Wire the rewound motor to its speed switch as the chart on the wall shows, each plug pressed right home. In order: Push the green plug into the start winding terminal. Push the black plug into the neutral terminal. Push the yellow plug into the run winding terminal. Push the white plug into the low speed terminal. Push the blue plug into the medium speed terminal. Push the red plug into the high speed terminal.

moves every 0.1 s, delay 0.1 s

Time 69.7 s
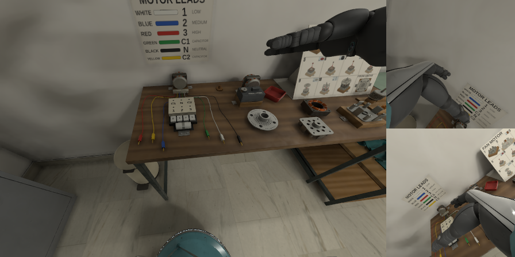C551 R538519314410529532540532586096t515488623i521606624m504606625e621549269 L443481322552534578583501444096t515512623i521394624m504394625e381507259

hold
R500497499 L500497499e502501505
R500490498e499491497 L500489498e506501512
R500481498501500500500e498484495 L500481497501500500500e509497515
R500475498e497478495 L500475497e511492515
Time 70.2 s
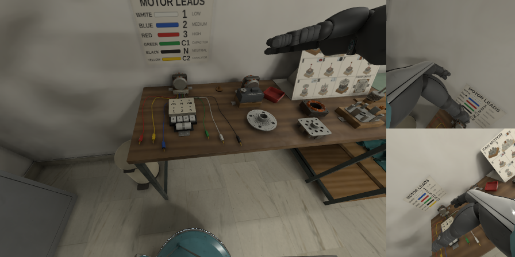C551 R538518314410528532540532586096t515488623i521606624m504606625e621550270 L443480322552534578583501444096t515512623i521394624m504394625e382510263

R500471499e496475497 L500471499e514489515
R500474500e496477497 L500474500e513489512
R500478501e497480495 L500479501e511490508
R500480501e497482494 L500481501e511490507
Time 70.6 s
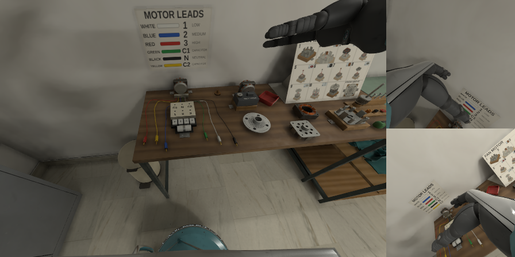C551 R538517319410528532540531586096t515488623i521606624m504606625e619550273 L443479327553533578583501444096t515512623i521394624m504394625e387515273

R500480501e497482495 L501480502e513491509
R500484502e497485495 L500484503e514495510
R500492502499500500500e497491494 L500492504499500500500e514502511
R500498502 L500499503e512506510
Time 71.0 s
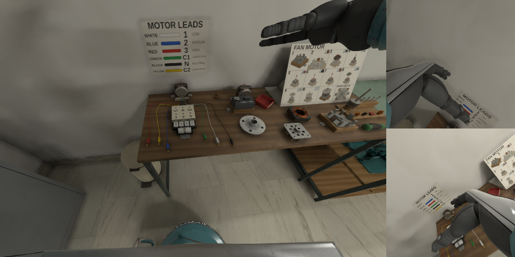C551 R538518324410528532540531586096t515488623i521606624m504606625e618552276 L443480332553533578583501444096t515512623i521394624m504394625e392521281

hold
R500501501
hold
hold
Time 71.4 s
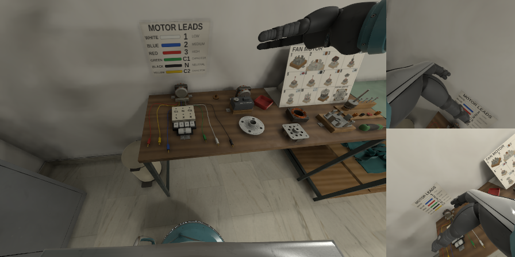C551 R538520325410529532540532586096t515488623i521606624m504606625e618553275 L443482333553534578583501444096t515512623i521394624m504394625e395524284

B503501505
B514503519
B527505537
B537508551
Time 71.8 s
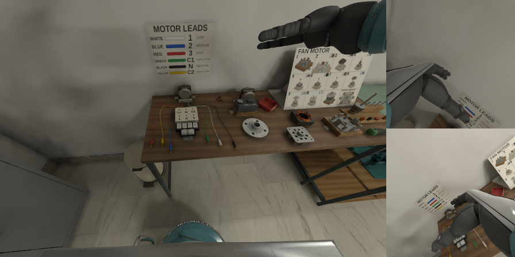C551 R538519325410528532540531586096t515488623i521606624m504606625e619553273 L443481333552534578583501444096t515512623i521394624m504394625e396524285

B540509556
B537508551
B527506538
B514503519
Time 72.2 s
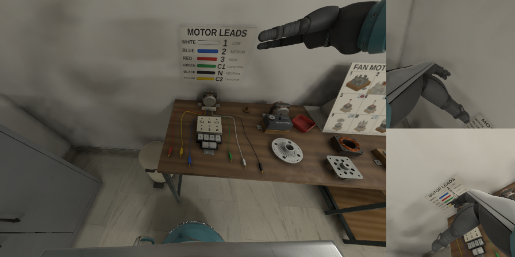C551 R538520325410529532540532586096t515488623i521606624m504606625e619553271 L443482333553534578583501444096t515512623i521394624m504394625e397524284

hold
hold
hold
hold
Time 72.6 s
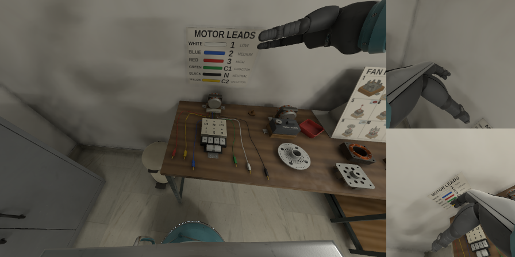C551 R538519325410528532540532586096t515488623i521606624m504606625e617553276 L443482333553534578583501444096t515512623i521394624m504394625e395524285

hold
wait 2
Rm500497500
Ri498500500m500480498
Ri496500500m500453483
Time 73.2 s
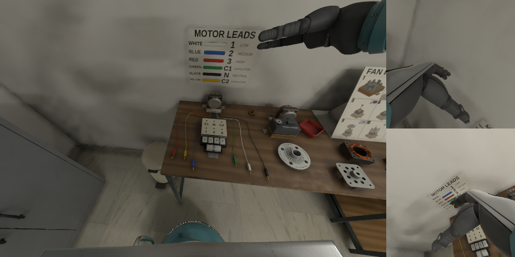C551 R538520325410529532540532586096t515488623i521606624m504604625e618553275 L443482333553534578583501444096t515512623i521394624m504394625e395524284

Ri495500500m502444459
Rm502460454
Ri498500500m502483466
hold
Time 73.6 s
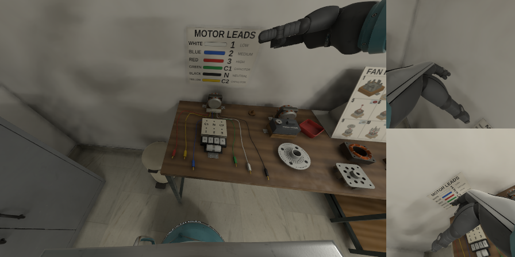C551 R538520325410529532540532586072t515488623i516604624m506545583e618553275 L443482333553534578583501444096t515512623i521394624m504394625e395524284

Rm500499495
Rt500501500i499499500
R501506499502496498500t500506501i499493501
R502515498505490496500t500512501i500489501
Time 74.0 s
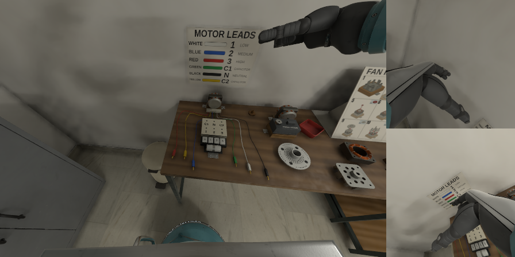C551 R538520325409529531540531586070t515489623i515604624m506543574e618553275 L443482333553534578583501444096t515512623i521394624m504394625e395524284

R503524498508483493500t500514500i500486498
R503532497511477491500t500513496i500487492
R504535496513473489500t500512489i500487485
R504536495514472488500t500512484i501488485
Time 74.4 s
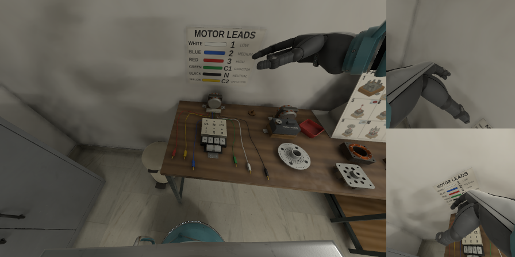C551 R539531323407536510517516597044t516505622i515586620m506543574e622560265 L443482333553534578583501444096t515512623i521394624m504394625e395524284

R503535495514472488500t500509486i501490490
R502535496514472488500t501511491i502490496e492518497
R502535496514471488500t501511497i501490500
R502536495514471488500t501511499i500495500
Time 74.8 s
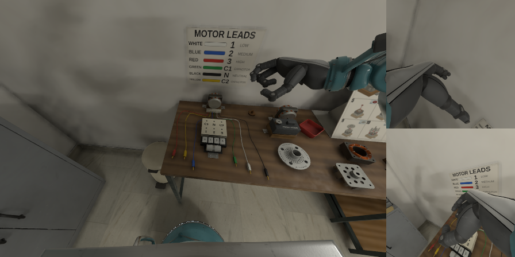C551 R540547320416552483478497597024t516519607i517572608m506543574e622568259 L443482333553534578583501444096t515512623i521394624m504394625e395524284

R502536494513472488500t501509500i500495500
R501537494513472488500t500501499i501496498
R501537494514472488500t499492500i500499500
R501538494514473489500t500497500i500498500
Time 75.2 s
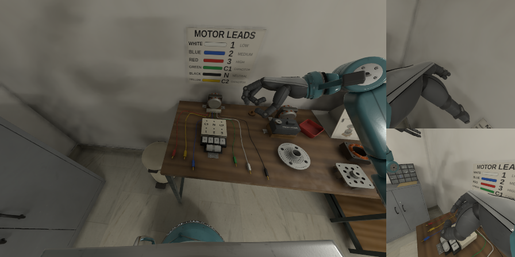C551 R542563317438570464439487578012t517527606i518566607m506543574e617573263 L443482333552534578583501444096t515512623i521394624m504394625e395524284

R501539493513474489500t501502500
R501541493513474489500t501504500
R500542493513474489500t500504500
R500543493512475489500t500505498i501494498
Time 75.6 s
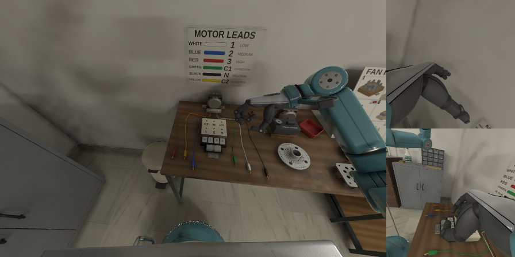C551 R543581314465585460412486546013t517526606i517565608m506543574e612575267 L443482333552534578583501444096t515512623i521394624m504394625e395524284

R501544493512476489500t500499500i500499500
R501545493512477490500t500501500i500498500
R501546493510480492500i499502501
R501547493507484493500t500502500
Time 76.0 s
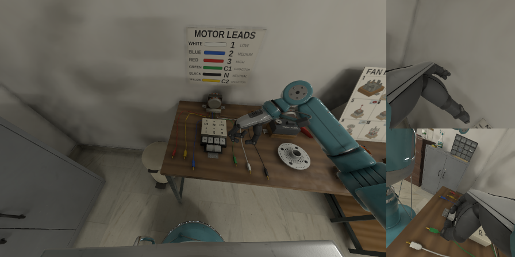C551 R544600311492594468401495512010t517528606i518563607m506543574e608578269 L443482333552534578583501444096t515512623i521394624m504394625e395524284

R502540494504491496500
R502529496502497498500i500501500
R502517498
R500508499
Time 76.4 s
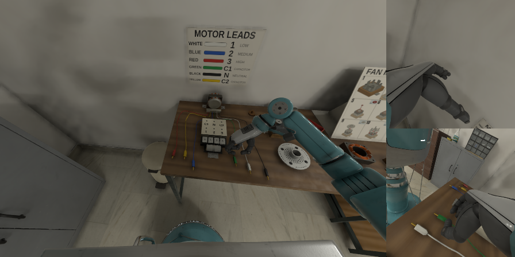C551 R545615309500596472400500500009t517530606i518564608m506543574e606582267 L443482333553534578583501444096t515512623i521394624m504394625e395524284

hold
hold
R499503497500499500500
R497506494
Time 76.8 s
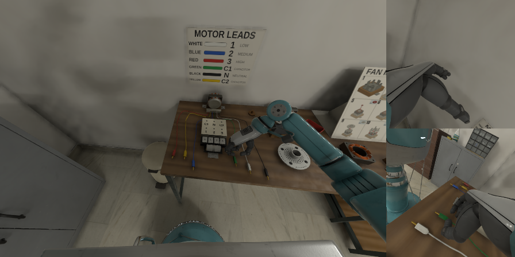C551 R545617309500596472400500500009t517530606i518564608m506543574e606583266 L443482333553534578583501444096t515512623i521394624m504394625e395524284

R496510493500499501500
R496512494501499501500
R497513495
R498512497
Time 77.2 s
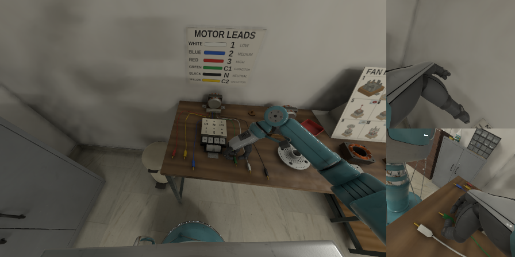C551 R544621306500596473400499499009t517530606i518564608m506543574e606584264 L443482333553534578583501444096t515512623i521394624m504394625e395524284

R499510499
R500507500t500502500i500497500
R500506500t500504501i500495500
hold
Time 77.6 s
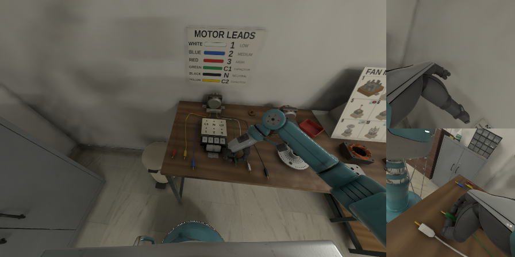C551 R544624306500596473400499499008t518530605i518563607m506543574e605586263 L443482333553534578583501444096t515512623i521394624m504394625e395524285

Ri501496501
Rt499503501i500496501
Ri500496501
Rt499503501i500496501
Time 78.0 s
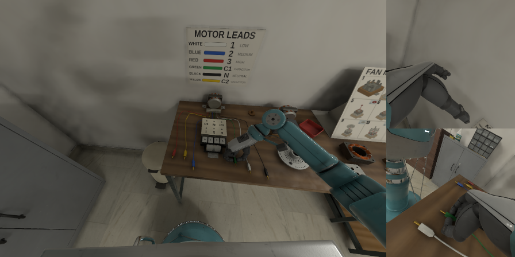C551 R544624306500596474400499499003t518533606i519559607m506543574e605586263 L443482333553534578583501444096t515512623i521394624m504394625e395524285

Rt499498500i500499500
Rt501509496i502491495m500500499
Rt502519489i504482488m500500497
Rt503526484i505477483
Rt502522487i504480486m500500497
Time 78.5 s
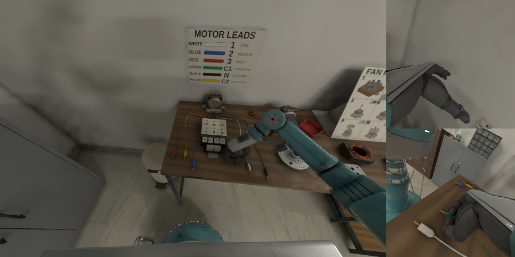C551 R543624306500596474400499499000t519535605i519556606m506543573e605586263 L443482333552534578583501444096t515512623i521394624m504394625e395524284

R501502499t502520488i504481488m500500497
R500491499t502519489i504482489m500500497
R499476501501499500500m500500497
R497462506508497502500t502519488i504481487m500500497
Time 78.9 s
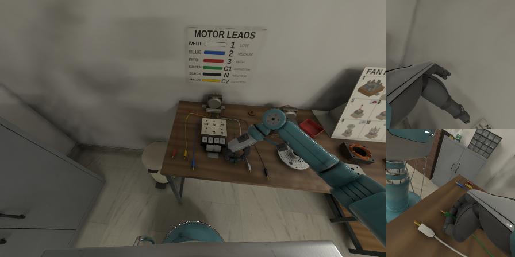C551 R544622306500596473400499499000t519536605i519556607m506543569e606585263 L443482333552534578583501444096t515512623i521394624m504394625e395524284

R494457510515494505500t502516490i504484489m500500497
R491463514520492507500t501512493i503487492m500500497
R489471519523492507500t501510494i503489493m500500497
R487479523524491507500m500501498
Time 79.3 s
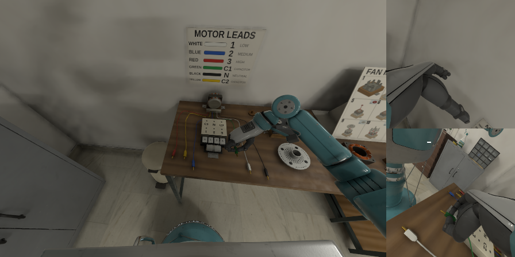C551 R542608309496599488400495492000t519536605i519556608m506543566e607581266 L443482333553534578583501444096t515512623i521394624m504394625e395524284

R485486525524491508500
R484492525525491508500
R485495525525491508500m500501499
R485496526525491508500
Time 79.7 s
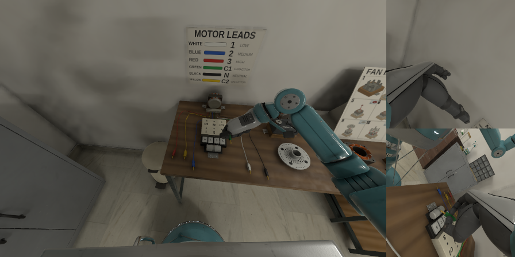C551 R534600322483595526404490475000t519536605i519556608m506544563e605582268 L443482333552534578583501444096t515512623i521394624m504394625e395524284

R485498527525491508500
R484500527525491508500
R483501528525491508500
R482502530525491508500
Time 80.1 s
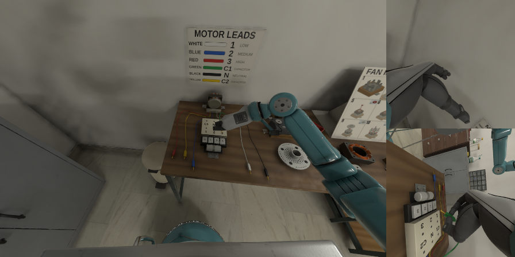C551 R527598334468577554409491459000t519536605i519556608m506545562e601586267 L443482333552534578583501444096t515512623i521394624m504394625e395524284

R481505532523492507500t501512494i503487492
R479509535519493506500t501515492i503485490
R478511535514495504500t502518489i504483487
R482512528508497502500t502520487i505481485
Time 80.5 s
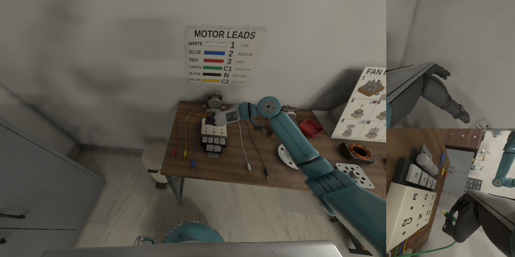C551 R519599349453553571416497446000t519536605i519556608m506545562e592590270 L443482333552534578583501444096t515512623i521394624m504394625e395524284

R488511518t502522485i505479483
R495507509501500500500t503524483i506477481
R498503504t503523484i506478482
Rt502520487i505481485m500501499
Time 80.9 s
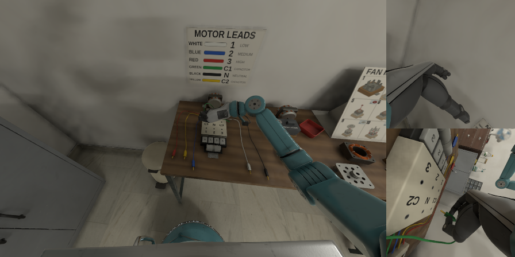C551 R513603358450547573417500444000t519536605i519556607m506545562e584590275 L443482333552534578583501444096t515512623i521394624m504394625e395524284

Rt501516490i504484488m500501498
Rt500512493i503487491
Rt500510494i503489493
R501501500m500500501
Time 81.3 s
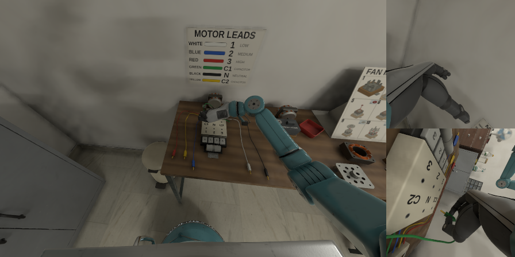C551 R513603358450547573417500444000t519536606i519556608m506546561e584590275 L443482333553534578583501444096t515512623i521394624m504394625e395524284

R502504501502501501500
R503508501504501502500
R503510500505500503500
R502510499505500504500
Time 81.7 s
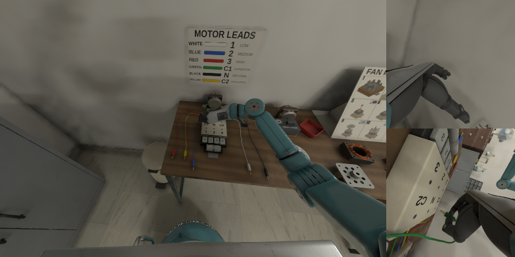C551 R514605358450543575417500444000t519536605i519556608m506546562e584591274 L443482333553534578583501444096t515512623i521394624m504394625e395524284

R501508499504500503500
R501506499
R503503499
R505503498t501512494i503487492m500499501
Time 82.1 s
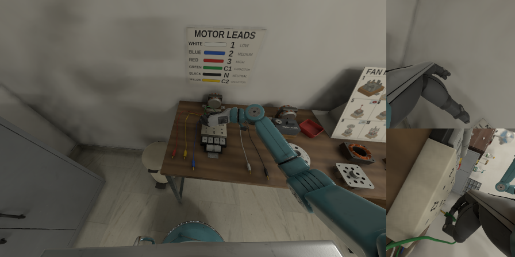C551 R514608358448537577417500444000t518536605i519556608m506546562e583594271 L443482333553534578583501444096t515512623i521394624m504394625e395524284

R507503498t501515492i503485490
R507503497t502517489i504483487
R507504497t502520487i504480485
R506504498500500500500t503522485i505478483
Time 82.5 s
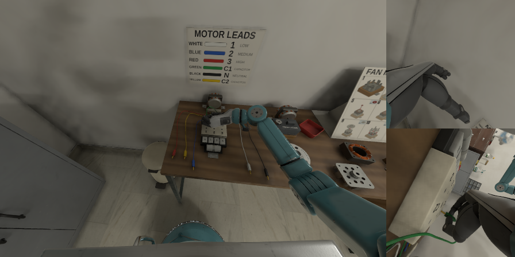C551 R516608357448538577417500444000t518536606i519556608m506545562e585594270 L443482333553534578583501444096t515512623i521394624m504394625e395524284

R504505498501500500500t503524482i506476480
R503509497501500500500
R502512497501500500500
R503514497500500500500i506476479
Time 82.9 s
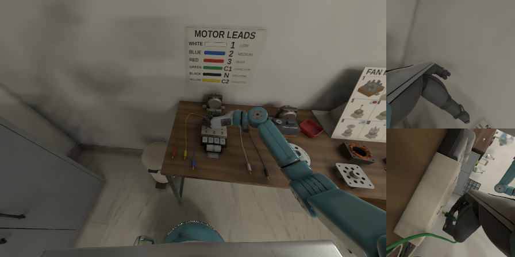C551 R517610357448535578417500444000t518537606i518557608m506545563e585595268 L443482333553534578583501444096t515512623i521394624m504394625e395524284

R504514497
R505516498499500499500
R504516498
hold
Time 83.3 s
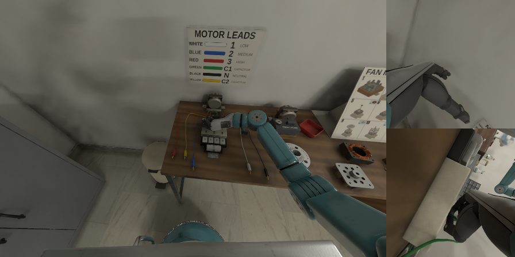C551 R517612357448533578417500444000t517538605i518557609m506545563e584596267 L443482333553534578583501444096t515512623i521394624m504394625e395524285

hold
hold
R502506499t502513492i503486491
R500502500t501500500i500499500
R500501500t500499500i500501500
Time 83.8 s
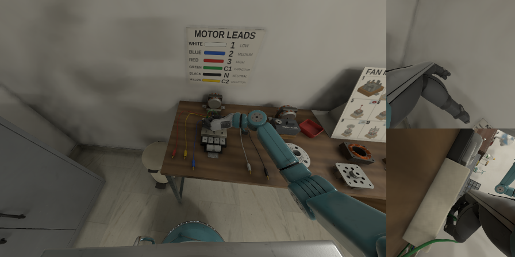C551 R517612357448534578417500445000t516538605i518557609m506545563e584596267 L443482333553534578583501444096t515512623i521394624m504394625e395524285

Rt500498500i500502500
R503499495t500497500i500502500
R507494489t500497500i500503500
R512484482499500500500t500494500i499506499m500499504
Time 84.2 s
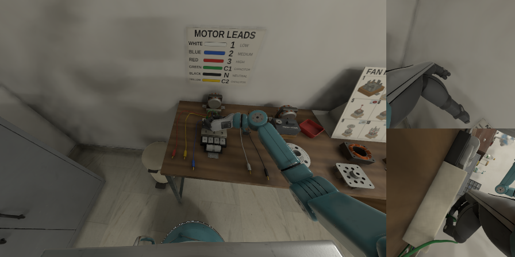C551 R518611355448535578417500445002t516535605i518560609m506545563e585596266 L443482333553534578583501444096t515512623i521394624m504394625e395524284

R516476478497501500500i499505499m500499506
R521476474491503498500t501496501m500500506
R525480471485505496500m500500506
R526487471481507495500m500500506
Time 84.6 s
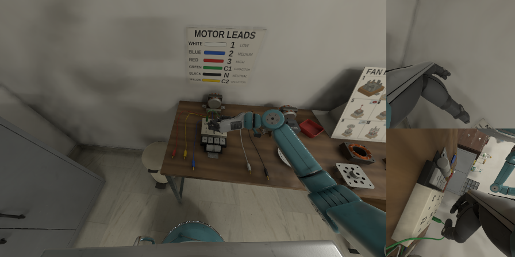C551 R526603345452543576415497448010t517530606i517565608m506544568e595595260 L443482333553534578583501444096t515512623i521394624m504394625e395524284

R526493473479508495500i500499500
R525496476477508495500
R525498477476508494500m500500501
R524499478476508494500
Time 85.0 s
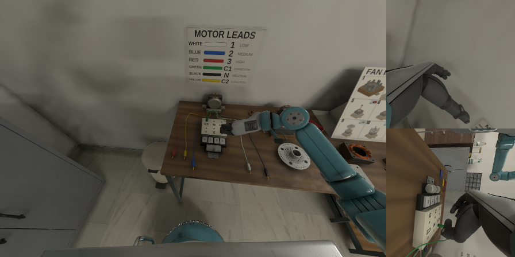C551 R537600333464569563409490460010t517530606i517565608m506544573e607588256 L443482333553534578583501444096t515512623i521394624m504394625e395524284

R523500479476509494500
R522501479476509494500
R522502479476509494500
R522504479476509494500
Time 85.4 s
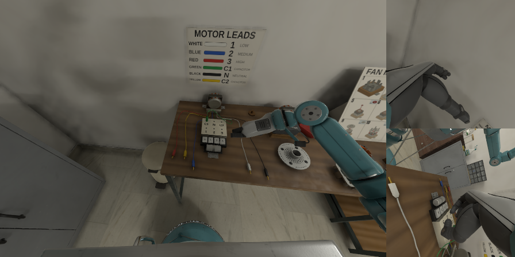C551 R547601323478589539404487476010t517529606i518564608m506544574e615581255 L443482333553534578583501444096t515512623i521394624m504394625e395524284

R522506479476508494500
R523508479476508494500
R524509478476509494500
R524512477477508494500
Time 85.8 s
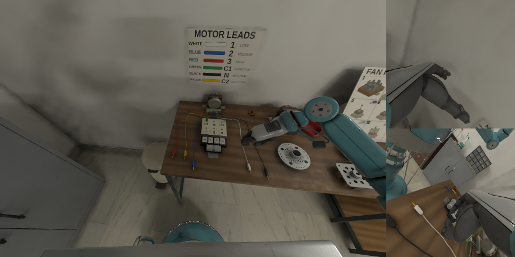C551 R558604312490599508401490493010t517529606i518564608m506544574e619576254 L443482333553534578583501444096t515512623i521394624m504394625e395524284

R524516476479508495500
R525520475481507495500
R525522476483506495500
R520520480489503497500
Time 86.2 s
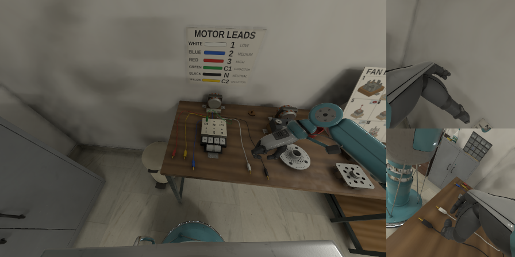C551 R568611301497598479400498506010t517529606i518564608m506544574e623573250 L443482333553534578583501444096t515512623i521394624m504394625e395524284

R515516485
R508509492
R503504497500500500500
hold
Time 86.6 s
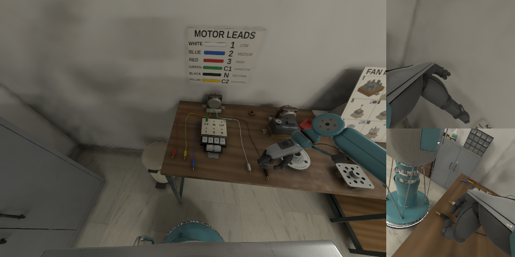C551 R574617295498596473400500508010t517529606i518564608m506544574e626571245 L443482333553534578583501444096t515512623i521394624m504394625e395524284

R500500500
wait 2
R497505497
R494510494
R494513493500499500500
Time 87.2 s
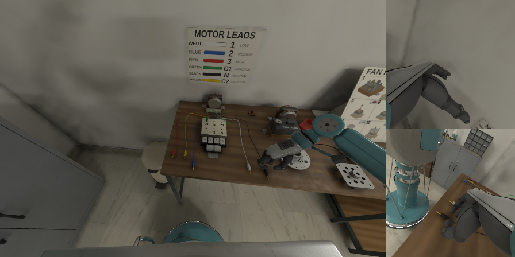C551 R573618295498596473400500508010t517529606i518564608m506544574e626571244 L443482333553534578583501444096t515512623i521394624m504394625e395524284

R497513495
R499510498
R499507500t500503500i500497500
Rt500505500i501495500
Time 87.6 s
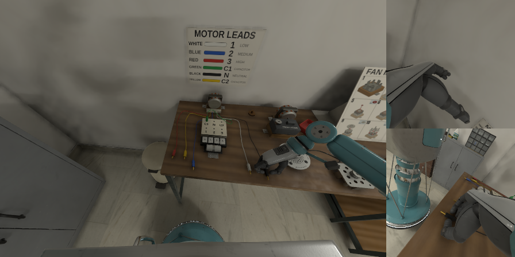C551 R572623293498596473400500507010t517529606i518564608m506544574e625573243 L443482333553534578583501444096t515512623i521394624m504394625e395524284

Ri501495500
Ri501495500
Ri500495500
Rt500502500i500495500
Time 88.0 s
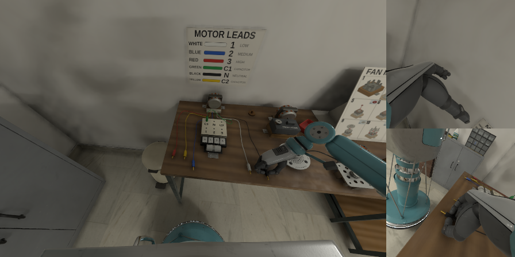C551 R572623293498596473400500507003t518534606i519559608m506544574e625573243 L443482333553534578583501444096t515512623i521394624m504394625e395524284

Rt501502498i501495497
Rt502513492i503487491m500500498
Rt502517489i504484488m500500497
Rt501515491i503486491m500500497 L500500500
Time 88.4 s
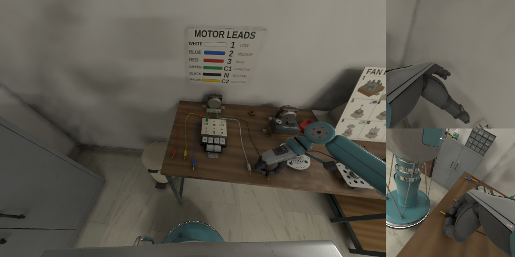C551 R572624293498596473400500507000t518535605i519556607m506544573e625573243 L443482333553534578583501444096t515512623i521394624m504394625e395524284

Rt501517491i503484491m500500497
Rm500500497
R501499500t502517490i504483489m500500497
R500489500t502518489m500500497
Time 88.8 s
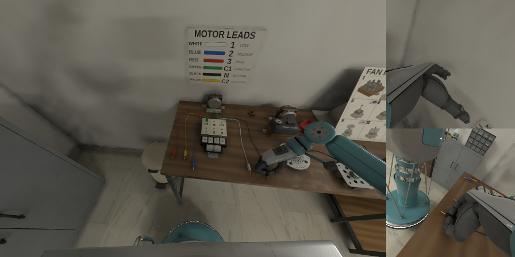C551 R572623293498596473400500507000t518536605i519556607m506544569e625573243 L443482333553534578583501444096t515512623i521394624m504394625e395524284

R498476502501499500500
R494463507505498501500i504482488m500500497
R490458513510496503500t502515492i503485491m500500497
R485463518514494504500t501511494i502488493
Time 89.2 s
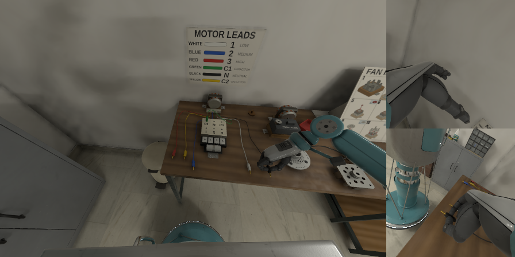C551 R570614294498597476400499506000t518536606i519556608m506544566e626570244 L443482333552534578583501444096t515512623i521394624m504394625e395524284

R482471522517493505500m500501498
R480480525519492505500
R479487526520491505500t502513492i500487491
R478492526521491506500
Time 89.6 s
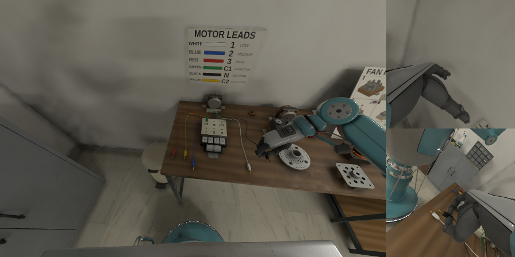C551 R564602303494600495400494497000t518535606i522555608m506544563e624571250 L443482333552534578583501444096t515512623i521394624m504394625e395524284

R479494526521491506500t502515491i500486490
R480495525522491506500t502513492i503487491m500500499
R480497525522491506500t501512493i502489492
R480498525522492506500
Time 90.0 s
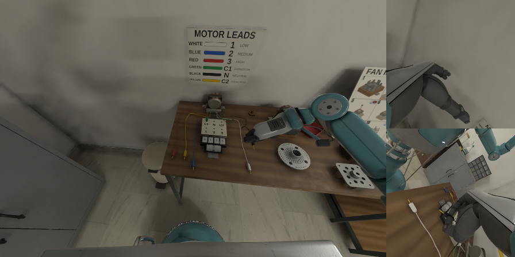C551 R554598316483595528403489479000t518535606i519556608m506545563e619576254 L443482333552534578583501444096t515512623i521394624m504394625e395524284

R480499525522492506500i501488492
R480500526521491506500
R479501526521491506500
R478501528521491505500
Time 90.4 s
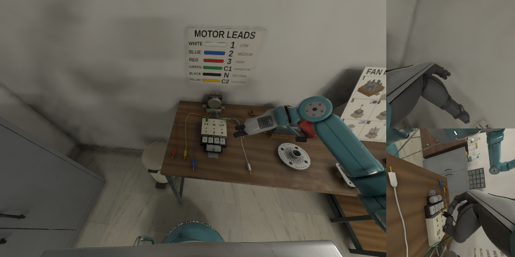C551 R545597328470580552408490463000t517535606i522555608m506545562e613582257 L443482333552534578583501444096t515512623i521394624m504394625e395524284

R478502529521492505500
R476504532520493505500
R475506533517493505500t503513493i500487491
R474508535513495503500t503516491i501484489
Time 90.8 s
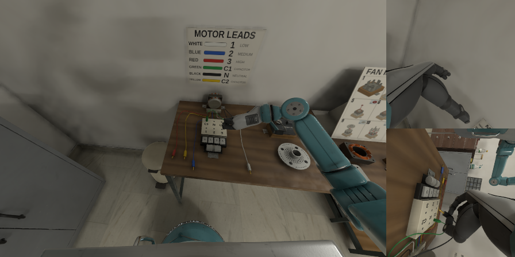C551 R535597341457559569414496450000t517535606i521556608m506545562e603588262 L443482333552534578583501444096t515512623i521394624m504394625e395524284

R474510535509497502500t504519488i502482486
R479512527t504521486i504480484
R487511517t504524484i505478482
R494507508t504526482i506477480
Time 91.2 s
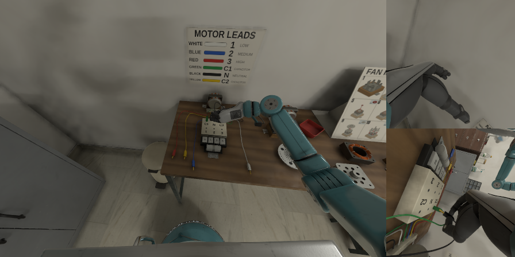C551 R525600354451547573417500445000t518535606i519556608m506545562e591590271 L443482333552534578583501444096t515512623i521394624m504394625e395524284

Rt503523484i505479483
Rt503519487i504482486m500501498
R501500500t502516490i503485489
Rt502512493i502489492m500501499
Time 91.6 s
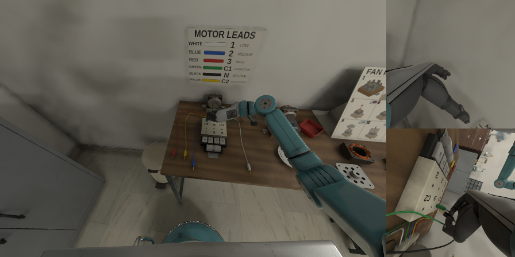C551 R522603358451547573417500445000t518536606i519555608m506545562e589590273 L443482333552534578583501444096t515512623i521394624m504394625e395524284

Rm500500501
hold
hold
R501503500502500501500
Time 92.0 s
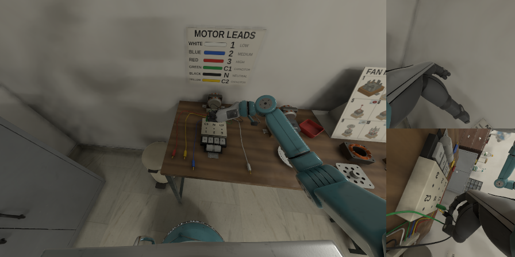C551 R523603358451547574417500445000t518536606i522556608m506546561e589590273 L443482333553534578583501444096t515512623i521394624m504394625e395524284

R502507499505499503500
R501510498506499504500
R501510498505500504500i499488492m500500501
R501508499504500503500t501513493i499486492
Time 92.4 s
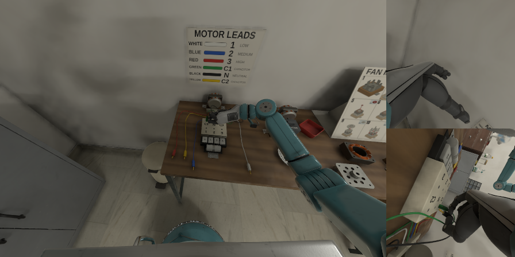C551 R523605357449542576417500444000t518536606i522556608m506546562e588592270 L443482333553534578583501444096t515512623i521394624m504394625e395524284

R501506499
R503503499
R505503498t501515492i502484490
R507503497t502518489i503482487
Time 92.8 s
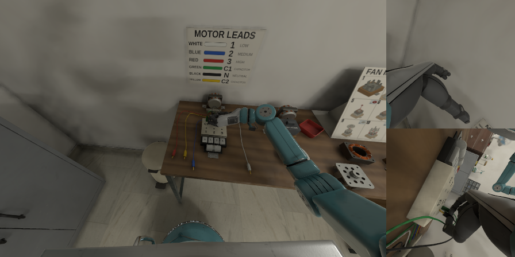C551 R524607357448537577417500444000t518536606i520556609m506546563e588594268 L443482333553534578583501444096t515512623i521394624m504394625e395524284

R507503497t503521487i504480485
R506502498t504523485i505477482
R506503499t504525482i506475479
R505506498501500500500t505528479i507473476
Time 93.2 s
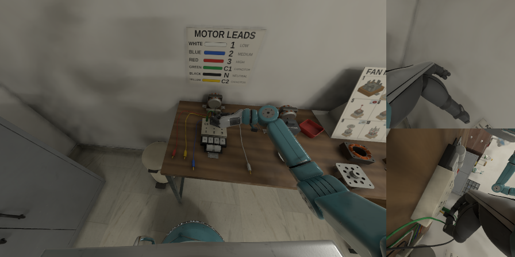C551 R526607356448537577417500444000t517536606i518556609m506546563e589594267 L443482333553534578583501444096t515512623i521394624m504394625e395524284

R503509497
R503513497501500500500
R504515498t505528478i507472475
R504514498
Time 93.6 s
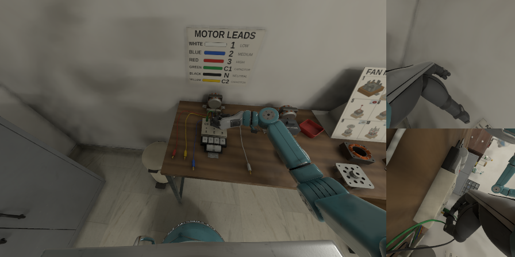C551 R526609355448535578417500444000t517537607i518556610m506546563e589595266 L443482333553534578583501444096t515512623i521394624m504394625e395524284

R505516498
R505516499
R504512499i508470473
hold
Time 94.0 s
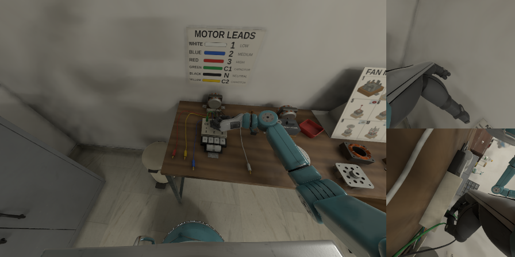C551 R526611355447534578417499444000t515539607i518557611m506546563e589596265 L443482333553534578583501444096t515512623i521394624m504394625e395524285

hold
R502506500i507471475
R500502500t506520485i506477481m500499503
R500501500t504505495i502493492m500499506
R501501500t503493501i500506497m500498509
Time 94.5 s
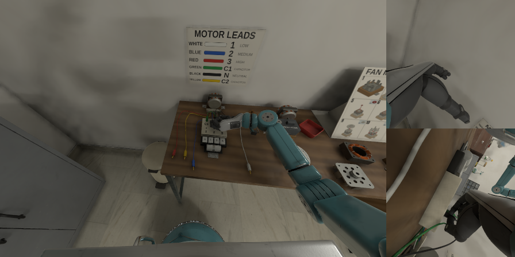C551 R526611355447535578417499444000t515538607i518557611m506545563e589595265 L443482333552534578583501444096t515512623i521394624m504394625e395524285

R505499495t502490501i499508497m500499508
R509496489t501489503i499508499
R512486483498501499500t500495500i499504500
R511479479494502499500t500500499m500500502
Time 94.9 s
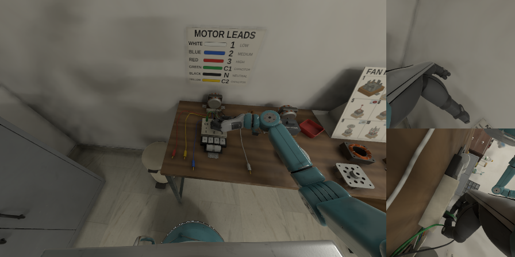C551 R528610353448535578417500444009t517530608i518564607m506543573e591596263 L443482333553534578583501444096t515512623i521394624m504394625e395524284

R503477478487504498500i500499500
R491480479481506496500
R482486481477508495500
R477492483476508495500
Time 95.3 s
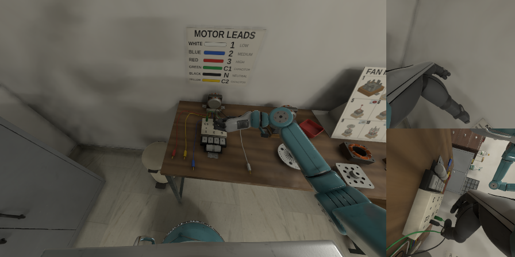C551 R529602344454550573414494450010t517529607i518565607m506543574e598593260 L443482333553534578583501444096t515512623i521394624m504394625e395524284

R476496485475508495500
R476498486474508495500
R477500487474509495500
R478501488474509495500
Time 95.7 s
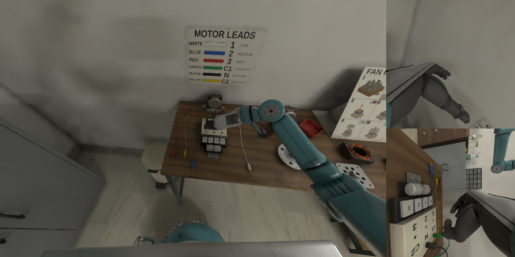C551 R520601336467577555408486464009t517530607i518565607m506543574e596590267 L443482333552534578583501444096t515512623i521394624m504394625e395524284

R478502488474509495500
R478504488474509494500
R478506488475508495500
R479508487475508495500
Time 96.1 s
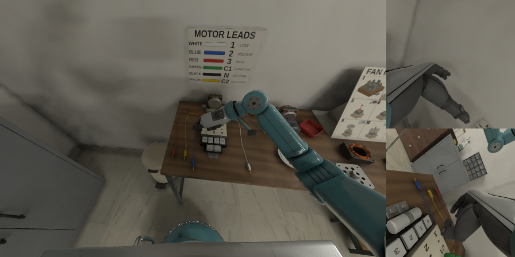C551 R511602330480594526403484483009t517530607i518565607m506543574e587587276 L443482333552534578583501444096t515512623i521394624m504394625e395524284

R479512486475508495500
R479515486476508495500
R480520485478508495500
R481523484481507496500
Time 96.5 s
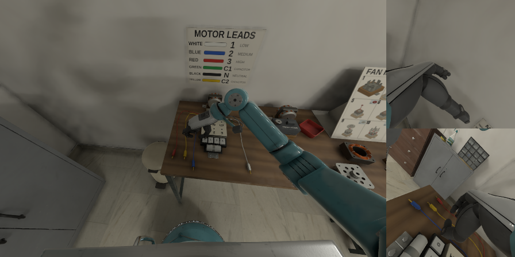C551 R502607323488599492401488500009t517530607i518565607m506543574e577587281 L443482333552534578583501444096t515512623i521394624m504394625e395524284

R485522486487505497500
R490518489494502499500
R495510494
R498505497
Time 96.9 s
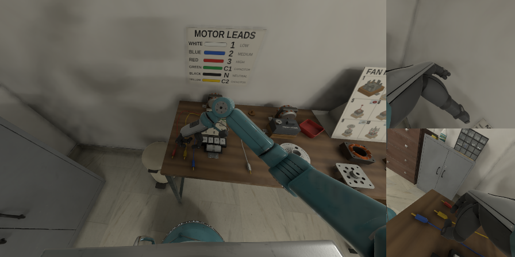C551 R496616317491596473401493509009t517530607i518565607m506543574e572589280 L443482333552534578583501444096t515512623i521394624m504394625e395524284

R499501499500500500500
hold
hold
hold
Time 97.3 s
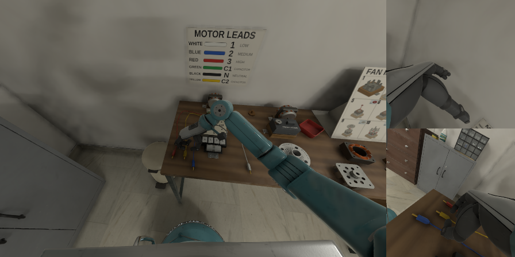C551 R495617316491596473401493509009t517530607i518565607m506543574e571590279 L443482333553534578583501444096t515512623i521394624m504394625e395524284

R496505497500500502500
R491510493501500504500
R491512493501500504500
R495512495500499503500
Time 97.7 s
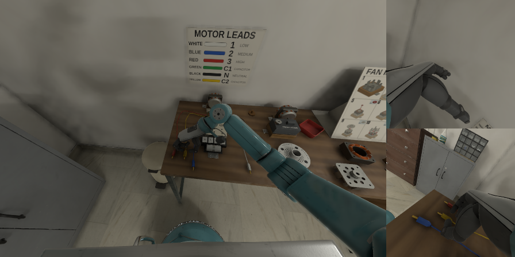C551 R493620314488596474401490509009t517530607i518565607m506543574e571591278 L443482333553534578583501444096t515512623i521394624m504394625e395524284

R498509498
R499507499t500502500i500498500
Rt500504500i500495500
hold
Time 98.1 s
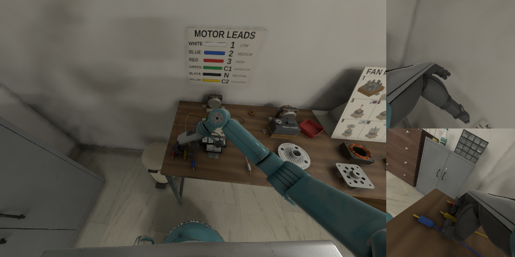C551 R492623313486595473401488508008t518530606i518564608m506543574e570593276 L443482333552534578583501444096t515512623i521394624m504394625e395524284

Rt500503500i501495500
Rt500502500i501495500
Rt500502500i501495500
Rt499502500i500495500
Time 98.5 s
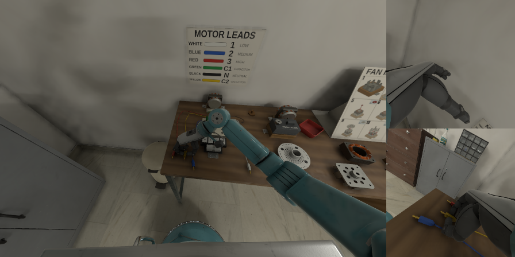C551 R492623313486595473401488508002t518534606i519558608m506543574e570593276 L443482333552534578583501444096t515512623i521394624m504394625e395524284

Rt500499500i500499500
Rt500503499i500496498m500500499
Ri501496498m500500498
R501499500
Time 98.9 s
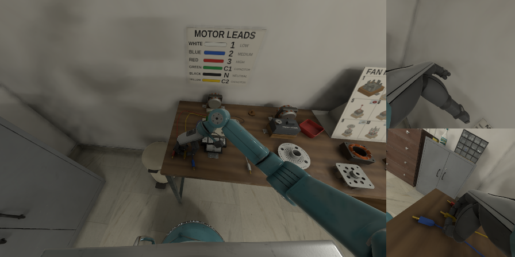C551 R492623313486595473401488508001t518534606i519556608m506543574e570593276 L443482333553534578583501444096t515512623i521394624m504394625e395524284

R501487501m500500498
R502473502502500500500t500504498
R507463504509497502500t500505498i500495498
R512459507516494503500i501494497m500500498
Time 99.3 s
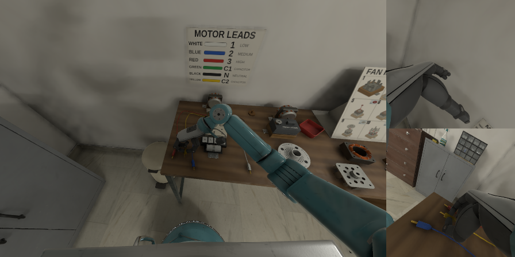C551 R493616314486596476401487507000t518535606i519556608m506543572e571592277 L443482333553534578583501444096t515512623i521394624m504394625e395524284

R517464511521492504500t500506498
R521472514523492504500t500507497i501493496m500500497
R524481516524491504500
R526487517525491504500t501508496i502492495m500500498
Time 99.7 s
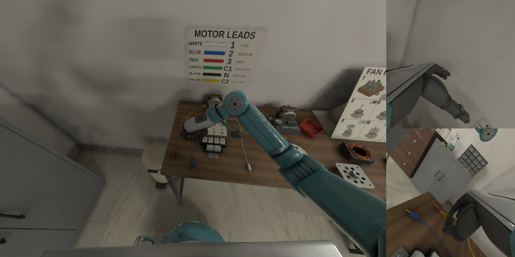C551 R500602320482598505402482492000t518535606i519555608m507544569e579588279 L443482333553534578583501444096t515512623i521394624m504394625e395524284

R526492517526491505500
R525495517526491505500t501509496i502491495m500501498
R525497519526490505500
R525497520526490504500t501510495i501490494
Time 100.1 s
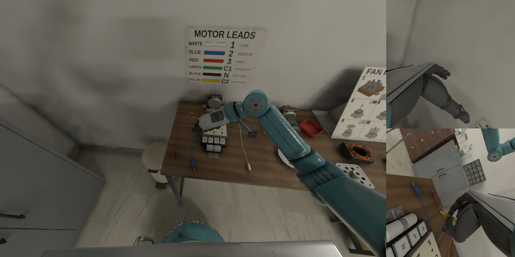C551 R511598328472588538406482471000t518535606i520556609m507544567e589588275 L443482333553534578583501444096t515512623i521394624m504394625e395524284

R526499521526491504500i501489493m500500499
R526500522525491505500
R526502525525491505500t501511494i501488492m500500498
R526504529524492504500
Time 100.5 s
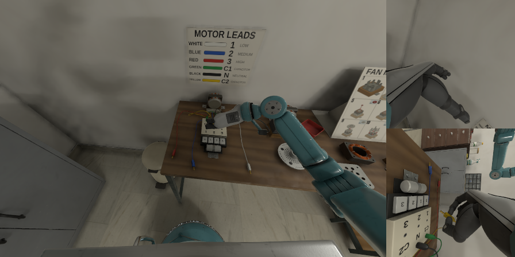C551 R521597339460567562412490454000t518535606i521555609m507544566e597588268 L443482333553534578583501444096t515512623i521394624m504394625e395524284

R526508533519494503500t501512493i500487491
R524511535514495502500
R514513529509497501500t502513493i501486491m500500499
R504513520
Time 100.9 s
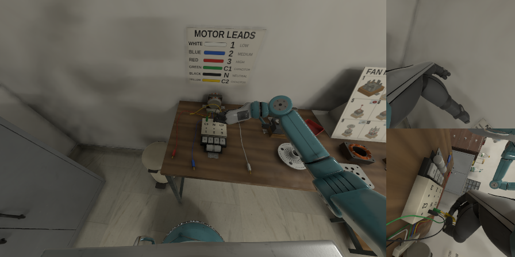C551 R531600353451548573417499445000t518535606i519555609m507544564e597588268 L443482333552534578583501444096t515512623i521394624m504394625e395524284

R500509510m500501499
Rm500501499
hold
R500500500
hold
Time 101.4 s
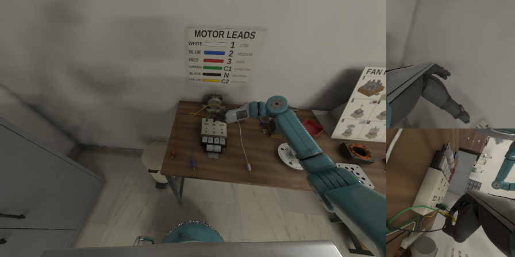C551 R532602357451547574417500444000t518535606i519555609m507545563e595588270 L443482333553534578583501444096t515512623i521394624m504394625e395524284

hold
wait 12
R504503497
R508506494
R511508494
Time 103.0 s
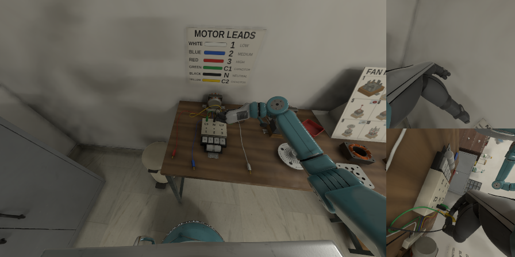C551 R533603356451547574417500445000t518535606i519555609m507545563e595589270 L443482333553534578583501444096t515512623i521394624m504394625e395524284

R510509496
R507508499
R504505504
R502502508
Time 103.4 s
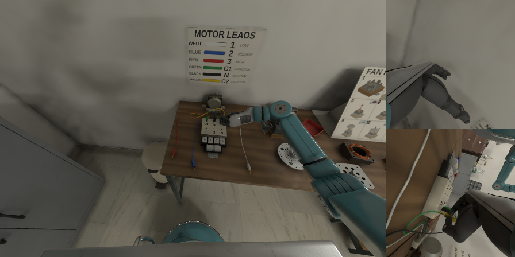C551 R536607355451547574417500445000t518535606i519555609m507545563e597590267 L443482333553534578583501444096t515512623i521394624m504394625e395524284

R501501510
R501500510
R500500509
R497498505
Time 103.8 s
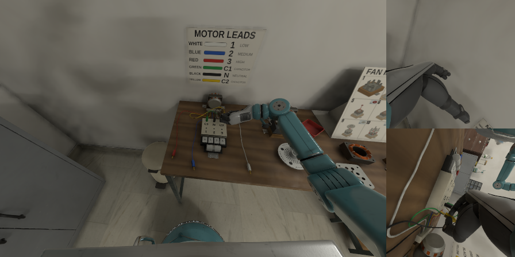C551 R537607359451546574417500444000t518535606i519555609m507545563e595588270 L443482333552534578583501444096t515512623i521394624m504394625e395524284

R494496500
R491493496
R489492493
R491494494
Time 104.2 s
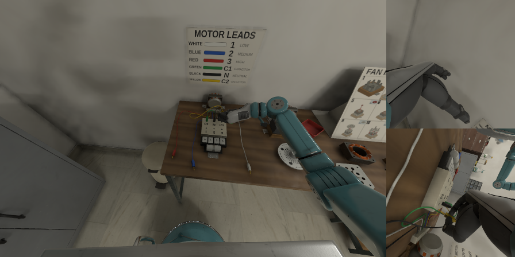C551 R534605358451547574417500445000t518535606i519555609m507545563e594588271 L443482333552534578583501444096t515512623i521394624m504394625e395524284

R494496495
hold
R499499499
hold
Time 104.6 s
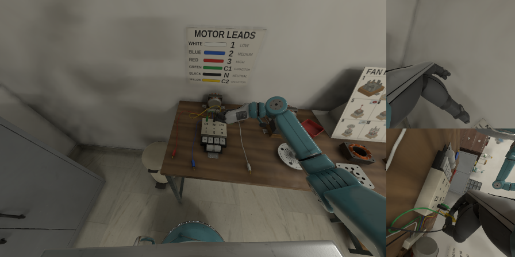C551 R532603357451547574417500445000t518535606i519555609m507545563e594589270 L443482333553534578583501444096t515512623i521394624m504394625e395524284

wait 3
R499504499502500501500
R499508498503500502500
R500511498505500504500t500513493i503486490
R501510498505500504500
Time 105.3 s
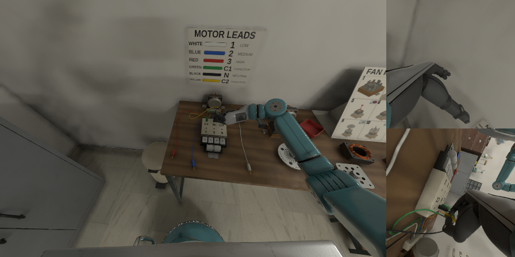C551 R531605356450544575417500445000t518535606i519555609m507545563e594590269 L443482333553534578583501444096t515512623i521394624m504394625e395524284

R500509498504500503500
R501506499
R503503499
R505503498t501516491i503483488
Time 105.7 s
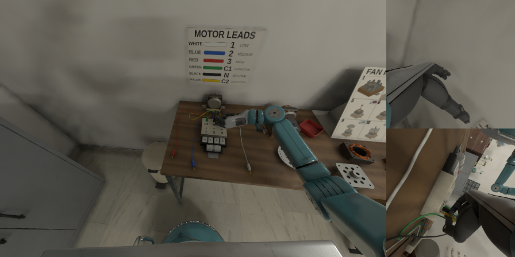C551 R531608356448537577417500444000t518535606i519555609m507545563e592593266 L443482333553534578583501444096t515512623i521394624m504394625e395524284

R507503497t502518489i504481485
R508503497t503521487i505479483
R507504498t504523484i506477480
R506504498t504526482i506475478
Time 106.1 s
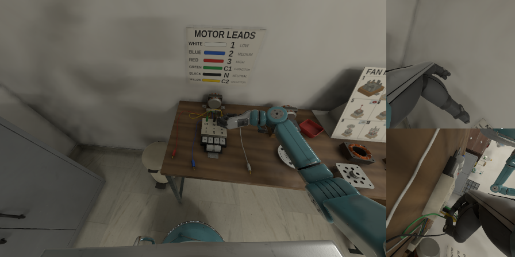C551 R534608355448538577417500444000t517536606i519555609m507545563e594593265 L443482333553534578583501444096t515512623i521394624m504394625e395524284

R503504498501500500500t504523484i506477480
R502507497502500500500t504525482i507475478
R502511497501500501500t504526480i507474475
R502512497
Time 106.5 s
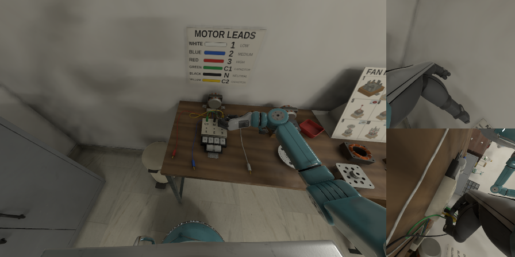C551 R535610354448536578417500445000t517536607i518556609m507545563e594594264 L443482333553534578583501444096t515512623i521394624m504394625e395524284

R503514497
R503516498499500499500
R503514498t506527479i507472476
hold
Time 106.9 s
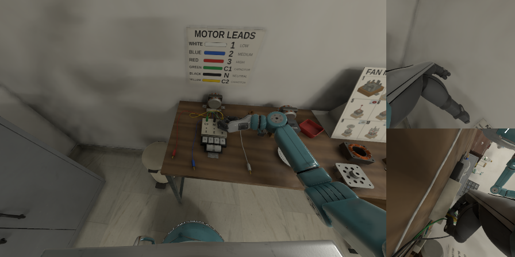C551 R535612354448534578417499445000t516537606i518556609m507545563e593595263 L443482333553534578583501444096t515512623i521394624m504394625e395524285

R503511498
hold
R502510499t507527479
R501506500t505520486i505478482m500499502
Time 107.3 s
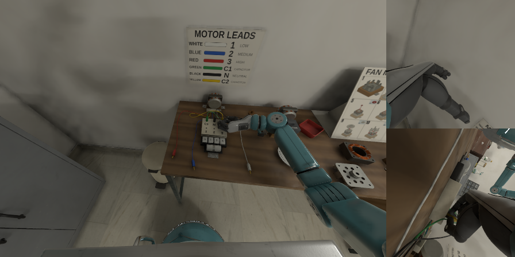C551 R535612354448534578417500445000t515537606i518556610m507545563e593595263 L443482333553534578583501444096t515512623i521394624m504394625e395524285

R499502500t504506495i502494493m500498507
R499501501t503494500i500506498m500500508
R500501499t502492501i499509498m500500506
R503499494t502491502i499509499m500500506
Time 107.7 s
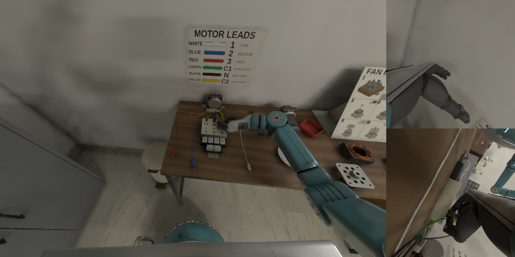C551 R535612354448535578417500445001t517535605i519559608m507544570e593594263 L443482333552534578583501444096t515512623i521394624m504394625e395524284

R507494489t500495501i499505500
R511486484498501499500t500499500i500501500
R514478480494502498500i500499500
R513476477487504496500
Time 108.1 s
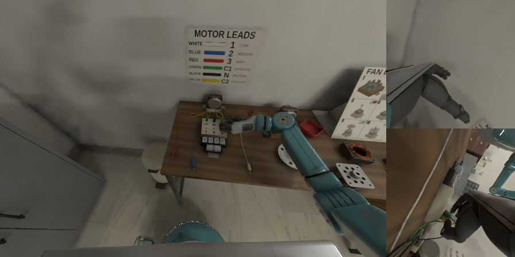C551 R538608349449538578416499446011t518529607i518566608m507544574e597594259 L443482333553534578583501444096t515512623i521394624m504394625e395524284

R512478476481506495500
R510484476477508494500
R510491476476508494500
R509496476475508494500
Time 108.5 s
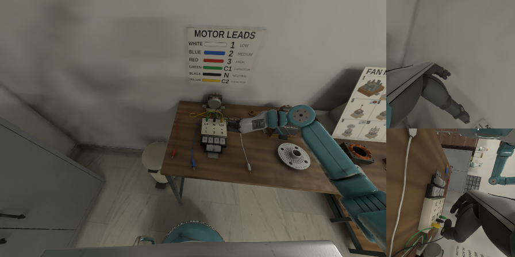C551 R543601338461562568411492455010t518529607i518565607m507544575e608588256 L443482333553534578583501444096t515512623i521394624m504394625e395524284

R508498476475509494500
R508499477475509493500
R508500478474509493500
R508502479474509493500
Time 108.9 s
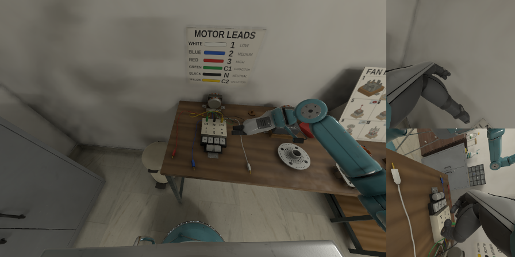C551 R548601327475586545405488471010t518529607i518565607m507544575e614581256 L443482333553534578583501444096t515512623i521394624m504394625e395524284

R508505479475509493500
R508507479475508494500
R508509478475508494500
R508512478476508493500
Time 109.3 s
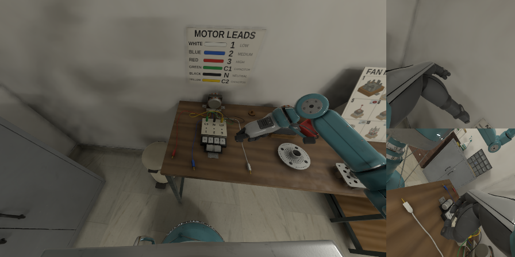C551 R552604317488598513401490488010t518529607i518565607m507544575e616577259 L443482333552534578583501444096t515512623i521394624m504394625e395524284

R509516478476508493500
R509520478478508494500
R509523478481507495500
R508522481487504497500
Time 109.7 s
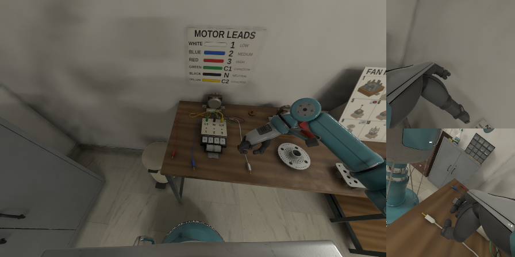C551 R556611306497598481400497502010t518529607i518565607m507544575e617577259 L443482333553534578583501444096t515512623i521394624m504394625e395524284

R506517486494502498500
R504510492498501499500
R502504497
R500501500
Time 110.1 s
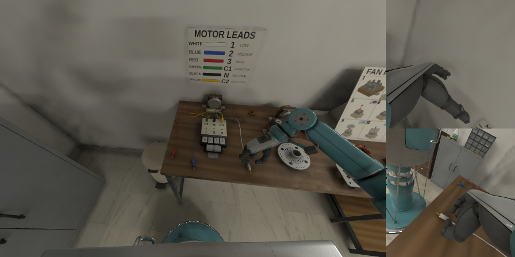C551 R558617301499596472400500505010t518529607i518565607m507544575e618577255 L443482333553534578583501444096t515512623i521394624m504394625e395524284

hold
hold
R498505496500499500500
R496511493500498500500
R496513493500498500500
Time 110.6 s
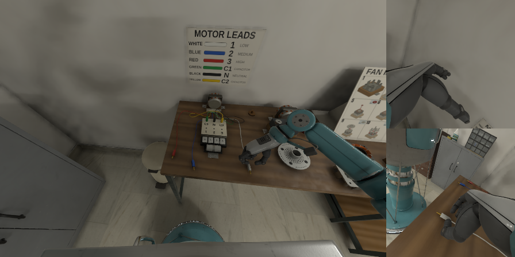C551 R558618300499596472400500504010t518529607i518565607m507544575e618578255 L443482333553534578583501444096t515512623i521394624m504394625e395524284

R497513495500498500500
R499510498
R500507500t500502499i500498500
Rt500504499i500495500
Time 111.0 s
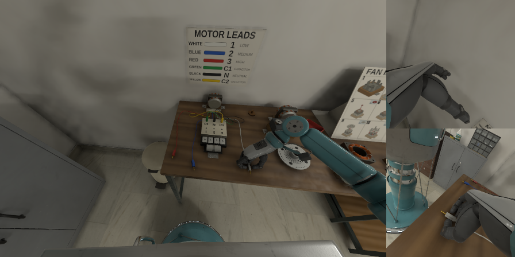C551 R557623298500596472400500502010t518529607i518565607m507544575e617580253 L443482333552534578583501444096t515512623i521394624m504394625e395524284

Rt500504500
Ri501495500
Rt500502500i501495500
Rt500502500
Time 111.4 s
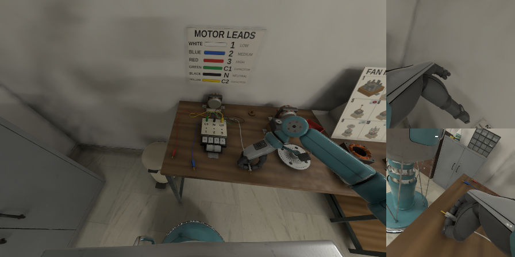C551 R557623298500596472400500502004t518533606i518559608m507544575e617580254 L443482333553534578583501444096t515512623i521394624m504394625e395524284

Rt499502500i500495500
Rt500503498i500496498m500500499
Rt501511494i502489493m500500497
Rt501509495i502492494
Rt501508497i502492497m500500497
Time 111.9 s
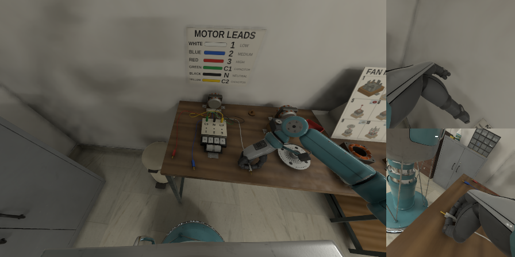C551 R557624298500596472400500502001t518534605i519556607m507544573e617580253 L443482333553534578583501444096t515512623i521394624m504394625e395524284

Rt500506498i501494498m500500497
R500499500
R500489500t500507497i500493497
R499476501501500501500t501508496i501492496
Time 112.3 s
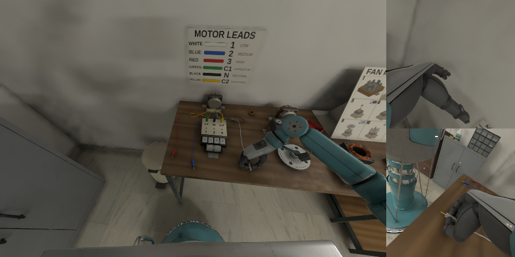C551 R557623298500596472400500502000t518535606i519556607m507544570e617580254 L443482333553534578583501444096t515512623i521394624m504394625e395524284

R495464505507497502500t502509496i502491496
R491459508513495504500t502510496i502490495m500500498
R487463512517493505500t501511495i502490494m500500497
R484470515519492506500i502489493
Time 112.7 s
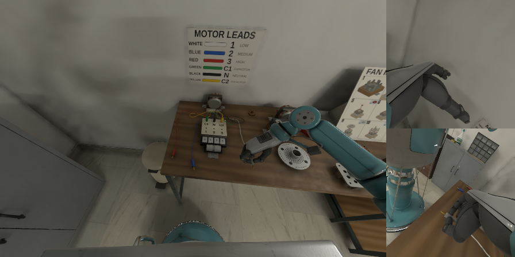C551 R554610300498598482400497498000t518535606i519555608m507544569e619576255 L443482333552534578583501444096t515512623i521394624m504394625e395524284

R481479518521492507500t501512494m500500497
R479486520522492507500i503488492m500501498
R478491521523491507500t502513493
R479494521523491507500t502514493i503487492m500501499
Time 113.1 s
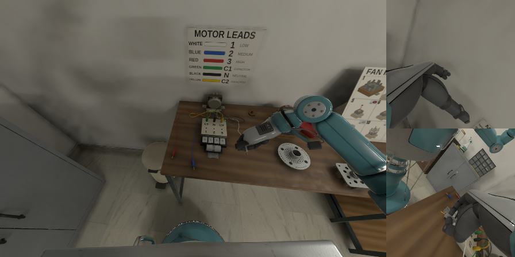C551 R546600309489599511402491485000t518535606i519555608m507544565e617577258 L443482333552534578583501444096t515512623i521394624m504394625e395524284

R479496520523491507500m500500499
R479497520523491507500
R479498521523491507500i503487491m500500499
R479499522523492507500
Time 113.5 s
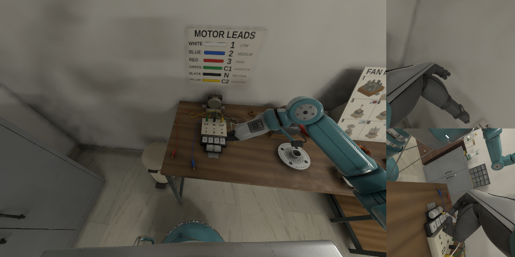C551 R537598319476588541406489468000t518536606i519555608m507545564e612581259 L443482333552534578583501444096t515512623i521394624m504394625e395524284

R478501522523492507500
R478502523522492507500
R476504525522492506500
R475505528520492505500
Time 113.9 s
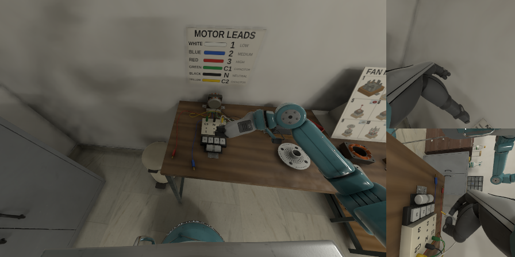C551 R527597329462568563412493454000t518536606i519556608m507545563e606587260 L443482333552534578583501444096t515512623i521394624m504394625e395524284

R473508531516494504500t501515491i503485490m500500499
R473511531511496504500t502518489i504483488
R479512525506498502500t502519488i504482486
R487511516t502520488i504481486
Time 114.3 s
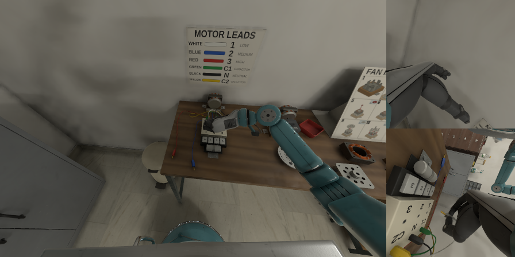C551 R516600342451549573417499445000t518536606i519555608m507545563e595592265 L443482333552534578583501444096t515512623i521394624m504394625e395524284

R494507508t503520487m500500501
Rt502519488
Rt502515492i503485490m500500499
Rt502514493i503486491m500500499
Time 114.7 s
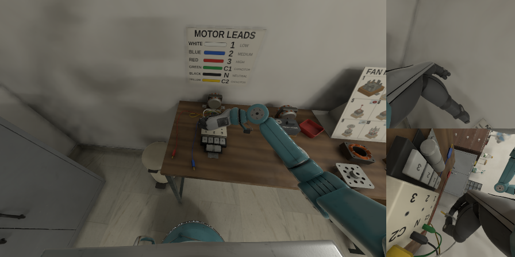C551 R512603347451547573417500444000t518536606i519556608m507545563e590592268 L443482333552534578583501444096t515512623i521394624m504394625e395524284

hold
hold
R501506499502500501500
R502512498505500503500
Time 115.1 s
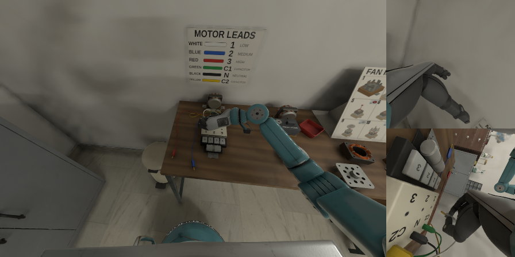C551 R512603347451547573417500444000t518536607i519556609m507545562e590592268 L443482333553534578583501444096t515512623i521394624m504394625e395524284

R502513498506500504500
R501511498506500504500
R501508499
R501507499502501501500
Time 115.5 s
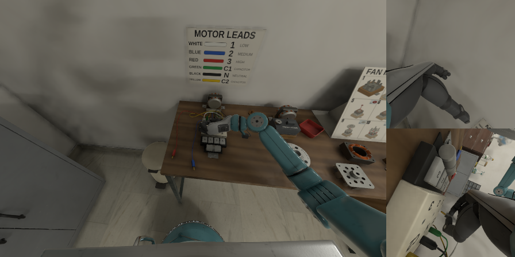C551 R512608346448538577417500444000t518536607i519556609m507545562e590596263 L443482333553534578583501444096t515512623i521394624m504394625e395524284

R503503499
R505503497500500500500t502515491i504485489
R507503497t502518489i504482487
R507503498t503520487i505480485
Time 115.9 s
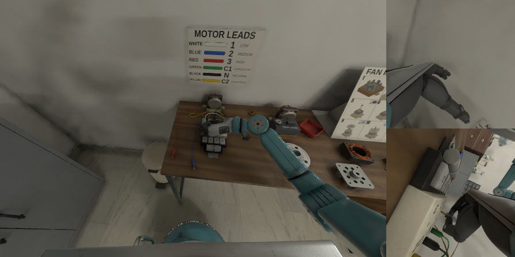C551 R514608346449537578417500445000t518536607i518556609m507545562e590597261 L443482333553534578583501444096t515512623i521394624m504394625e395524284

R507503498t503523484i505478482
R507504498t504525482i506476480
R503505497501500500500t503523485i505478482
R502508497501500500500t504524482i507475479
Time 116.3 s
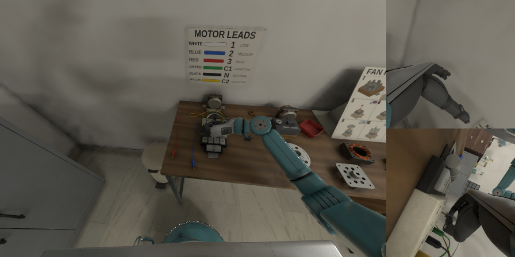C551 R516609345448536578417500445000t518537607i518556609m507545562e591597260 L443482333553534578583501444096t515512623i521394624m504394625e395524284

R502511497501500501500t504526480i507473476
R502511497i507473475
R503513497
R504513497
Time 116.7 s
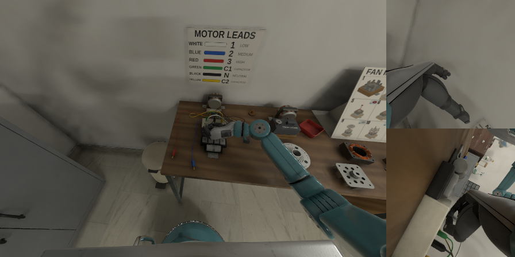C551 R516612345448534579417500445000t517537607i518556610m507545562e591598258 L443482333553534578583501444096t515512623i521394624m504394625e395524284

R504512497
Rt505526479i507473476
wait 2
R501506499t503514491i503484490
R499502500t501500500i500499500
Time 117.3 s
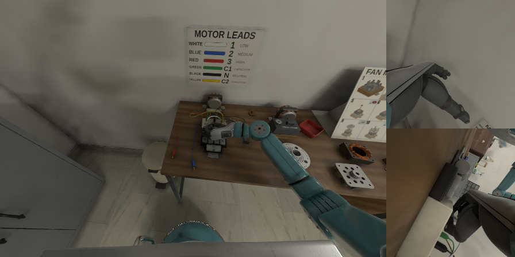C551 R516612345448533579417499445000t516538606i518557610m507545562e590598258 L443482333553534578583501444096t515512623i521394624m504394625e395524285

R499501501t500499500i500501500
R500501500t500498500i499502500
R503498496t500498500i500502500
R507494490t500497500i500503500
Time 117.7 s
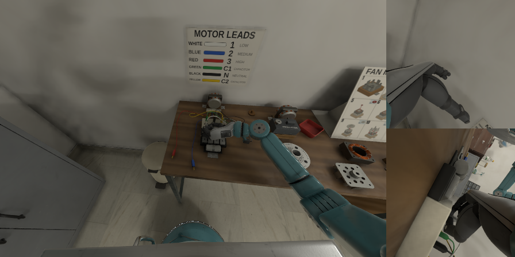C551 R516612344448535578417500445000t516536606i518558610m507545562e590598258 L443482333552534578583501444096t515512623i521394624m504394625e395524284

R511486483496501499500t500492500i499508499m500499504
R512478480491503497500t501495500i499506498m500499506
R507475479484505495500
R499477480478507494500i500500499m499500506
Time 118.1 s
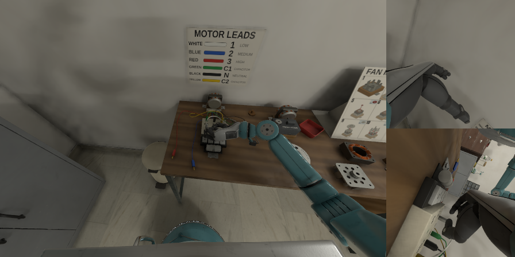C551 R520607338451541577415498447009t516530606i517564609m507544566e597596255 L443482333553534578583501444096t515512623i521394624m504394625e395524284

R492483481474509493500t501500500m499500506
R487491481472509492500
R484496481472509492500
R484498482472509492500m500500502
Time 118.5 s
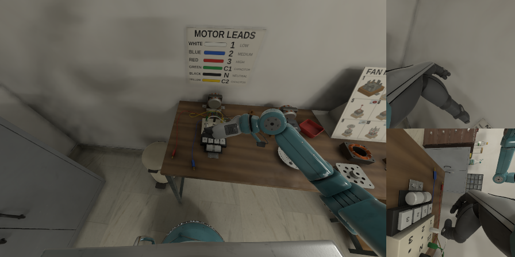C551 R518601329465570562409491459009t517530606i517565608m506543573e600591262 L443482333552534578583501444096t515512623i521394624m504394625e395524284

R484500483472510492500
R484502484472510492500
R484505484473509493500
R485509484473509493500
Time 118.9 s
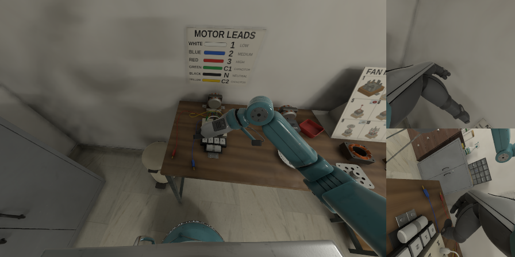C551 R512602321481593533403489476009t517530606i517565608m506543574e592588272 L443482333552534578583501444096t515512623i521394624m504394625e395524284

R486513483473509493500
R487515483474509492500
R488520482475509493500
R489524483478508494500
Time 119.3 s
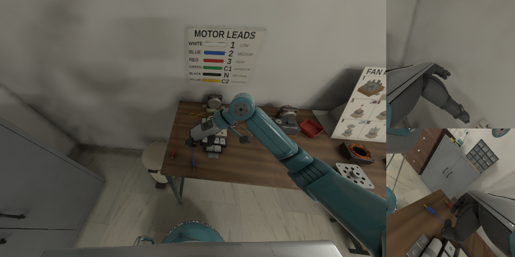C551 R506607312494600496400494493009t517530606i517565608m506543574e583588277 L443482333552534578583501444096t515512623i521394624m504394625e395524284

R492523485485505496500
R495519489492502498500
R498512493
R499505497
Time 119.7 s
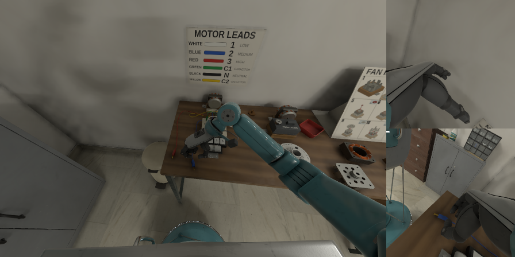C551 R503616305499596473400500502009t517530606i517565608m506543574e579591276 L443482333552534578583501444096t515512623i521394624m504394625e395524284

R500501499500500500500
hold
hold
R498503499500497500500
R497505497500493500500
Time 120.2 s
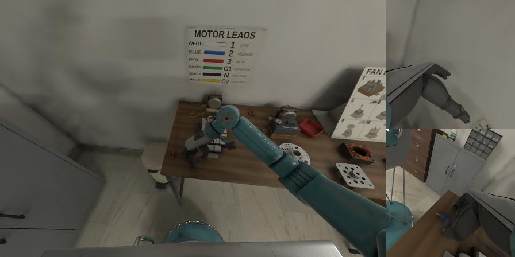C551 R503617304499596472400500502009t517530606i517565608m506543574e579592275 L443482333553534578583501444096t515512623i521394624m504394625e395524284

R496507496500491500500
R497509496500491500500
R498510497500493500500
R499510498500495500500
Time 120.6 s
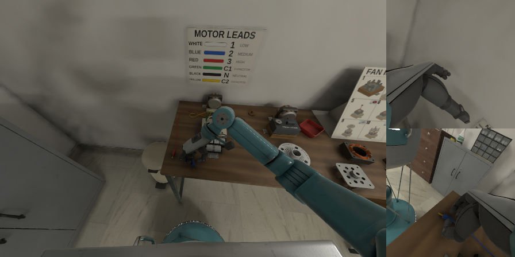C551 R502620303502596472400500491009t517530606i517565608m506543574e576591276 L443482333552534578583501444096t515512623i521394624m504394625e395524284

R499508499
R499505500t500503500i500497500
Rt500505500i501494500
hold
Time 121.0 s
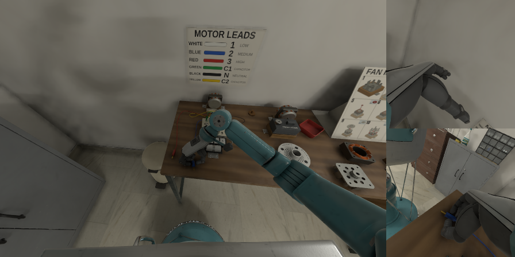C551 R501623302504596473401500486009t517530606i517565608m506543574e575592276 L443482333552534578583501444096t515512623i521394624m504394625e395524284

R501501500i501495500
Ri501495500
Rt500501500i500497500
Rt501507495i502491494m500500498
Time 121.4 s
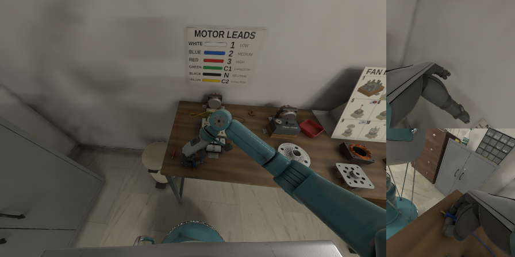C551 R501623302504596473401500486002t518534606i519559608m506543574e575592276 L443482333553534578583501444096t515512623i521394624m504394625e395524284

Rt502517489i503482487m500500497
Rt503524482i505477480m500500497
R500501500t503522485i504479484m500500497
R500499500t504524484i505477483m500500497
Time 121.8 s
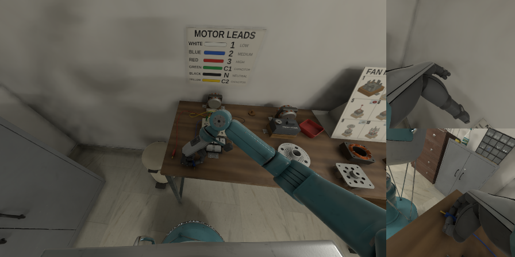C551 R501623302504596473401500486000t518536605i520556607m506543572e575592276 L443482333552534578583501444096t515512623i521394624m504394625e395524284

R500488501501500500500t504524483i505476482m500500497
R501476502502500500500m500500497
R503466503509497503500t502521485i505478483m500500497
R505462505515495506500t501518488i504481486m500500497
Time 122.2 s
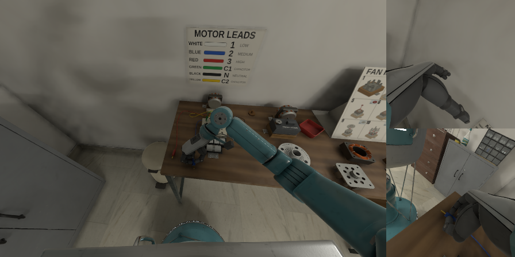C551 R501618303504597474401500486000t519536606i519556608m506544568e575590278 L443482333552534578583501444096t515512623i521394624m504394625e395524284

R508464508520494508500t501514491i503484489m500500497
R511471511522494508500t501510494i503487493m500500497
R514478514523493509500i502487492m500500497
R515484517523493509500
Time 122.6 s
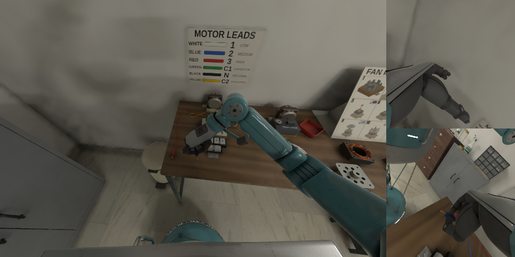C551 R504604307495600501403495478000t518536606i518556608m506544564e582587279 L443482333553534578583501444096t515512623i521394624m504394625e395524284

R516489519523493509500i503488492m500501499e521503487
R517493520524492509500
R517496520524492509500
R516497521524493509500
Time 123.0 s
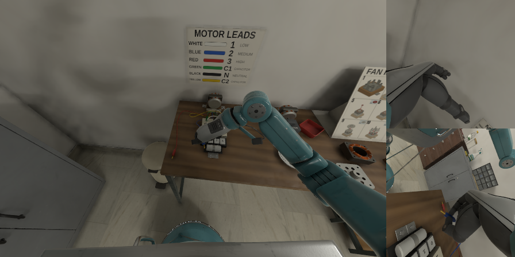C551 R510598316480592533407492465000t519535606i519556608m506544562e591587274 L443482333553534578583501444096t515512623i521394624m504394625e395524284

R515498523524493509500
R515500525524493509500
R515502527523493509500
R515504530522494508500
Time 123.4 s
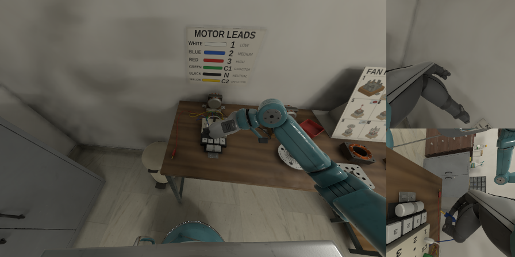C551 R516596327464572559412494453000t519535606i519556608m506544562e599589265 L443482333553534578583501444096t515512623i521394624m504394625e395524284

R513508534519495507500t501513492i503487491
R510512535515496505500t501516490i504485489
R504513528509498503500t501519488i504482487
R499512519t502521486i505480485
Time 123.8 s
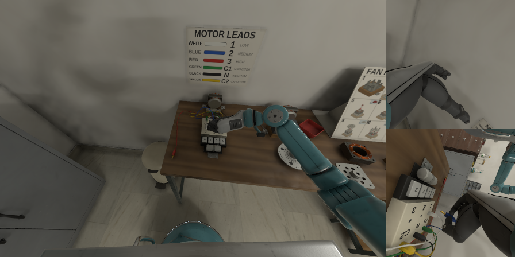C551 R521599341452549573416499445000t519535606i519556608m506544562e599591263 L443482333552534578583501444096t515512623i521394624m504394625e395524284

R498508509t502523484i505478482
R500503503500500499500t503525482i506476480
hold
hold
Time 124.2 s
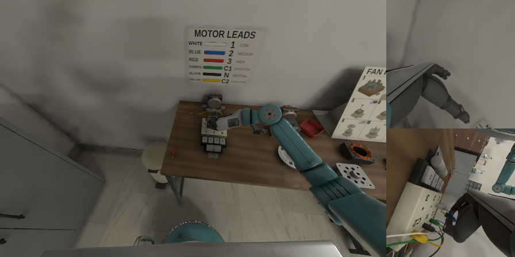C551 R521602346451547574417500445000t518536606i519556608m506544562e596591265 L443482333552534578583501444096t515512623i521394624m504394625e395524284

hold
hold
hold
R499507499502500502500
R499513498503500503500
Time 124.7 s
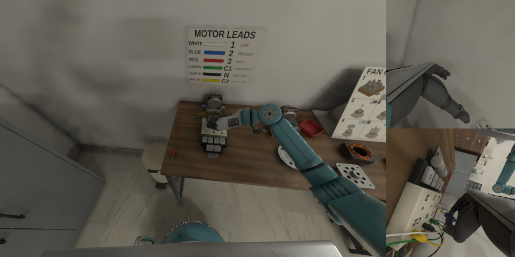C551 R521602346451546574417501445000t518536606i519556608m506545562e596591265 L443482333553534578583501444096t515512623i521394624m504394625e395524284

R500514498504500504500
R501511498505500504500
R501509499504500502500t503524483i506477481m500501500
R501506499503500501500t502520486i505480484m500501499
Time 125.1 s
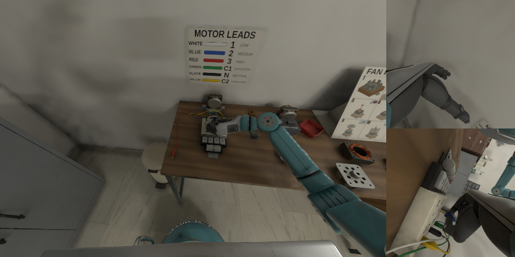C551 R521607345449540576417499445000t518536606i519556608m506545562e595595261 L443482333553534578583501444096t515512623i521394624m504394625e395524284

R503503499t501517489i504483487m500501498
R506503498t501515491i504484489
R508503498t502518488i504482486m501500500
R507503497t503520486i505480484m500500501
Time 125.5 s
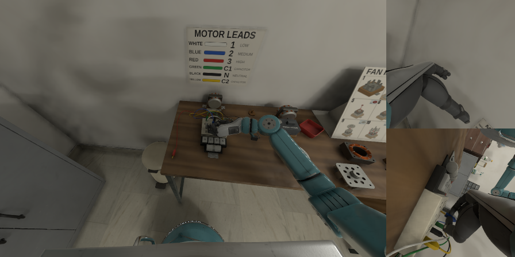C551 R523608345449537577417500445000t518536606i519556608m506546561e595596259 L443482333553534578583501444096t515512623i521394624m504394625e395524284

R506504497t503523484i506478482
R505503498
R504506497500500500500
R502509497501500500500t503525481i506476478
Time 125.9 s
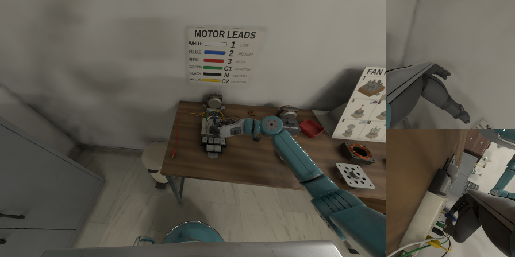C551 R525608344448536578417500445000t518536606i518556609m506546562e596596257 L443482333553534578583501444096t515512623i521394624m504394625e395524284

R502513497m500499501
R503513497500500500500t504524482
R504514497
R504516497
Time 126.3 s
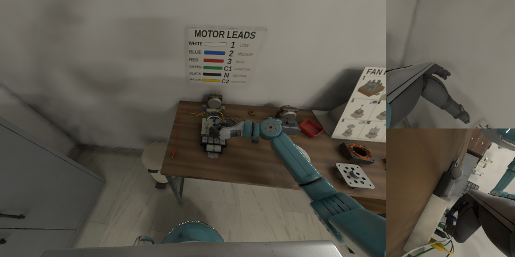C551 R525610344448534578417500445000t516537606i518556609m506545562e595597256 L443482333553534578583501444096t515512623i521394624m504394625e395524285

hold
R504511498
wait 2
R501506499t503513492i503485491
R499502500t501500500i500499500
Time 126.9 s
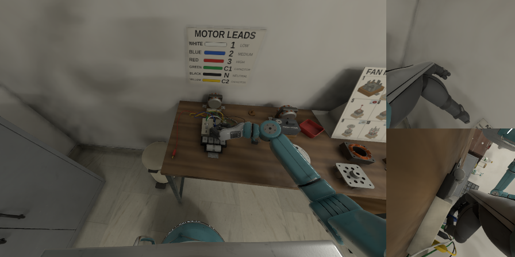C551 R525612344448534578417500445000t516537606i518556609m506545563e595597256 L443482333553534578583501444096t515512623i521394624m504394625e395524285

R498502500t500499500i500501500
R499501499t500498500i500502500
R503498495t500498500i500503500
R507494490t500497500i499503500
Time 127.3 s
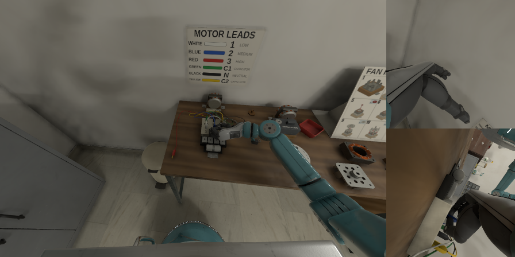C551 R524612343448535578417500445001t516535606i518557609m506545563e595597256 L443482333552534578583501444096t515512623i521394624m504394625e395524284

R511485483498501500500t501493501i499507499m500499504
R511477480494502499500t501496500m500498507
R500475480487505498500i500504499m500498508
R486477483481508497500t501500500m500500506
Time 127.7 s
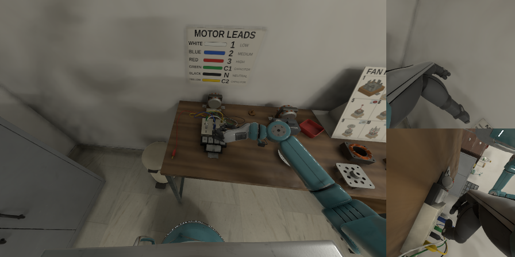C551 R528606337450539577416499446009t516529607i518564608m506543566e601595251 L443482333553534578583501444096t515512623i521394624m504394625e395524284

R475484487477510496500m500501505
R471492491475510495500t501500500
R470496493474511495500
R471498493474512496500
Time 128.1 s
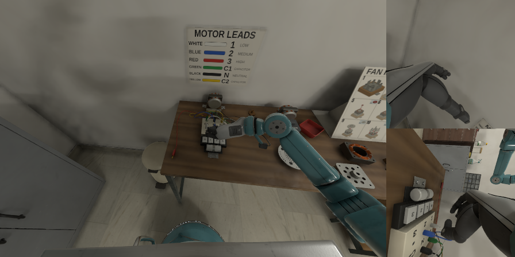C551 R520600331463564567409489460010t517529606i518565608m506543573e602591258 L443482333552534578583501444096t515512623i521394624m504394625e395524284

R472499494474512496500
R473501494473511495500
R473502495473511495500e465498525
R474504494474511496500
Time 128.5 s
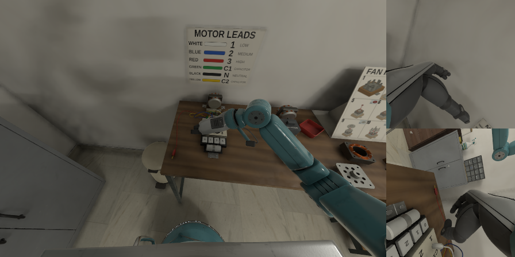C551 R509601327478587543403485481010t517529606i518565608m506544574e590591271 L443482333552534578583501444096t515512623i521394624m504394625e395524284

R474506493474511496500
R474508494474511495500
R473511493475511495500
R473515492476511495500e476492513
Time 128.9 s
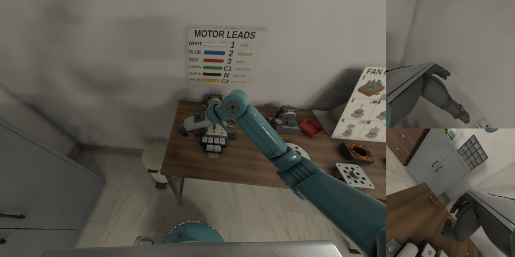C551 R498604323488599509401488502010t517529606i518565608m506544574e575589279 L443482333552534578583501444096t515512623i521394624m504394625e395524284

R473520490478510496500e479494509
R475523491481509497500
R480522491488506498500
R486519493494503499500
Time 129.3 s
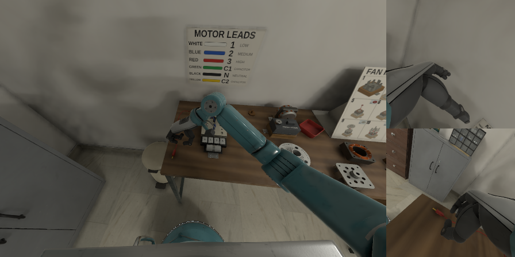C551 R487612318494597478402498519010t517529606i518565608m506544574e565587283 L443482333552534578583501444096t515512623i521394624m504394625e395524284

R493511496
R497505498
hold
hold
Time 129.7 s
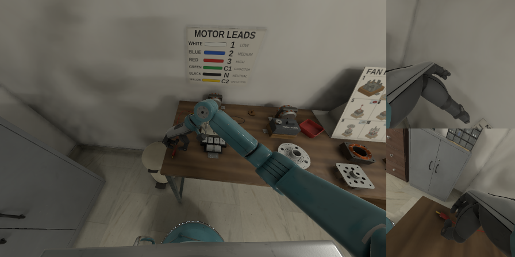C551 R483617316494596473402500522010t517529606i518565608m506544574e562589281 L443482333552534578583501444096t515512623i521394624m504394625e395524284

hold
R497505497500499500500
R494510494500498500500
R494513494
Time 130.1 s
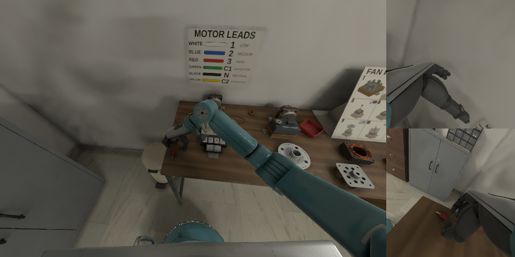C551 R482618316494596473402500521010t517529606i518565608m506544574e561589281 L443482333553534578583501444096t515512623i521394624m504394625e395524284

R496512496501499500500
R498510498
R499507500t500503500i500497500
R500504500t500505500i500495500
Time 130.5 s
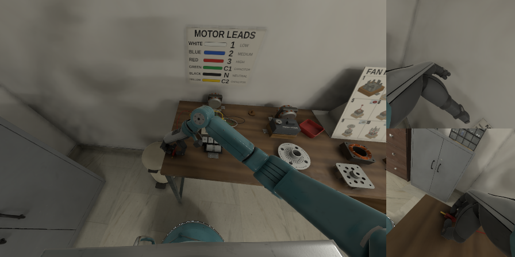C551 R480623314495596473402500520010t517529606i518565608m506544574e560591279 L443482333552534578583501444096t515512623i521394624m504394625e395524284

Ri500495500
Ri501495500
Ri501495500
Rt500501500i501495500
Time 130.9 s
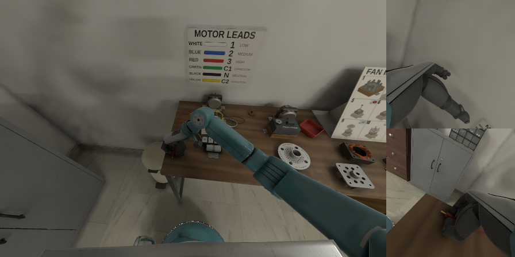C551 R480623314494596473402500520003t518533606i518560608m506544574e560591279 L443482333553534578583501444096t515512623i521394624m504394625e395524284

Rt500498500i500499500
Rt501509495i501491494m500500499
Rt503519488i504483487m500500497
Rt504526483i506478482
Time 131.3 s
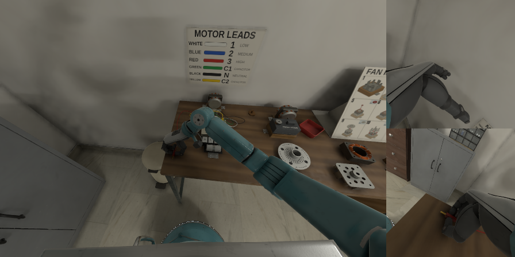C551 R480623314495596473402500520001t518534606i519557607m506544574e560591279 L443482333553534578583501444096t515512623i521394624m504394625e395524284

Rt503524484i505479484m500500497
Rt503525483i506477483m500500497
R501499500m500500497
R501488501i506476482m500500497
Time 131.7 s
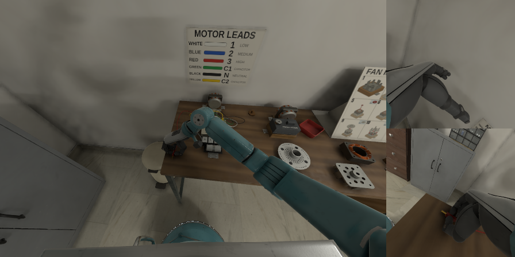C551 R480623314494596474402500520000t519536605i519556607m506544570e560591279 L443482333552534578583501444096t515512623i521394624m504394625e395524284

R503476501501499500500
R507465502507496502500t502521485i505479484m500500497
R512461503513493503500t501518488i504481487m500500497
R517464505518491504500t501514491i504485490m500500497
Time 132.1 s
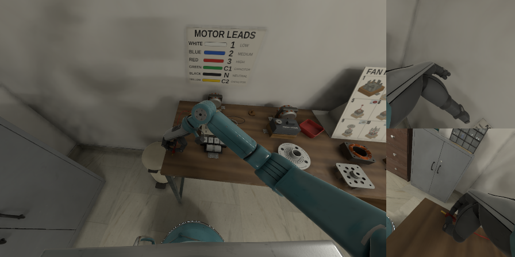C551 R482615314494597478402498517000t519536606i519556608m506544567e562589281 L443482333553534578583501444096t515512623i521394624m504394625e395524284

R521472507520490504500t500510494i502488493m500500497e528491505
R524479508521490504500t501513492i503485490m500501498e532493502
R526485508522489504500t500511494i502488492
R527491508523489504500m500501499
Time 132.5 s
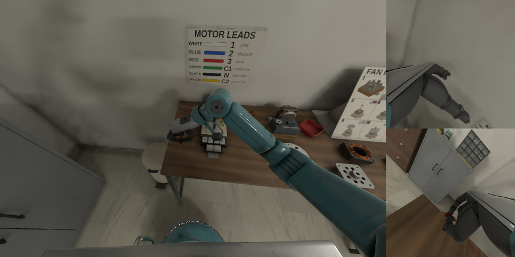C551 R490602318490599505401490502000t518536606i521556608m507544563e573586283 L443482333553534578583501444096t515512623i521394624m504394625e395524284

R527494509523489505500t501511494m500501500
R528495510523489505500
R528496510523488504500
R527498511523488504500
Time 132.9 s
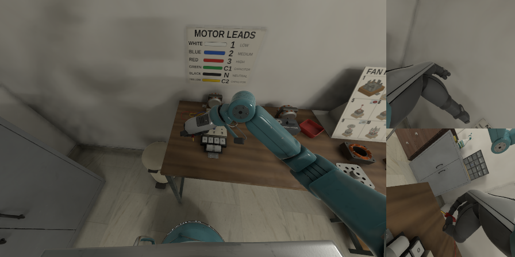C551 R501598323480591536403486481000t518536606i520556608m506545562e587586277 L443482333553534578583501444096t515512623i521394624m504394625e395524284

R527499512523489505500
R528500513523489505500
R530501514523489504500
R531502517522490504500
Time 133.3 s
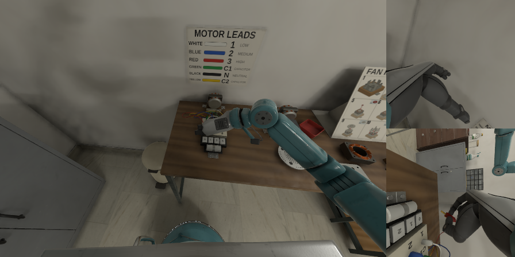C551 R512597329466573559409489461000t518536606i520556608m506545562e600586268 L443482333553534578583501444096t515512623i521394624m504394625e395524284

R532504520521490504500
R532508524517492503500
R529512526512494502500
R518513523507497501500
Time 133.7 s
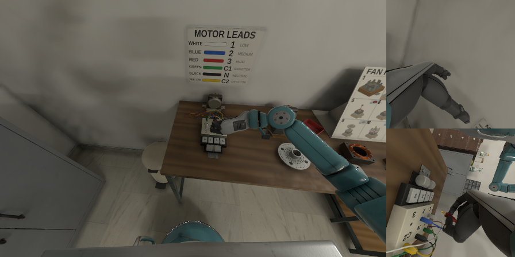C551 R526597338454552572415498447000t518536606i520556608m506545562e607585261 L443482333553534578583501444096t515512623i521394624m504394625e395524284

R507513516
R502508509
hold
hold
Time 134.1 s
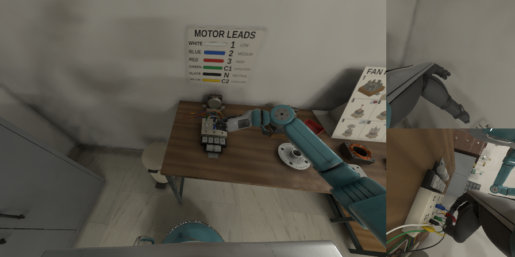C551 R530602345451547574417500445000t518536606i520556608m506545562e605586263 L443482333552534578583501444096t515512623i521394624m504394625e395524284

hold
R499506499502500501500
R499512498504500503500
R499514498506500504500
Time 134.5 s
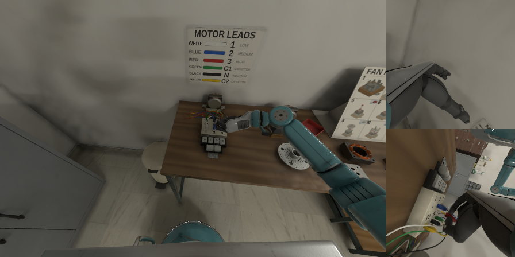C551 R530604345450545575417500445000t518536606i520556608m506545562e605587262 L443482333553534578583501444096t515512623i521394624m504394625e395524284

R500512498506500504500
R501509498504500503500
R502506499
R503503499
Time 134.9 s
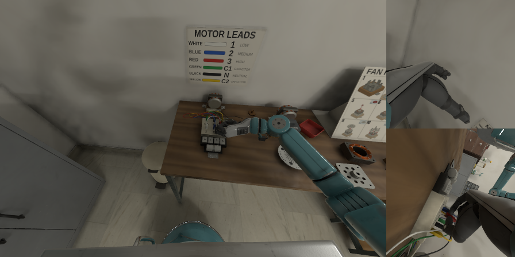C551 R530608344448537577417500445000t518536606i520556608m506545562e603591258 L443482333553534578583501444096t515512623i521394624m504394625e395524284

R505502498
R507502497t502514492i502485489
R508503497499500499500t503516490i503483487
R507503498t503519488i503481485
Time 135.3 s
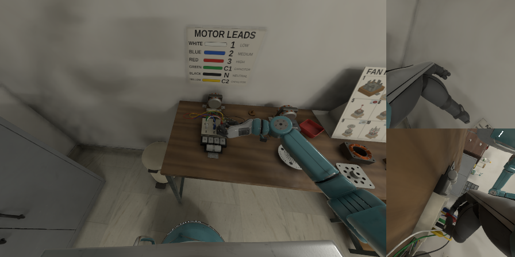C551 R532608343449537577417500445000t518536606i519556608m506545562e604591257 L443482333553534578583501444096t515512623i521394624m504394625e395524284

R505503498t504522486i505479483
R503506497500500500500t504524484i506477481
R502509496501500500500t504525482i506476479
R502513496
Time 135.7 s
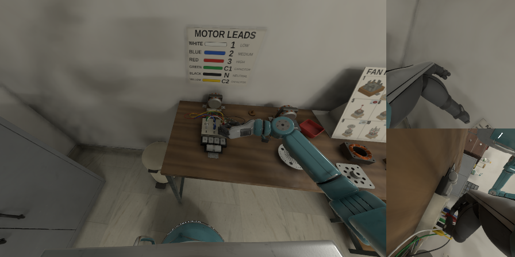C551 R534608343449536578417500445000t518536606i518556608m506545562e605591256 L443482333553534578583501444096t515512623i521394624m504394625e395524284

R503516496500499500500
R503514497
R504515497
R504514497
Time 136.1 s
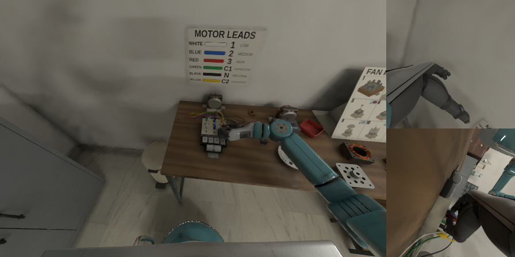C551 R534612343448534578417500444000t517537606i518556609m506545562e603592255 L443482333553534578583501444096t515512623i521394624m504394625e395524285

hold
hold
R501506499t502513492i503486491
R499502500t501500500i500499500
R498501500t500499500i500501500
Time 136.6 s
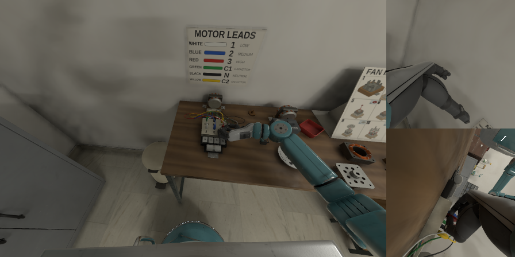C551 R534612343448534578417500444000t516537606i518557609m506545562e603593255 L443482333553534578583501444096t515512623i521394624m504394625e395524285

R499501499t500498500i500502500
R502498495t500498500i500503500
R507493490t500497500
R512484483498500498500t501492499i499508499m500499504
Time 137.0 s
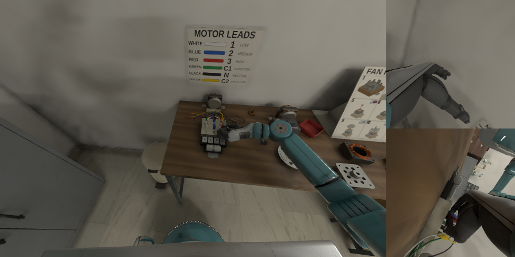C551 R534612342448535578417500444003t516534606i518558609m506545562e604592254 L443482333552534578583501444096t515512623i521394624m504394625e395524284

R514474478495500496500t501492501i499508499m500498507
R515465476490500494500t501494501m500498508
R514460475487500492500m500499507
R514459474487500492500m500500505
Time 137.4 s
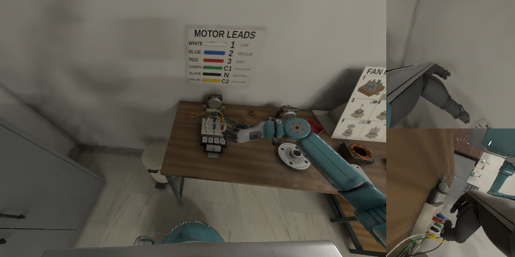C551 R539602333450544575417500445014t517526607i517567608m506543569e614585250 L443482333553534578583501444096t515512623i521394624m504394625e395524284

R514461474488500492500
R512468478492500495500e520469498
R508478484496499498500
R504489491498499500500m500500501
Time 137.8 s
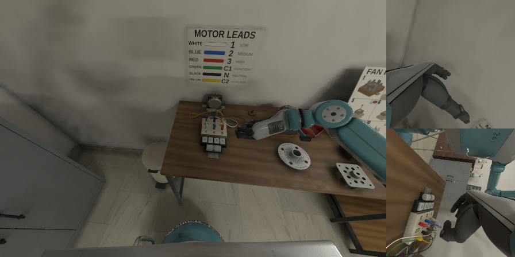C551 R545586322457561567416501445015t517526607i517567608m506543574e625571249 L443482333553534578583501444096t515512623i521394624m504394625e395524284

hold
hold
R500500500500500500500
R500500500
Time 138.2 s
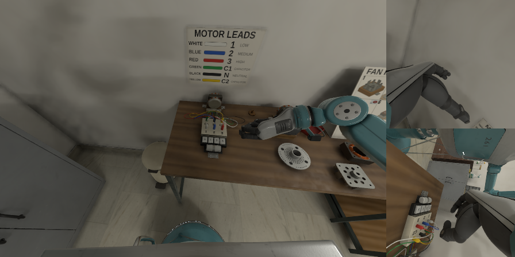C551 R546584320456562565417500444015t517526607i517567608m506543574e626568249 L443482333552534578583501444096t515512623i521394624m504394625e395524284

hold
hold
hold
hold
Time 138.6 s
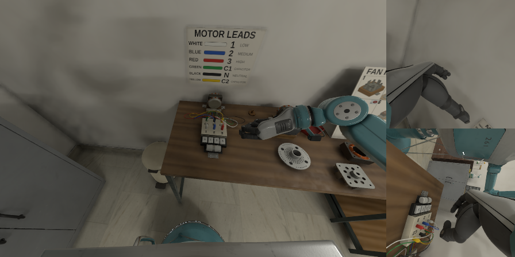C551 R546584320456562565417500444015t517526607i517567608m506543574e626568249 L443482333552534578583501444096t515512623i521394624m504394625e395524284

hold
hold
hold
hold
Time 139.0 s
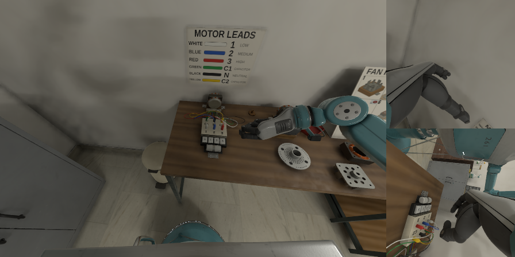C551 R546584320456562565417500444015t517526607i517567608m506543574e626568249 L443482333552534578583501444096t515512623i521394624m504394625e395524284

done
